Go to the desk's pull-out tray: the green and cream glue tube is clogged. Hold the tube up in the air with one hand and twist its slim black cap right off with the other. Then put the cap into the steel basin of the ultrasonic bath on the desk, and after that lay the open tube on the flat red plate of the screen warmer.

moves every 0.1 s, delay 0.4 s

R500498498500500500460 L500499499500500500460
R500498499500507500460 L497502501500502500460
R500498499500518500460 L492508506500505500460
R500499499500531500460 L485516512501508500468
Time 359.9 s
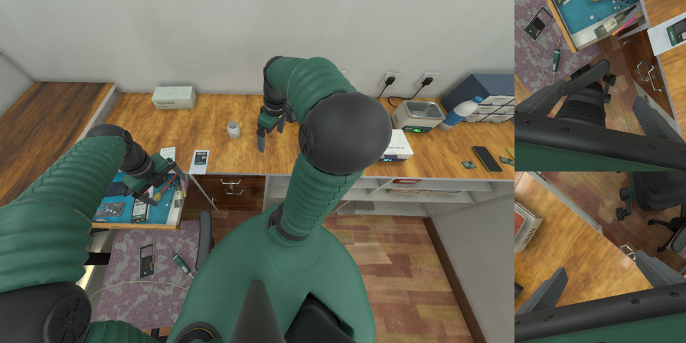C562 R513634355500600500436500423110e524539282 L423639306500600500564500577110e447549235

R500499499500542500460 L478523518501511500500
R500499499500549500462 L474528521501514500500
R500498498500552500500 L472531523501515501500
R500498498500552500500 L473533523502516501500
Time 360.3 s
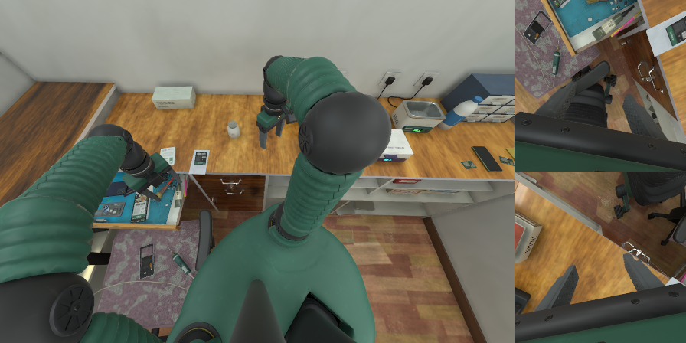C562 R513634355500600500424500435070e524539282 L421642308500600500567500574070e446550237

R500498498500551500500 L474535521502516501500
R500498498500551500500 L476537520502516501500
R500498499500552500500 L477539519501516501500
R500499499500552500500 L480541517501516501500
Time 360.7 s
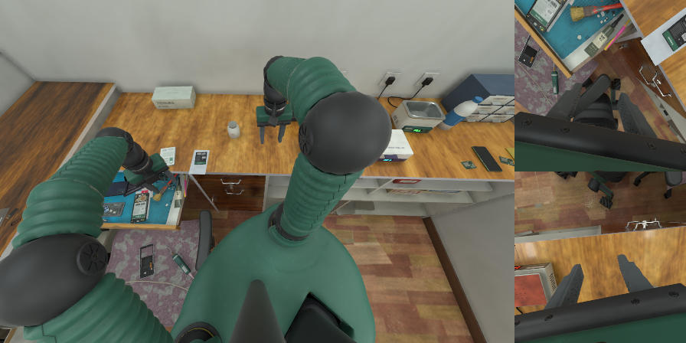C562 R513634355500600500400500500050e524539282 L410655317500600500581500559060e439559247

R500499498500552500500 L483543514502516501500
R501498498500552500500 L485542512502516501500
R501498498501552500500 L487540510502515501500
R500498498501551500500 L490533508502512501500
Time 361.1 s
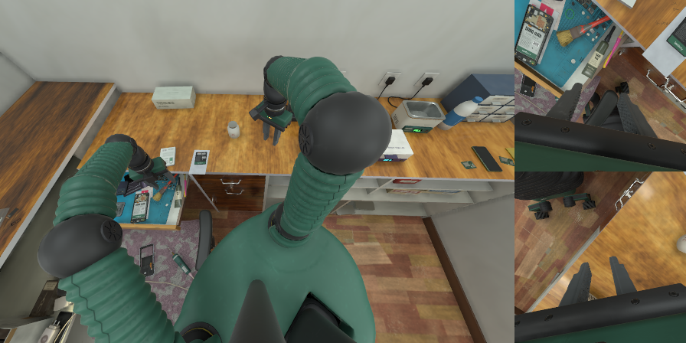C562 R513634355500600500427500568032e524539282 L401671326500600501592500539060e430574256

R500498498500551500500 L493523506501508501500
R501498499500546500500 L496512503501504501500
R501499499500536500500 L499504501501502500500
R500498498500522500500
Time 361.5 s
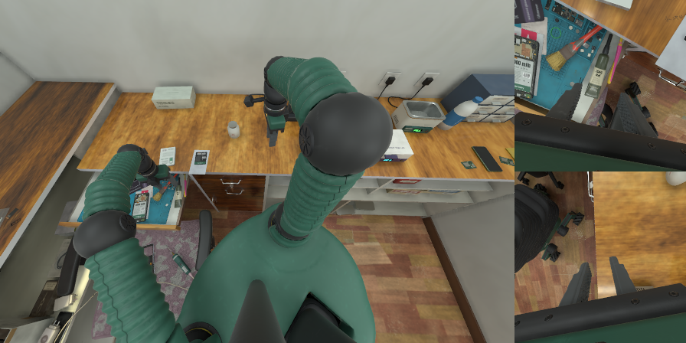C562 R513634355500600500493500600032e524539282 L395689331500600502598500518060e425590262

R500498498500510500500
hold
hold
hold
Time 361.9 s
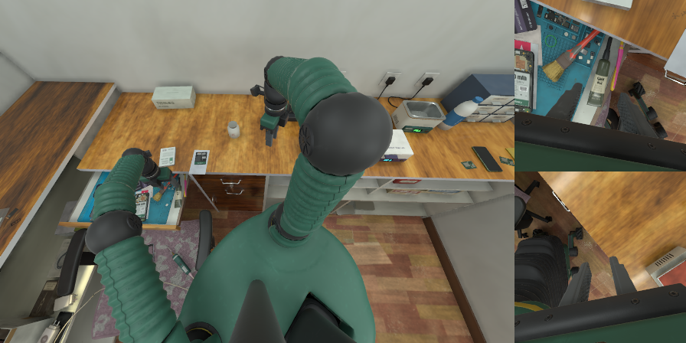C562 R513634355500600500550500586032e524539282 L393694333500600503599500512060e423597264

hold
R500498497 L500497498
R500497497 L500497497
hold
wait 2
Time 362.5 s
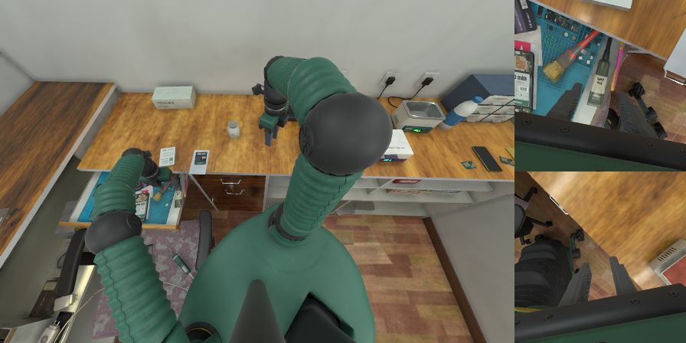C562 R513634355500600500554500584032e524539281 L393694333500600503599500512060e423596264

L500507499500500500472
L500516500
L500528502
L500535503500499500500
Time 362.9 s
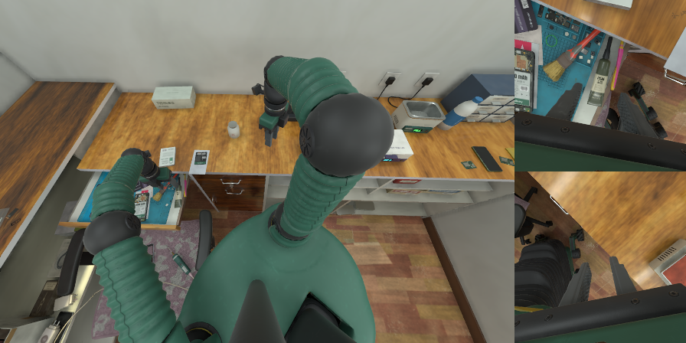C562 R513634355500600500554500584032e524539281 L393694333500600503599500512060e423596264

L500537502
L500534501
L500527500
L501519499
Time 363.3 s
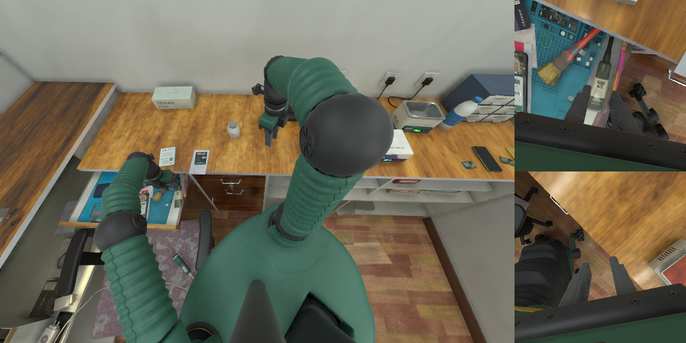C562 R513634355500600500554500584032e524539281 L393703334500600503599500512032e423602265

L500513499
L500510499
L500506499
hold
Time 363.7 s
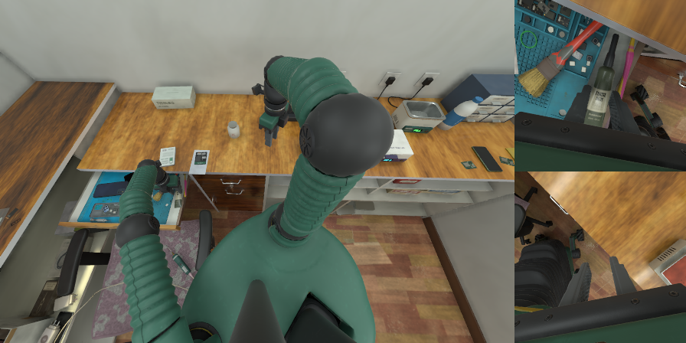C562 R513634355500600500554500584032e524539281 L393717334500600503599500513032e423617267

hold
L500501499500500500500
hold
hold
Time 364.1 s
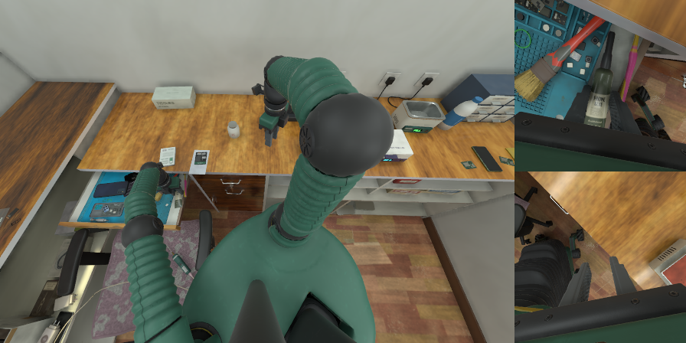C562 R513634355500600500554500584032e524539282 L393720335500600503599500513032e423620268

hold
hold
hold
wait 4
L501501499500500500497
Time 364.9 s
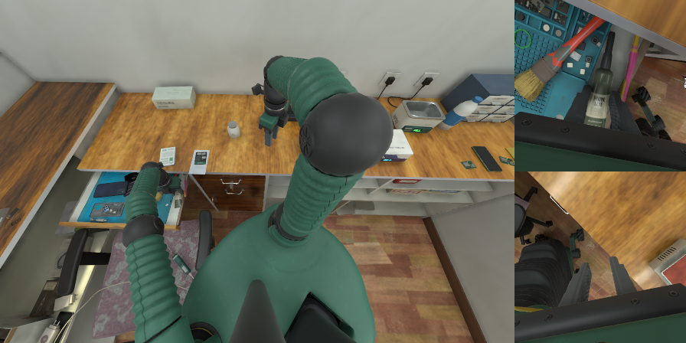C562 R513634355500600500554500584032e524539282 L393720335499600503599501513032e424620268

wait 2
L501501499501500499497
hold
L501501499500501499497
L502501499500501499497
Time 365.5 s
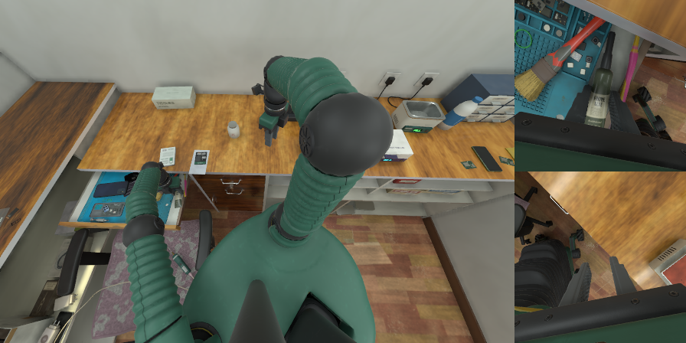C562 R513634355500600500554500584032e524539282 L393720335498600502599501513030e424620268

L502501499500500499497
R496498497 L502498498501500499497
R486497494498500502500 L503491495500500499497
R474495489496500503500 L503484488500500499497
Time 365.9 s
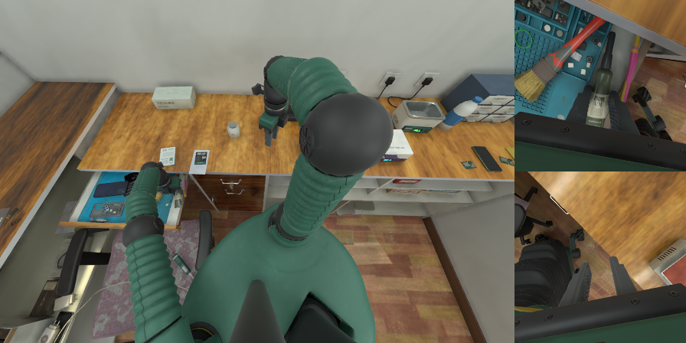C562 R513634355500600500554500584032e524539282 L392720335499600502599501513029e424620268

R462493484495500505500 L503477476500500500497
R452492480494500506500 L504471469500500500497
R448491479493500507500 L504462471500500500497
R446491479492499507500 L502455480501501499497
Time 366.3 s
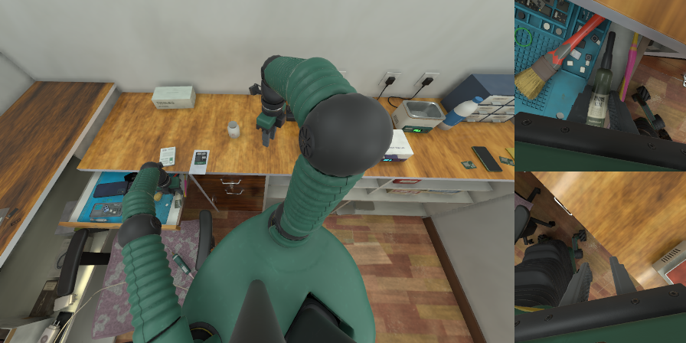C562 R509634353498600498554503584032e524539281 L393718333499600502599500513028e424617267

R445492479492499507500 L501451489502503499497
R445492479492500507500 L500451495505507500497
R445492479492500507500 L501454496510512500497
R445491479492500508500 L500458494514516500497
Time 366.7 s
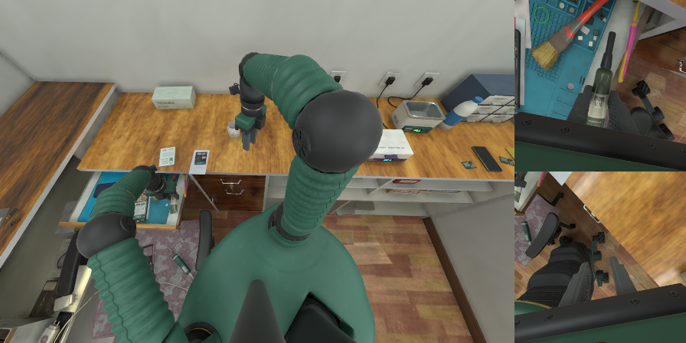C562 R489631346490599489553514583032e522539283 L394705323499600504599501513028e422595263

R445491478492500508500 L499461492516518499497
R445491478493500508500 L499464490516518498497
R445491479493500507500 L499467486515518497497
R445490480493500507500 L499469482515518496497
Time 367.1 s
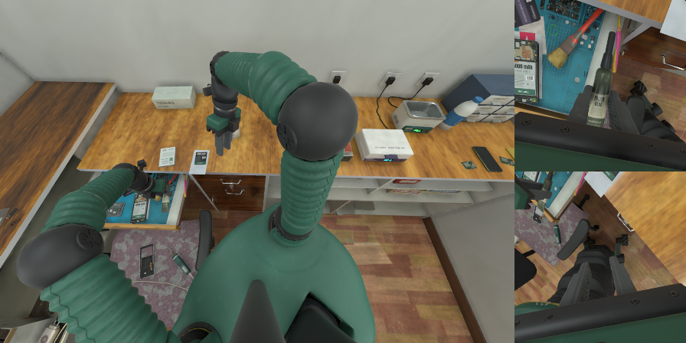C562 R463627337480595476551531581032e516541289 L395685320500598517600500497028e420573248

R445491480492500508500 L499469478515518494497
R445491479492501508500 L499470477515518493497
R446491479492501508500 L500470476515518492497
R448495479493500508500 L500470477514518492497
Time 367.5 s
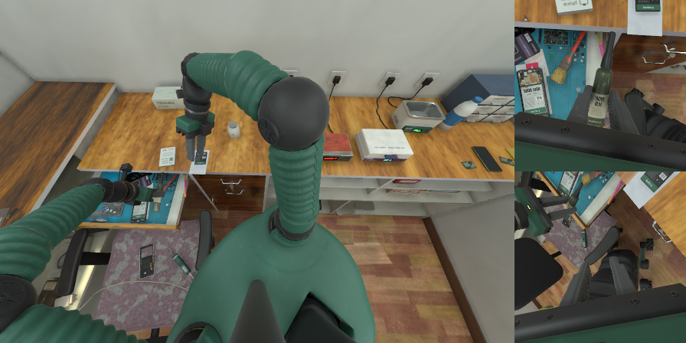C562 R443625330473591467547542577032e511542293 L394672316509593535597501474028e415565235

R454505478493500508500 L501471478513517492497
R464513478493500507500 L501475481511514492497
R477516483495501506500 L501481485508510493497
R488513489497501504500e496505508 L501487491505507495497
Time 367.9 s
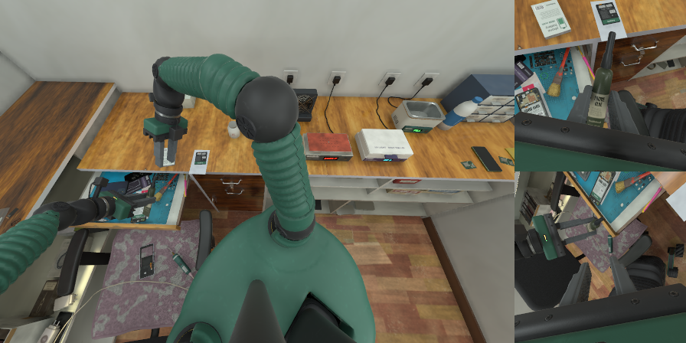C562 R421621322464583458543555572032e503546299 L394661307527583549587500451028e406565214

R497506495 L502493496503504497497
L502497499501501499497
R502499501 L501498500500500500497
L501498500500500500497
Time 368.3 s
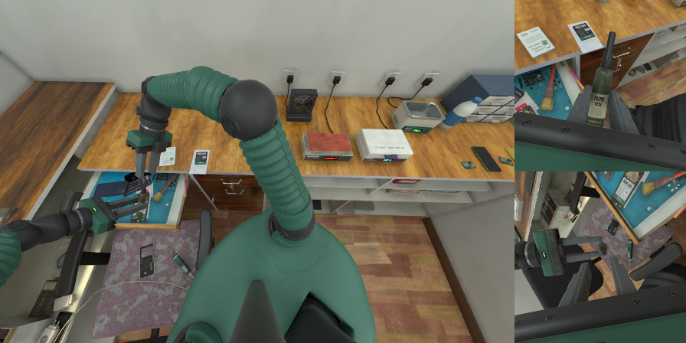C562 R407627314458576451538564567032e497550304 L395652300544572553577500436028e400570201

L502499500500500500497
L502499500500500500497
R502499501 L501498500500500500497
R503499501 L501498500500500500497
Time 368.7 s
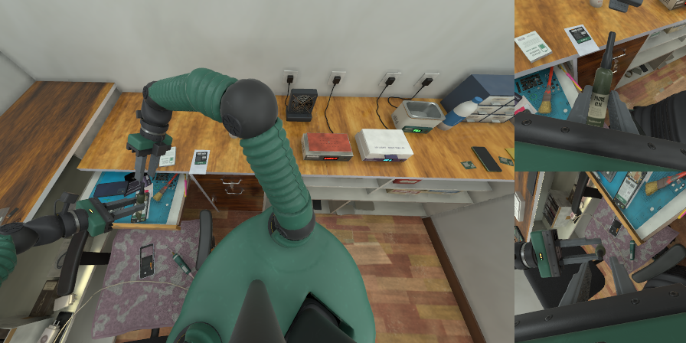C562 R407628313457576451537565567032e497550305 L394651299546571553575500434028e399572200

L501498500500500500497
L501499499500500500497
L501499499500500500497
L501498499500500500497
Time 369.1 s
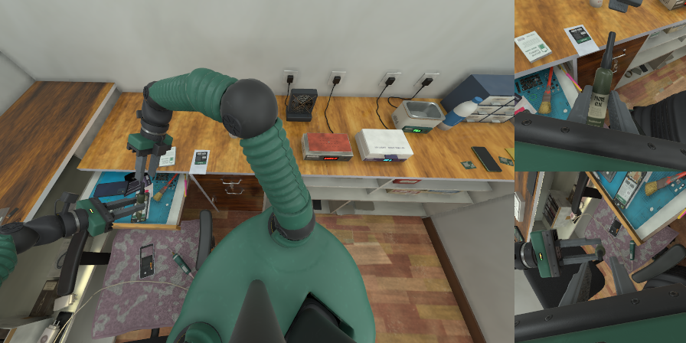C562 R407628314457576451537565566032e497550305 L394651299546571553575500434028e399572200

R501499500 L502498500500500500497
R498502498499499500500 L502498500500500500497
R494508494 L501498500500500500497
R490513490499499499500 L501498500500500500497
R489516487499499499500 L501499500500500500497
R489517486499499499500 L501499499500500500497
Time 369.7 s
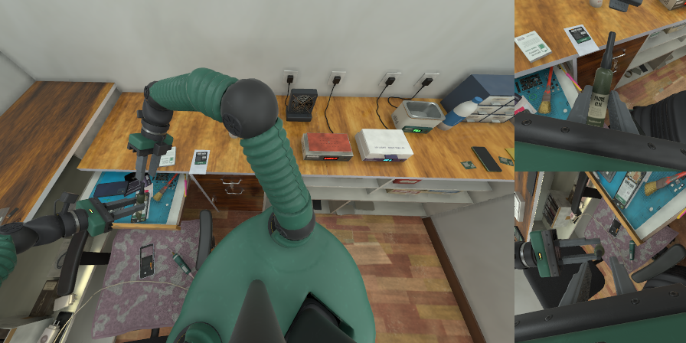C562 R407628314457576451537565566032e497550305 L394651299546571553575500434028e399572200

R491517486 L501498499500500500497
R492515488 L501498500500500500497
R494512490 L502498500500500500497
R497507494 L502499500500500500497
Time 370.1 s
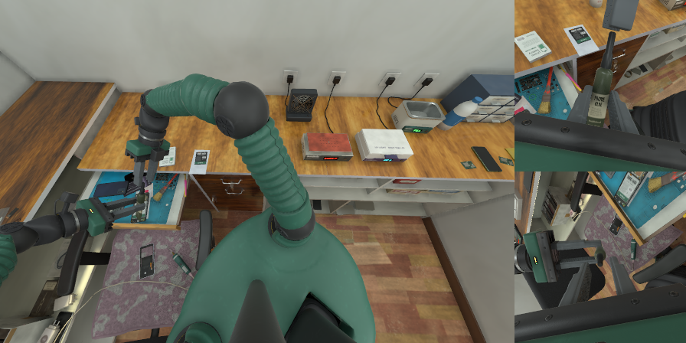C562 R403634310459575448537565566032e493553306 L395651299546571553575500434028e399572200

L501498500500500500497
L501498500500500500497
L502498499500500501497
L502499499500500501497
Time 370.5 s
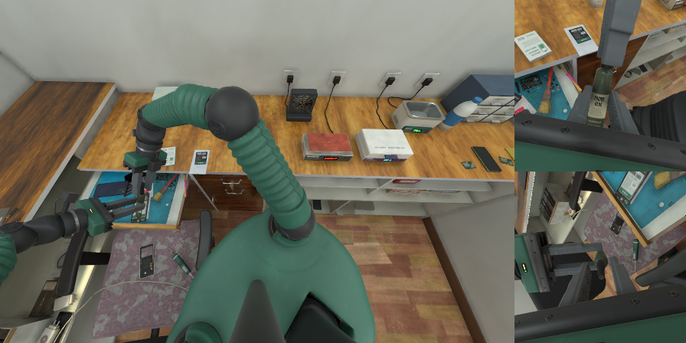C562 R399641305460575448537566566032e489555307 L395651299547571553575500434028e399572200

L501498500501500500497
L501498500501500500497
R501499500 L501498500500500500497
R501499500500500500468 L501498500500500500497
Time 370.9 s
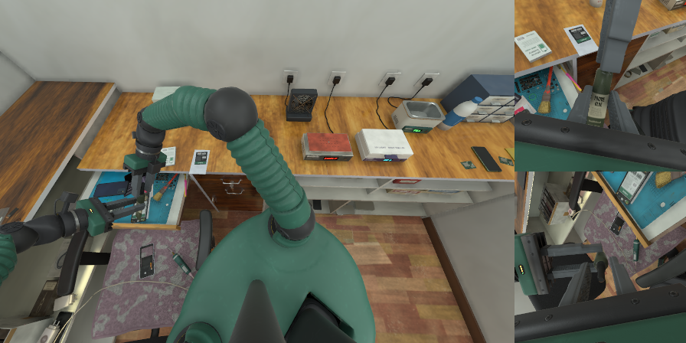C562 R398642305459575448537566566032e489556307 L395651299546571553575500434028e399572200

L501498500500500500497
L502499500500500500497
hold
R501498500502497502500 L502498499500500500497
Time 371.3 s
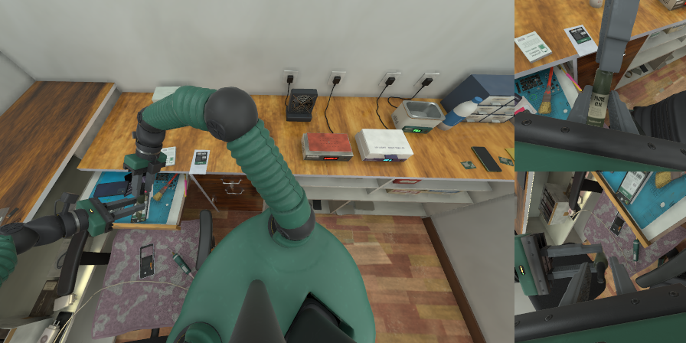C562 R399642305459575448537566566032e489556307 L395651299546571553575500434028e399572200

R501498500506489508500 L501498499500500500497
R501498500511479515500
R502498500517468523500
R502498500521461528500 L502499500500500500497
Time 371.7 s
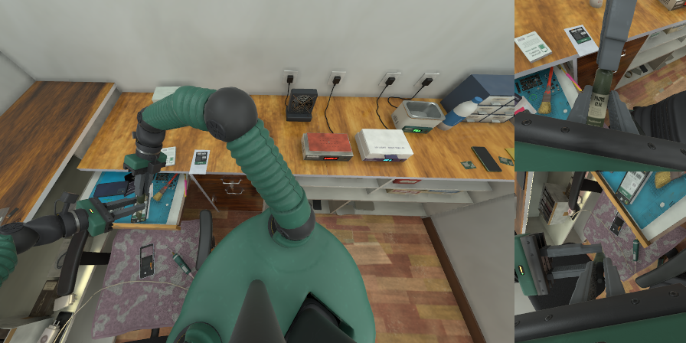C562 R398642305460575448537565566014e489556307 L395651299546571553575500434028e399572200

R502498500522458530500 L502499500500500500497
R501498500522457530500 L501498500500500500497
R501498500523457530500 L501498500
R501498500523458530500
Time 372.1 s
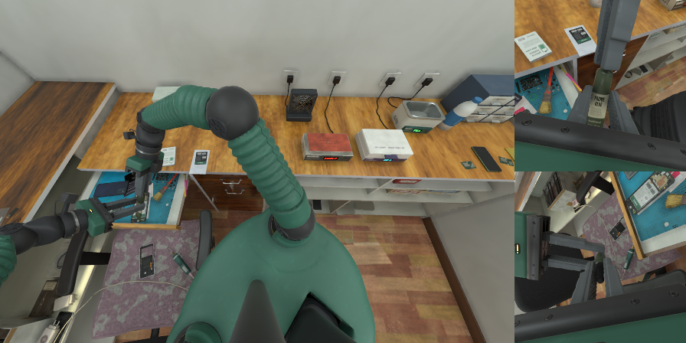C562 R398642305460575448504558581014e490556309 L394651299546571553575500434028e399572200

R502498500523458530500
R502498500522457530500
R501498500522457530500e505508516
R501499501523458530500
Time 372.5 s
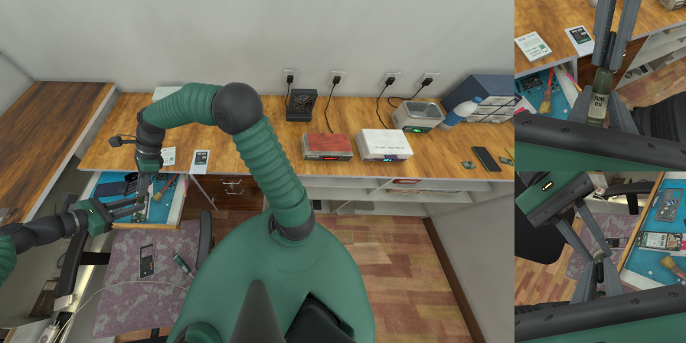C562 R398642305460575448436517575013e492557312 L394651299546571554575500434028e399572200

R501498501523458530500
R501498500523458530500
R501498500522458530500
R501498500522458530500
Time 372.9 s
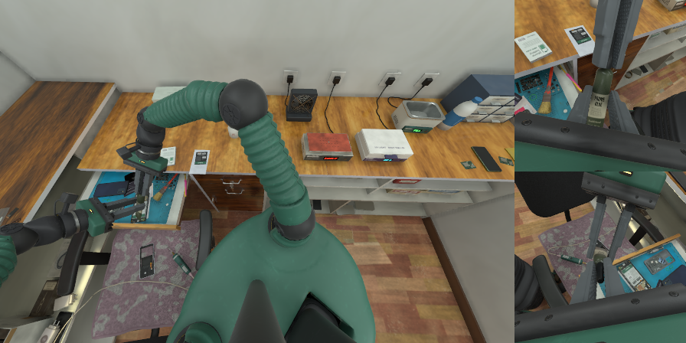C562 R398641305460575448409459512013e495559318 L394651299546571554576500435028e399572200

R501498500523457530500
R501498500523457530500
R501498500523458530500
R501498500522458530500
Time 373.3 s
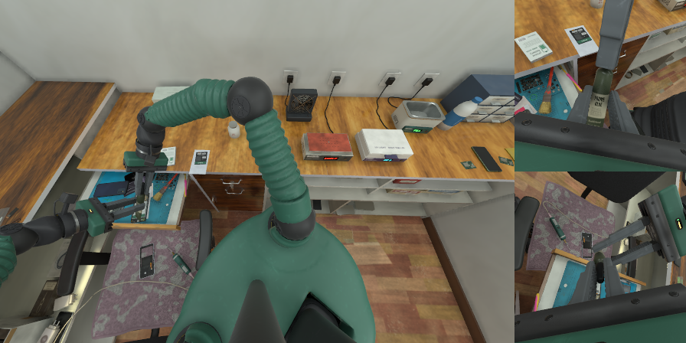C562 R399641305459575448440435453013e497561322 L394651299546571554576500435028e399572200

R501498500522458530500e506518519
R500498500522458530500
R501498500522458530500
R501498500523457530500
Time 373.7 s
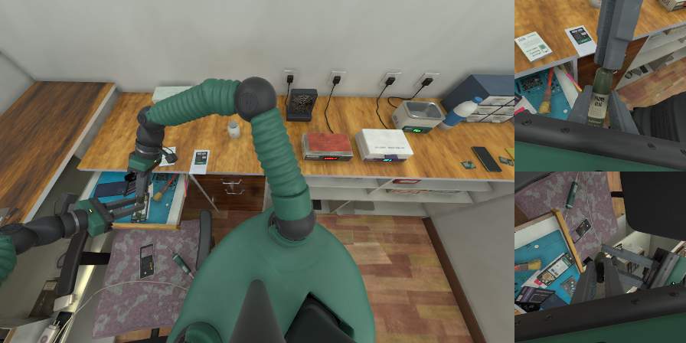C562 R399641305460575448510447416013e500565328 L394651299546571554576500435028e399572199

R501498499523457530500
R501498499522458530500
R501498499522458530500
R501498500522457530500
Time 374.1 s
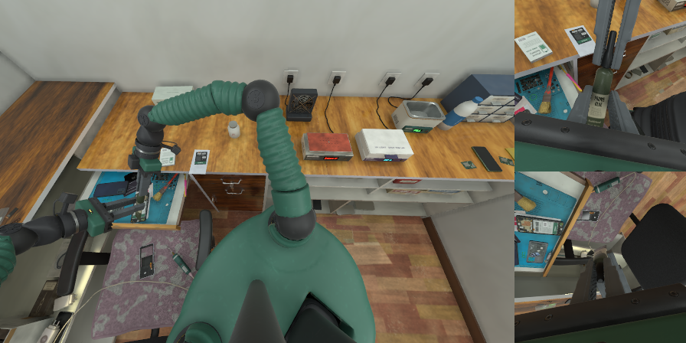C562 R399641305460575448578499438013e503573336 L394651299546571554576500435028e399572199

R501498499522457530500
R501499499521460529500
R501499499517467523500 L501499500500500500497
R501498500512477516500
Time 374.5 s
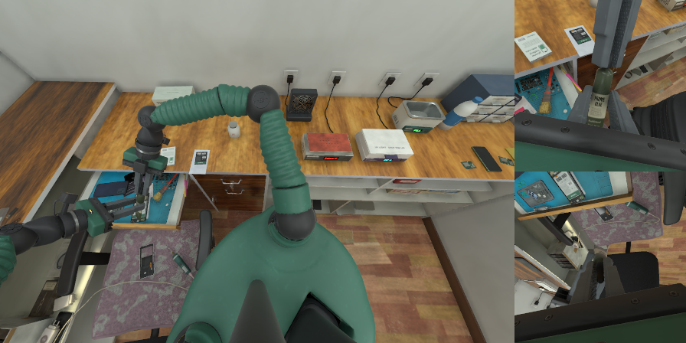C562 R399641305460576449590543492013e504578340 L395651299546571554575500434028e399572199

R501498499506488509500
L501499499500500500497
L501499499500500501497
hold
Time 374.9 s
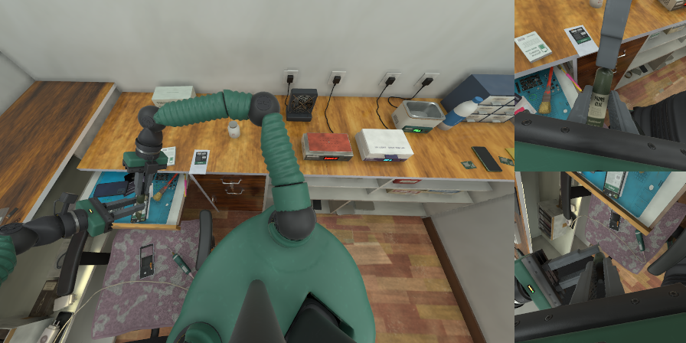C562 R399641305460576448555565553013e505587345 L395651299546571553575500434028e399572199

L501498499500500500497
L501498500500500500497
L501499500500500500497
hold
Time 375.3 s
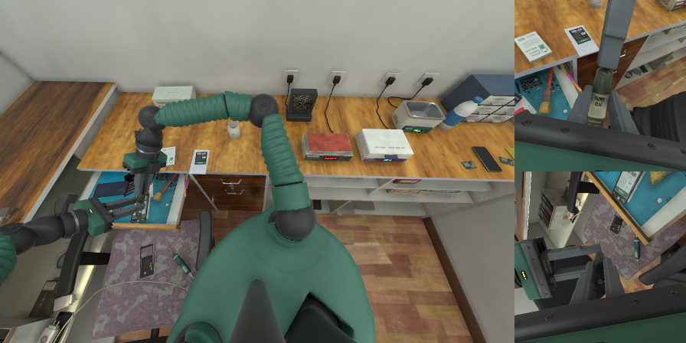C562 R399641305459575448543566562013e505588345 L394651299546571554575500434027e399572199

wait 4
R501497499
hold
hold
hold
R501498499499500500512
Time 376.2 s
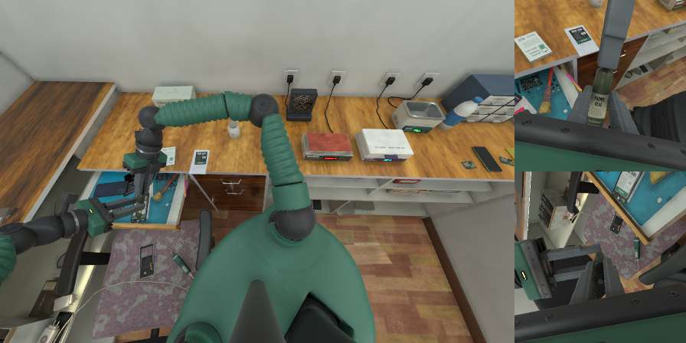C562 R399641305459575448544566562013e505588345 L394651299546571553575500434027e399572199

hold
hold
hold
R501499500499503499500 L501498499500500500497
R501499499495511493500 L501498499500500500497
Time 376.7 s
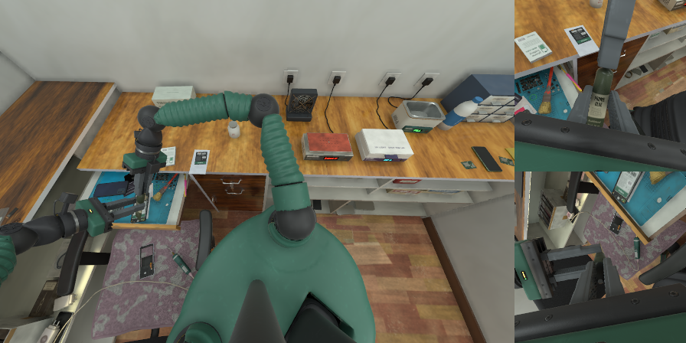C562 R398641305459575448544566561017e504588345 L394651299546571553575500434027e399572199

R502498499489520486500 L501498499500500500497
R501498499483530478500 L501498499500500500497
R501498500479538473500 L501498500500500500497
R501498500478541472500 L501498500500500500497
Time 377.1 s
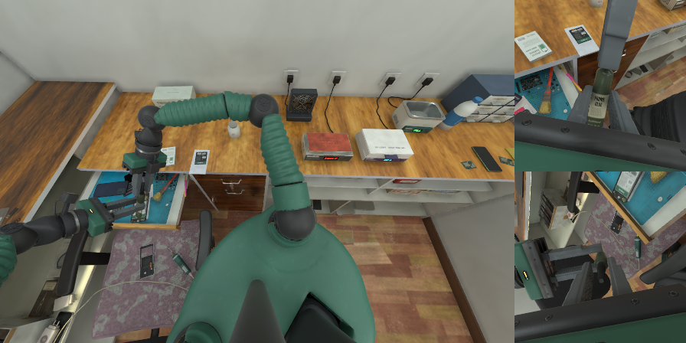C562 R398641305459575448545566560025e505588345 L394651299546571553575500434027e399572199

R501499499478542471500 L501498499500500500497
R501499499478541471500 L502498499500500500497
R501498499478541471500 L501498499500500500497
R501498500478541471500 L501498500500500500497
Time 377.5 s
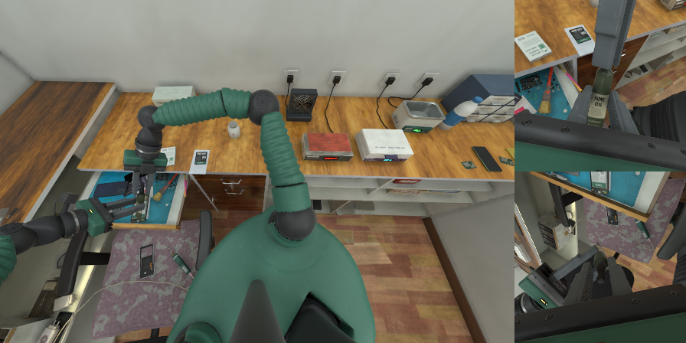C562 R398641305460575448580557520025e504582342 L394651299546571553575500434027e399572200

R502498500478542471500 L501499500500500500497
R501499499478542471500 L501499499500500500497
R501499499478541471500 L501498499500500501497
R501498499478541471500e493490489 L501498499500500501497
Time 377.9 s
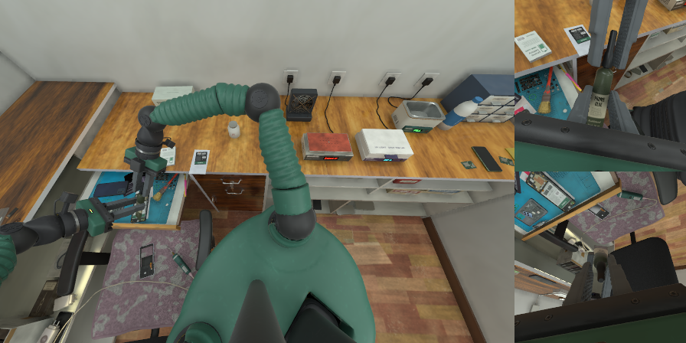C562 R398641305459575448584509447025e503572335 L394651299546571553575500434027e399572200

R502498500478541471500 L501498500500500500497
R502499500478541472500
R501499499478541472500
R501498499478542471500
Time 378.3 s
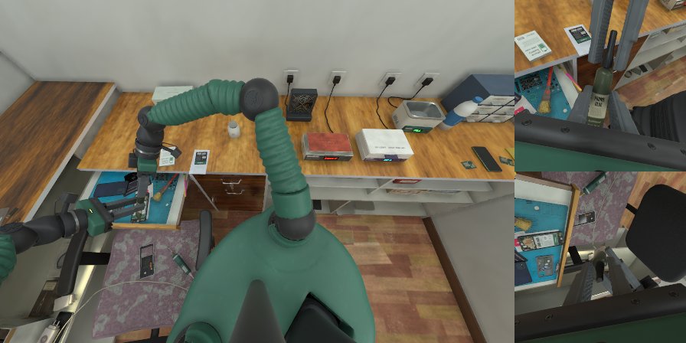C562 R398641305459575448541464416025e501567330 L394651299546571553575500434027e399572200

R501498500479539472500
R501499500483532478500 L502498499501500500497
R501499500488523485500 L501499500501500500497
R502498499494512492500 L501499500500500500500
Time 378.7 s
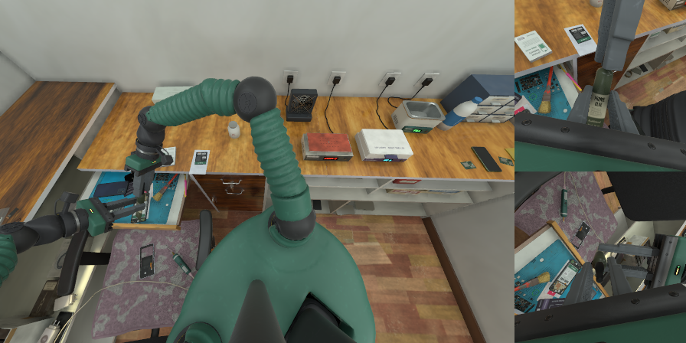C562 R399641305459575448470435430025e499563325 L394651299546571553575500434027e399572200

hold
R501499500 L501498499500500500497
R501499500 L501498499500500500497
hold
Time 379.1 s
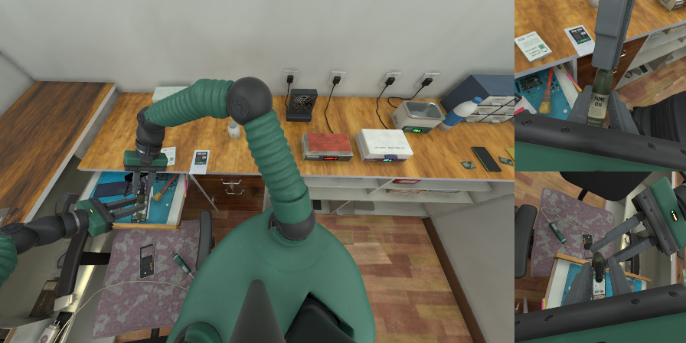C562 R398641305459575448425440472025e496560320 L395651299546571554575500434027e399572200

hold
R502499500500500500474 L502498500500500500497
L502498500500500500497
hold
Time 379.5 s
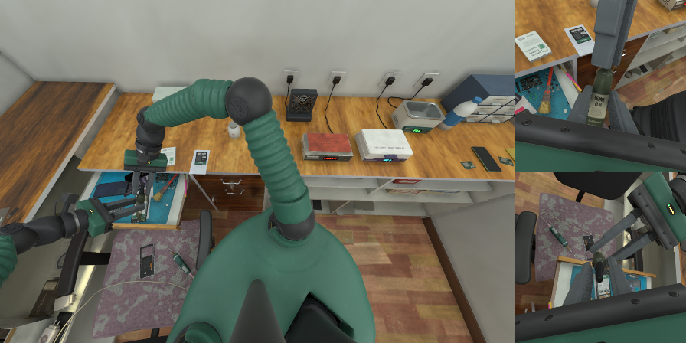C562 R398641305459575448423441475025e496560320 L394651299546571553575500434027e399572200

hold
R500498499501497502500
R501498499505489508500
R501498500511480515500
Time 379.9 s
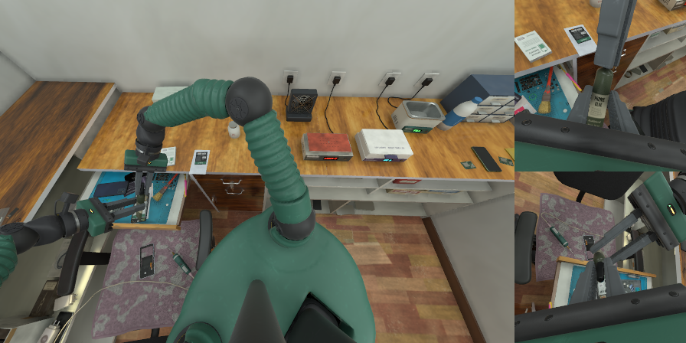C562 R399641305460575448423442475014e496559320 L395651299546571553575500434027e399572200

R501498500516469522500
R501498500520462527500
R501499500522459529500
R501499500522459530500
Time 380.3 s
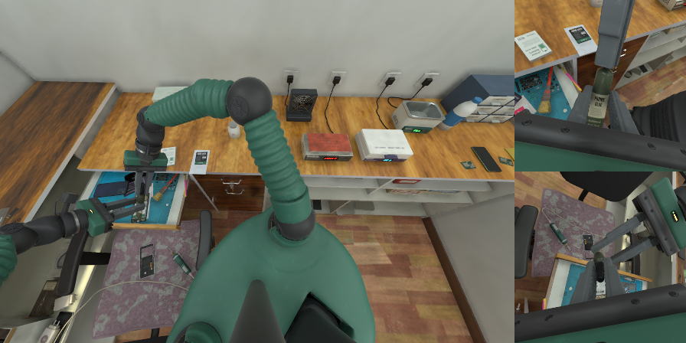C562 R399641305460575448430438464014e496560321 L395651299546571553575500434027e399572200

R501498499522459529500
R501498499522459529500
R500498499522458529500
R500498500522458530500e505520519
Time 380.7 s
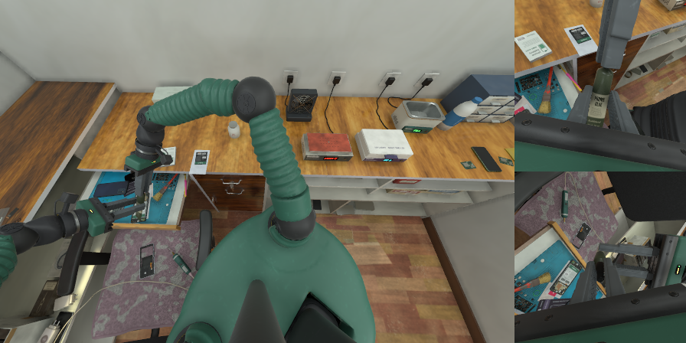C562 R399641305460576448487439421014e499563325 L394651299546571553575500434028e399572200

R501499500521458530500
R501499500521459530500
R501498499522459529500
R501498499522459529500
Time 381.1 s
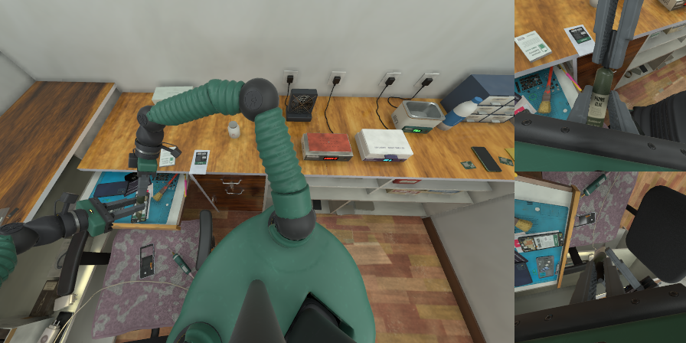C562 R399641305460576448557476421014e501567331 L394651299546571553576500434028e399572200

R500498499522459529500
R500499499522458530500
R501499499522458530500
R501499499520461528500
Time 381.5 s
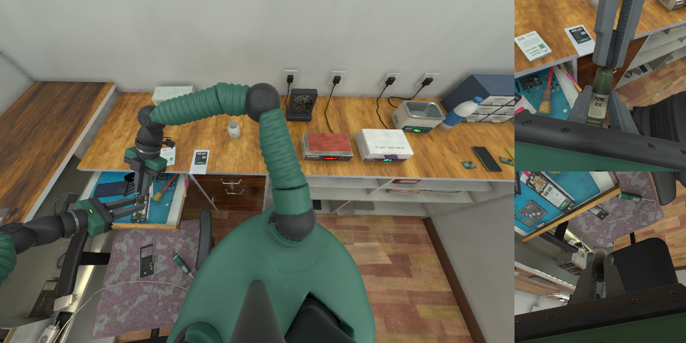C562 R399641305460576448592533477014e504577339 L394651299546571553575500434028e399572200

R501498499516468523500
R501498500512477516500
R502497501506488508500
R503495502
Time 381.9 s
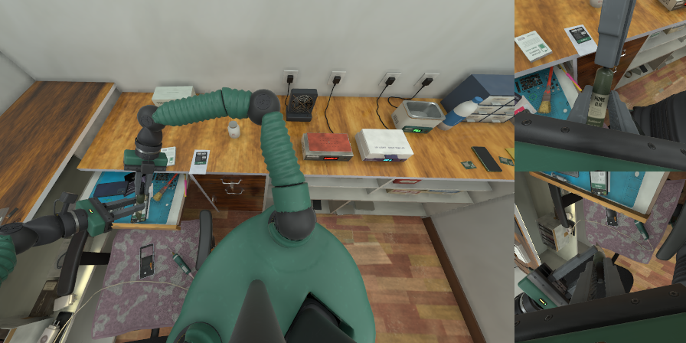C562 R399641305460576448570562536014e505583343 L394651299546571553575500434028e399572200

R502496501500500501500
hold
hold
R504492504
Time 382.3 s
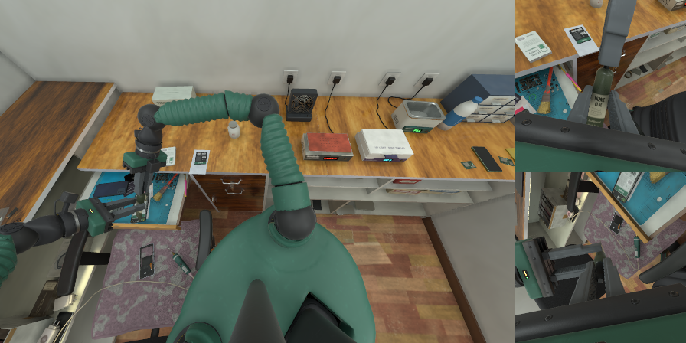C562 R399640305460575448543566561014e505588345 L395651299546571553575500434027e399572200

R508485508
R512480512
R512478514 L501498500500500501497
R511481512 L501498500500500501497
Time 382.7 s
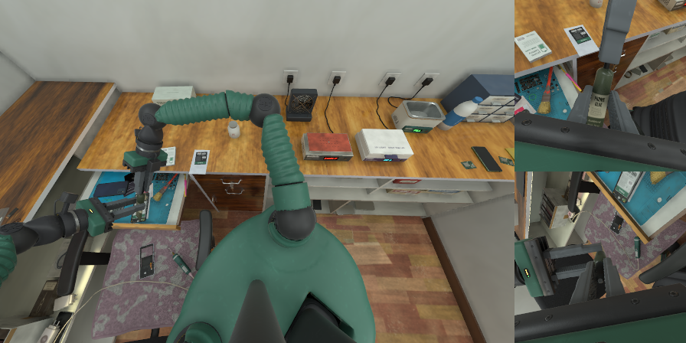C562 R399640306459575448543566561014e505588346 L395651299546571553575500434027e399572200

R508486508 L501499499500500500497
R505492504 L501499499500500500497
R502496501 L500498499500500500497
L501498499500500500497
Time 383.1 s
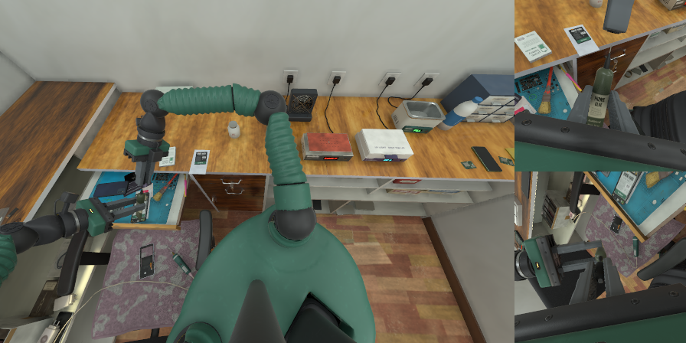C562 R403632311459575448543566561014e509586346 L395651299546571553575500434027e399572200

L501498499500500500497
L501498500500500500497
L501498500500500500497
L501499499501500500497
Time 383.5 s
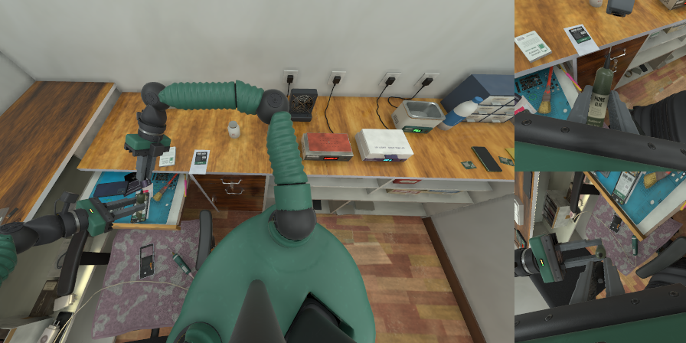C562 R405629313459575448543566561014e511585345 L394651299546571553575500434027e399572200

L501499499501500500497
hold
hold
L501498499500500500497 B498498499
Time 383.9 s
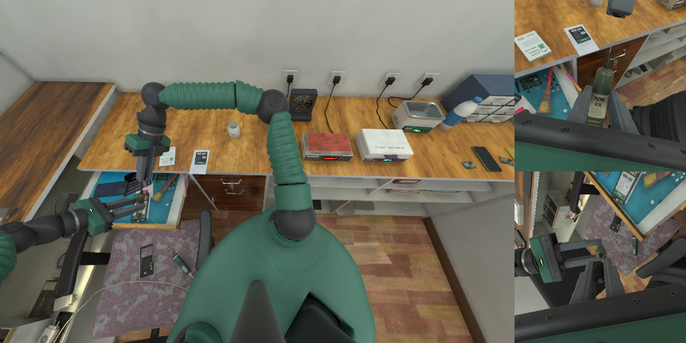C562 R405629313459575448543566561014e511585345 L395651299546571553575500434027e399572200

L501498499500500500497 B493492495
L502498500500500500497 B486484489
L505497501500500501497 B479476483
L507496503499500501497 B472469478
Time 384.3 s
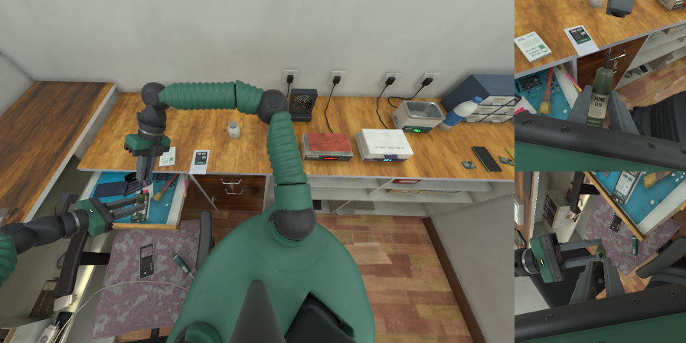C562 R405629313459575448543566561014e511585345 L395651299546571553575500434027e399572199

L506497503499500501497 B466463473
B461458470
L503498500500500501497 B457455467
B455453465
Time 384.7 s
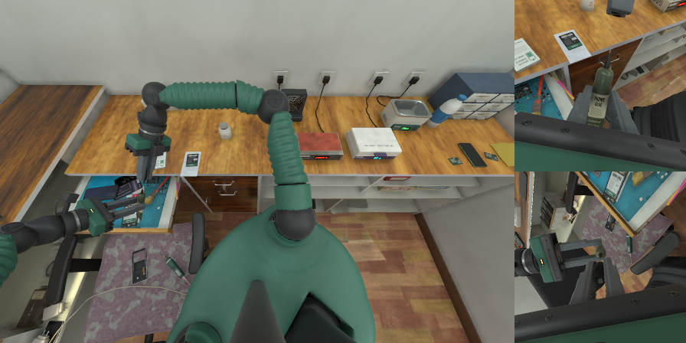C561 R406630314460575448544566562014e511585347 L396651300547570553575500434027e399572200

L501497498501500500497 B455452464
B455452465
B457454467
B461458469
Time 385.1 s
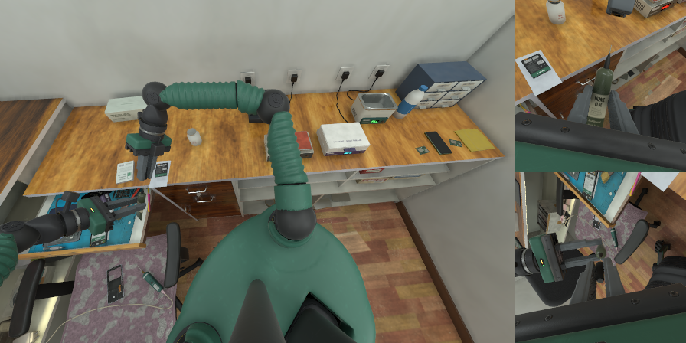C562 R406629313459575448543566561014e507585345 L395651299546571553575500434027e397572198

L500499498 B465462472
L498499497500500500497 B470468477
L498499497500500500497 B477475482
L497499497500499499497 B484483487
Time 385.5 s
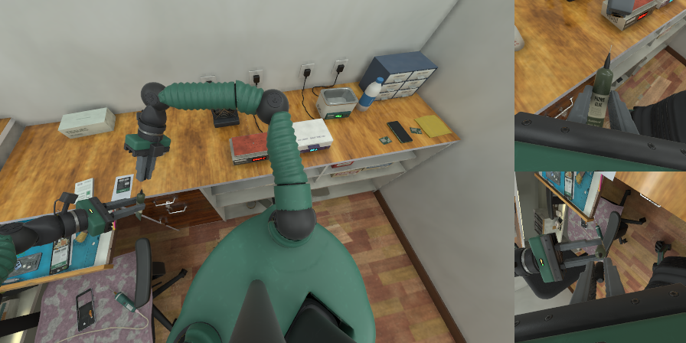C562 R405629312459575448543566561014e506585344 L394651299546571553575501434027e395572197

L497500497501500499497 B492490493
L497500497 B497495496
B498491495
B494480490
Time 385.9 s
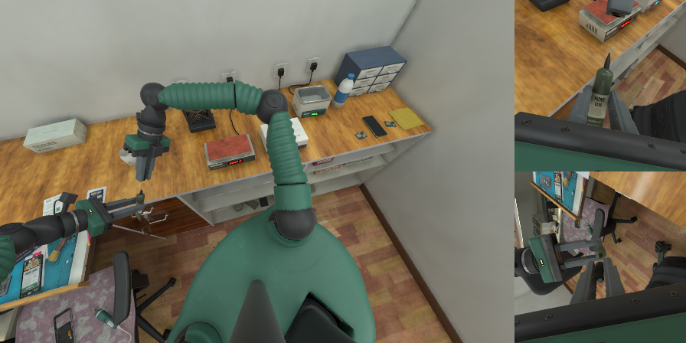C562 R404629312459575448543567561014e506585344 L393651298546572553575501434027e395572198

B491468484
L510496505499500501497 B487459479
L510496507499500501497 B484451474
L505498504499499501497 B482445470
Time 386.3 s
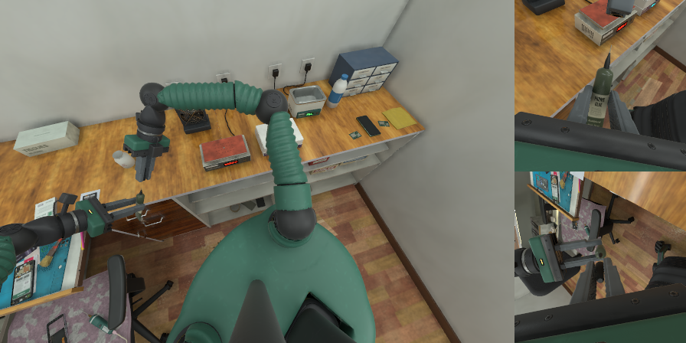C561 R405630313460575448544566562014e511585346 L395652299547570554575500434027e400572200

L502498501499499501497 B481441468
L500498498500500500497 B480439467
L500498498501500500497 B479438466
B479439466
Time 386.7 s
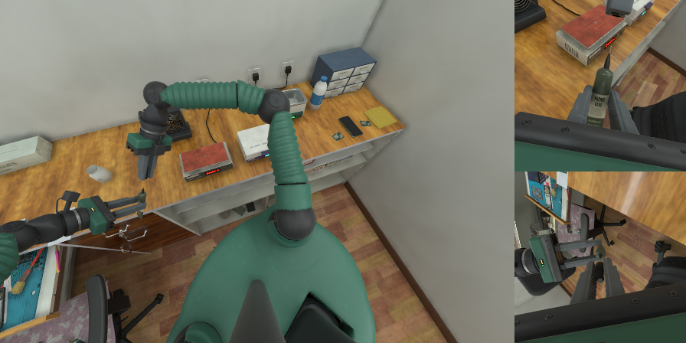C561 R406629314459575448543566561014e509585345 L396651300547571553575500434027e398572198

B480441467
B482445470
B485451473
L499499497500500500497 B487459477
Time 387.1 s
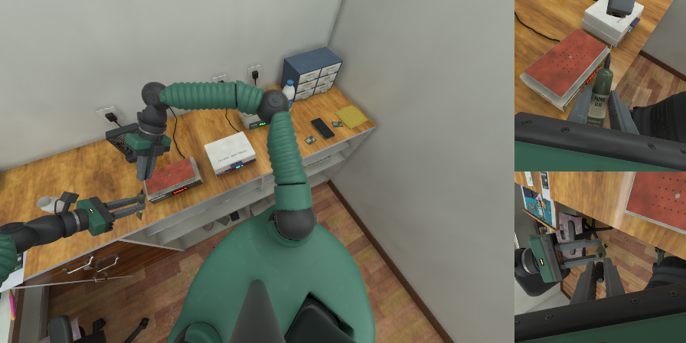C562 R405629313459575448543566561014e511585345 L395651299546571553575500434027e399572199

L497499496500500500497 B490468483
L497499495501500500497 B493479488
L497498495501500499497 B497490494
hold
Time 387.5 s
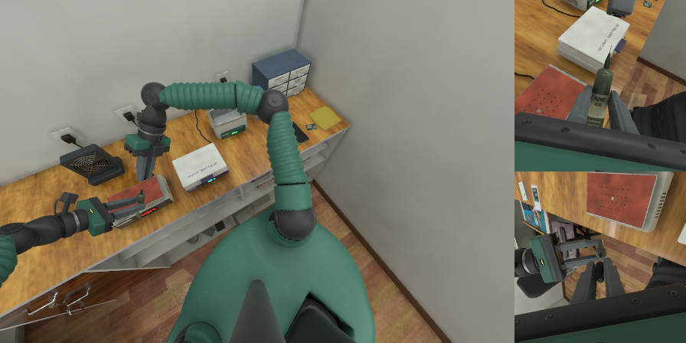C562 R404629312459575448543567561014e506585343 L394651299546571553575500434027e396572196

hold
hold
L503498500500500500497
L505498502500500501497
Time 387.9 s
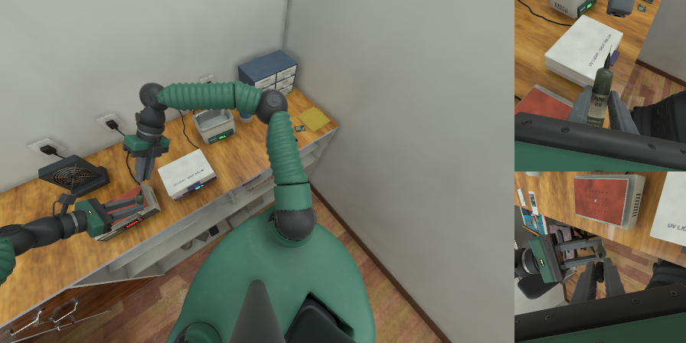C562 R403629311459575448543567561014e508584343 L393651298546571553576500434027e396572197

L503498501500500501497
L501498500500500500497
hold
L500499499
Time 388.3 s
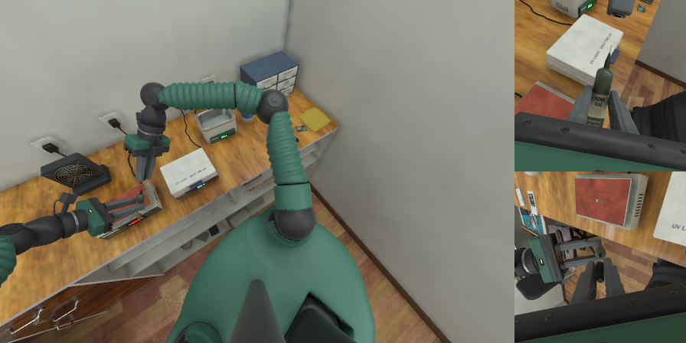C562 R405629313459575448543566561014e511585346 L395651299546571554576500434027e399572200

hold
R502499501 L501498499
R506501511502502498500 L498496499499501502497
R512504523504504496500 L495495499498501504497
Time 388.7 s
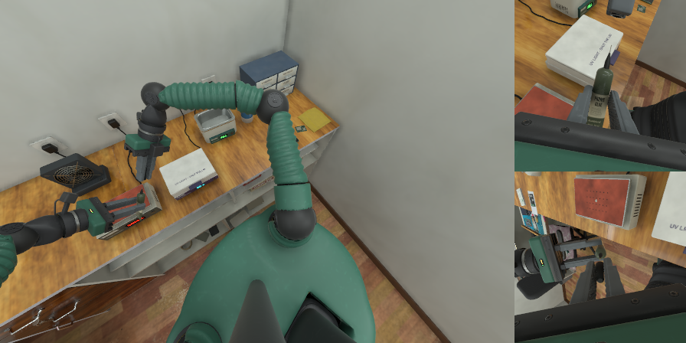C562 R405629313459575448543566561014e511585345 L395651299546571553575500434027e399572199

R518506536506506493500 L492494500496502506497
R522508546507507492500 L489493500495503507497
R525510552508508491500 L485491500494504509497
R526511553509508491500 L483490500493504510497
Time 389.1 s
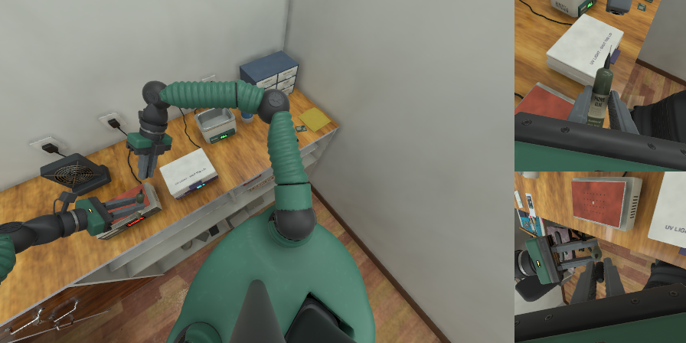C562 R406630316460577450546564562014e512584346 L394650299545572552575501434027e399572200

R526510553509509491500 L482490500492504511497
R525510553509509492500 L480492499492505511497
R525510553510509492500 L480494499491505511497
R525510553510509492500e500499500 L480496499491505511497
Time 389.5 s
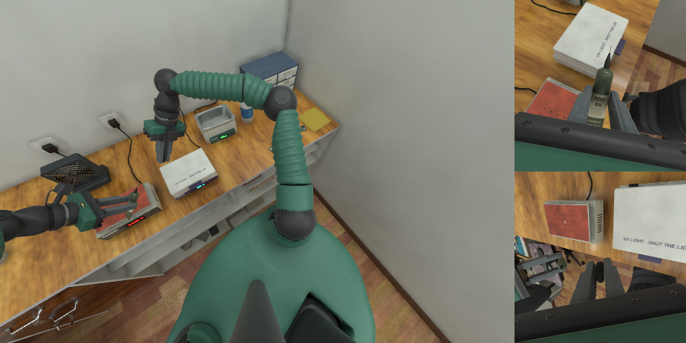C562 R415634335464585462559552562014e516581345 L388648299539580545572504430027e401569205

R525509553510510492500e498501500 L479498499491505511497
R525509553510510492500e497502500 L479501498491505510497
R525509553510510493500 L479504499491506510497
R525509553511509493500 L479505499491506510500
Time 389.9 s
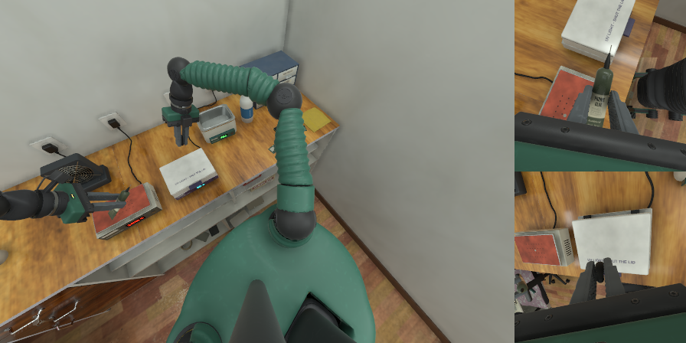C562 R426639358471593477572537559014e518579343 L379645299529590532566506425027e404567213

R525509553511510494500 L480507498492505510497
R525508552511510494500 L482507498492505509500
R524507550511509495500 L485506498493504507500
R521506546510508495500 L488504499494503506500
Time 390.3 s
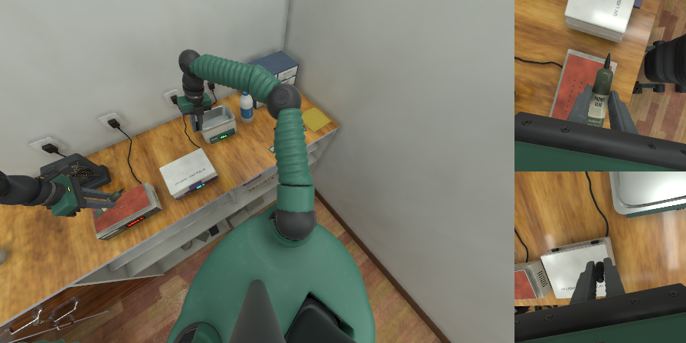C562 R436644381479598493583521552014e518579344 L370647299517597518558505419027e404570222

R516505535508507496500 L491503499496503504500
R510503523506505498500 L494502498497502503500
R505500511
hold
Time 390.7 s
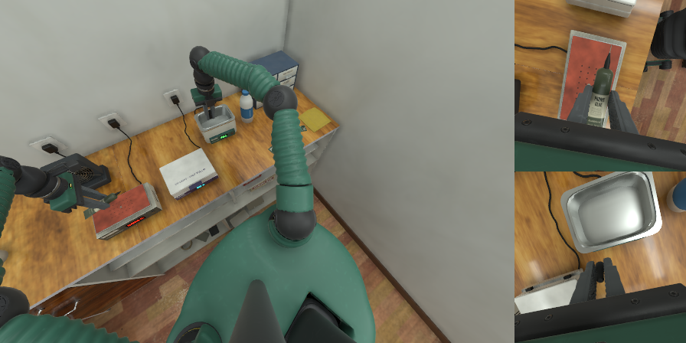C562 R447647402487599510590508542014e516581344 L363650299507600506553502415027e404575230

hold
L501498499501500500497
L501498499501500500497
L500498498500500500497
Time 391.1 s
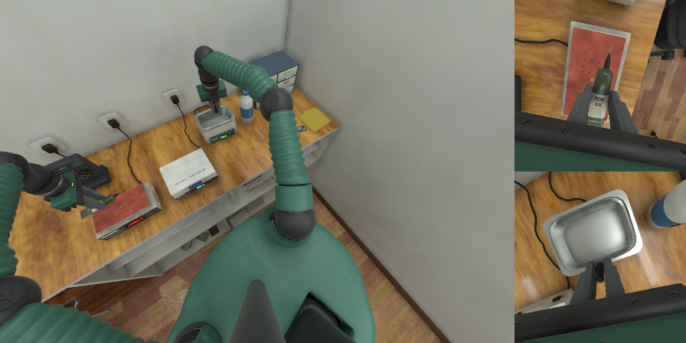C562 R451649411491598517593502537014e514583345 L360651299503600502551500414027e405577234

L500499498500500500497
L501499498500500500497
L501499499500500500497
L501498499500500500497
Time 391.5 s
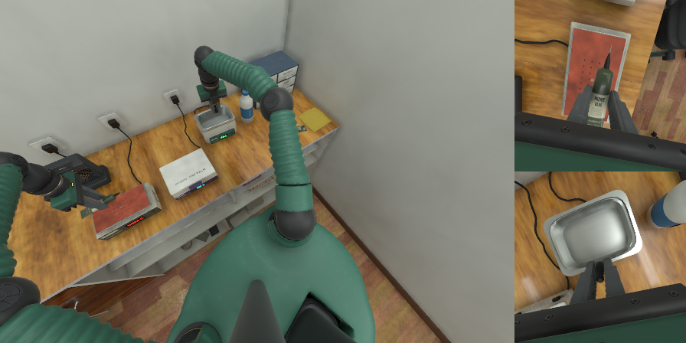C562 R451649411491598517593502537014e514583345 L361651299503600503551501414027e405576233

R500499498e498506503 L501498498500500500497
L500498498500500500497
R500498498 L500499498500500500497
L501499498501500500497
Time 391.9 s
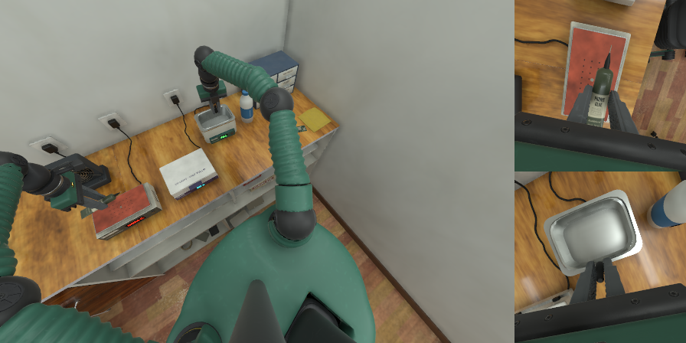C562 R451649411491598517593502537014e514583345 L361651299503600502551501414027e405577234

L501498498501500500497
L500498498500500500497
R499505500
R496515504 L501499499500500500497
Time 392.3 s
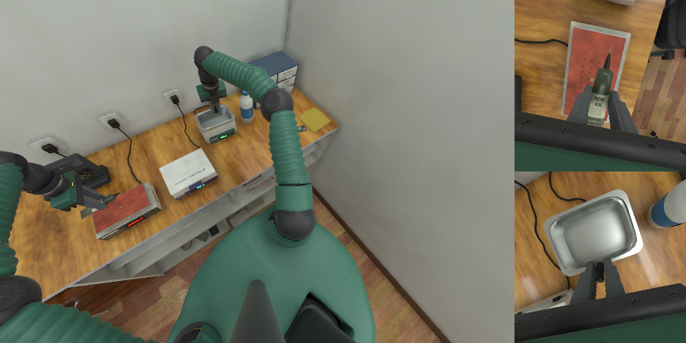C562 R451649411491598517593502537014e514584345 L361651299503600502551500414027e405577234

R493528509501500500500 L501499499500500500497
R490539512502500501500
R490546512 L500498498500500500497
R492548511 L500498498500500500497
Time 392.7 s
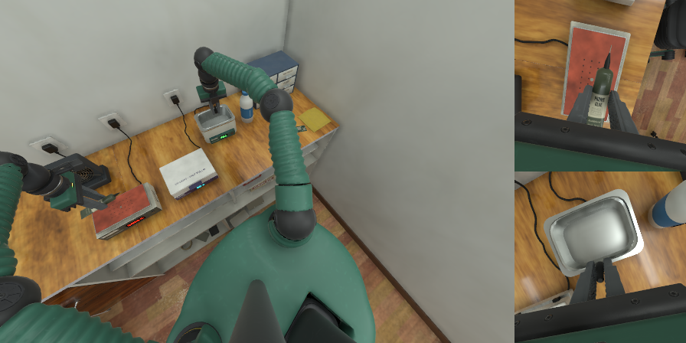C562 R450651412491598517593502537014e513584346 L360651299503600502551501414027e405577234

R495541508 L501498498500500500497
R496531505 L501499499501500500497
R498520502 L501498498501500500497
R499514501 L501498498500500500497
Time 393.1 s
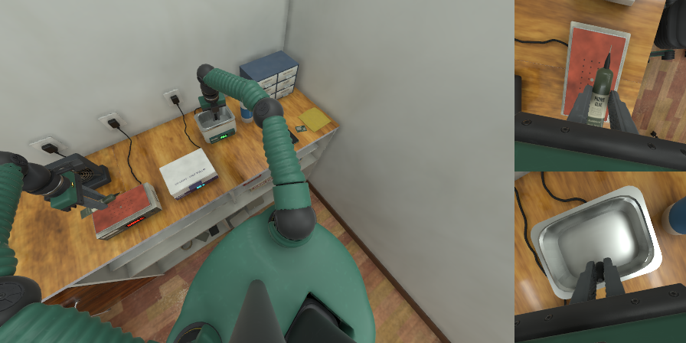C562 R446668417490598517593503537014e509594348 L361651299503600502551500414027e405577234

R500507500
R500502499 L500499498
L500499498500500500497
L500499498500500500497
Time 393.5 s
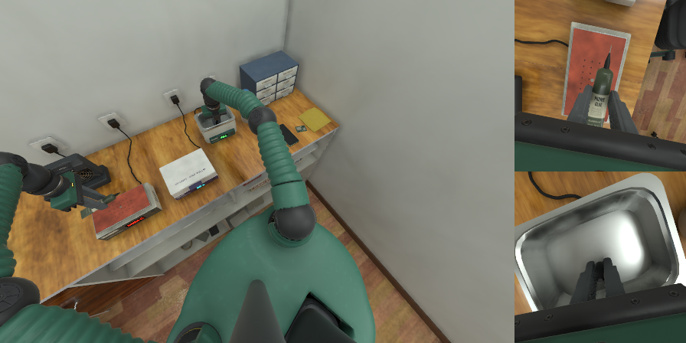C562 R445681419490598518593503537014e505603349 L361651299503600503551501414027e405576233

L501498499500500500497
R500498498500500500518 L501498498501500500497
L501498498501500500497
L500498498500500500497
R501498499
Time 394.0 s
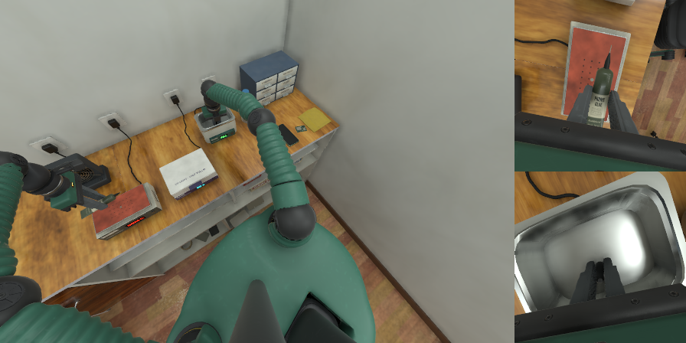C562 R445683420490598518593503537014e504604350 L360651299503600502551500414027e405577234

R501496499 L500501499500500500497
R502489497 L499507501500500501497
R502480494 L497515503500500501497
R503471492e508487499 L495525506500500502497
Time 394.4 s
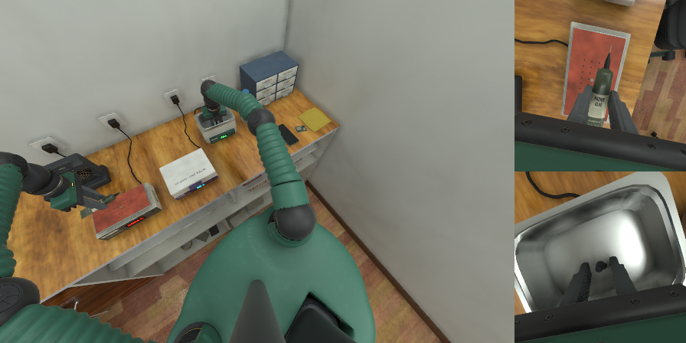C562 R445683420490598518593503537032e504604350 L361651299503600503551501414027e405577233

R504464492 L493532506500500502497
R505458491 L495533505501499502497
R505455490 L498529502
R505455490 L500522499
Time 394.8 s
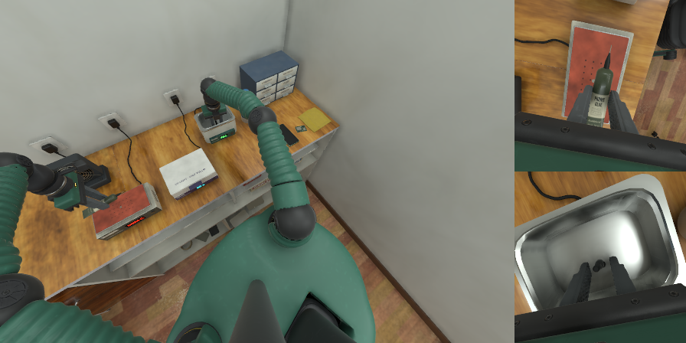C562 R445679419490598518593503537032e505602349 L360654300502600502551501414027e404578235

R505460490 L500514498
R504470492 L500510499
R502480494 L500508499
R501489497
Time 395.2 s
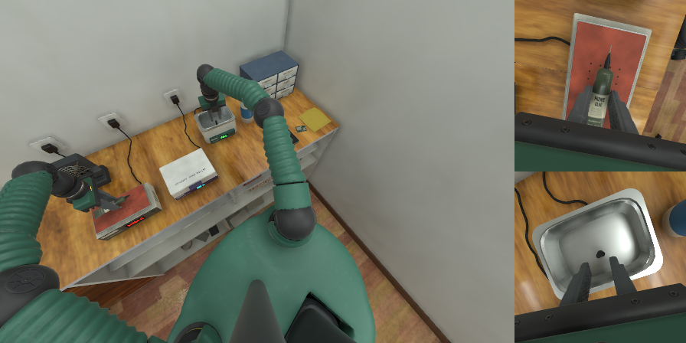C562 R447663416490598518593503537032e509592347 L358668302500600502551502414027e403585237

hold
hold
L501498498500500500519
hold
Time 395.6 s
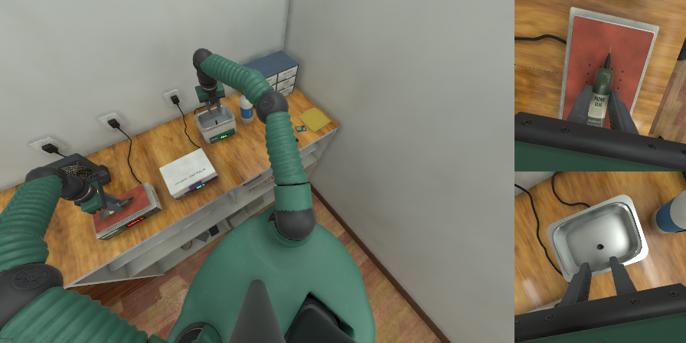C562 R448651414490598518593503537032e511586346 L358674303500600503551502414027e401587238

hold
hold
hold
L500494499
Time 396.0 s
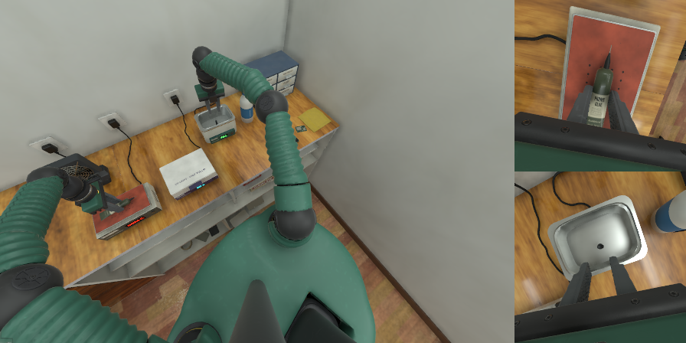C562 R448650414490598518593503537032e510586345 L358674303500600503551502414030e401587238

L500485499
L501474499
L501465498
L501460498
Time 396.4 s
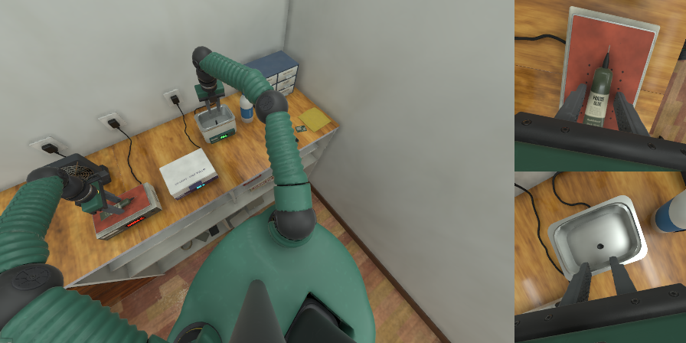C562 R448650414490598518593503537032e510586345 L358674303500600502551502414046e402587238

L501458498
L501465498
L500474498
L500485498
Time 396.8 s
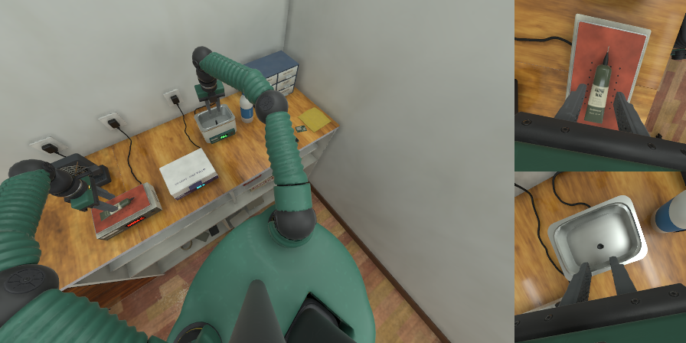C562 R448650414490598518593503537032e510586345 L358663303500600503551502414046e403584237

L501493498
hold
hold
hold
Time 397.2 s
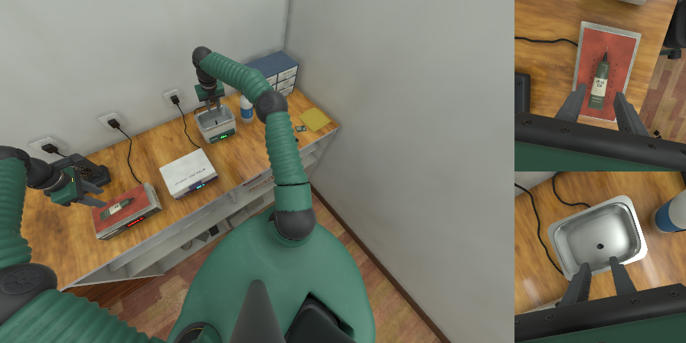C562 R448650414490598518593503537032e510586345 L357650303500600503552502414046e405580238

hold
hold
hold
hold
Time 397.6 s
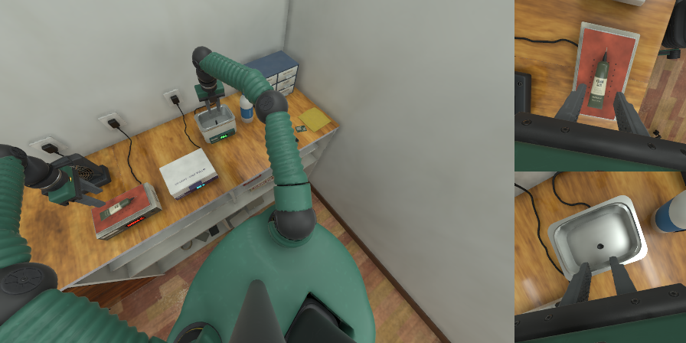C562 R448650414490598518593503537032e510586345 L358649303500600503551502414046e406580238

hold
hold
hold
hold
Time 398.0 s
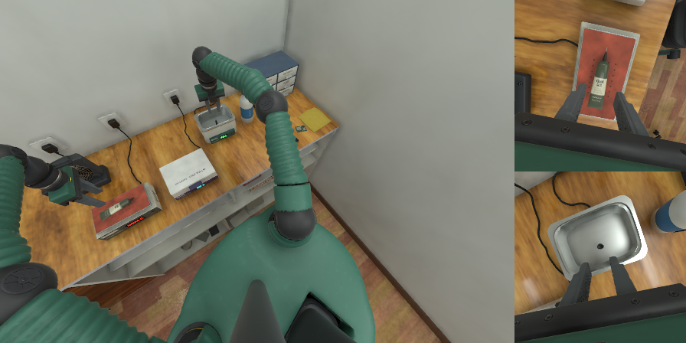C562 R448650414490598518593503537032e510586345 L358649303500600503551502414046e406580238

done
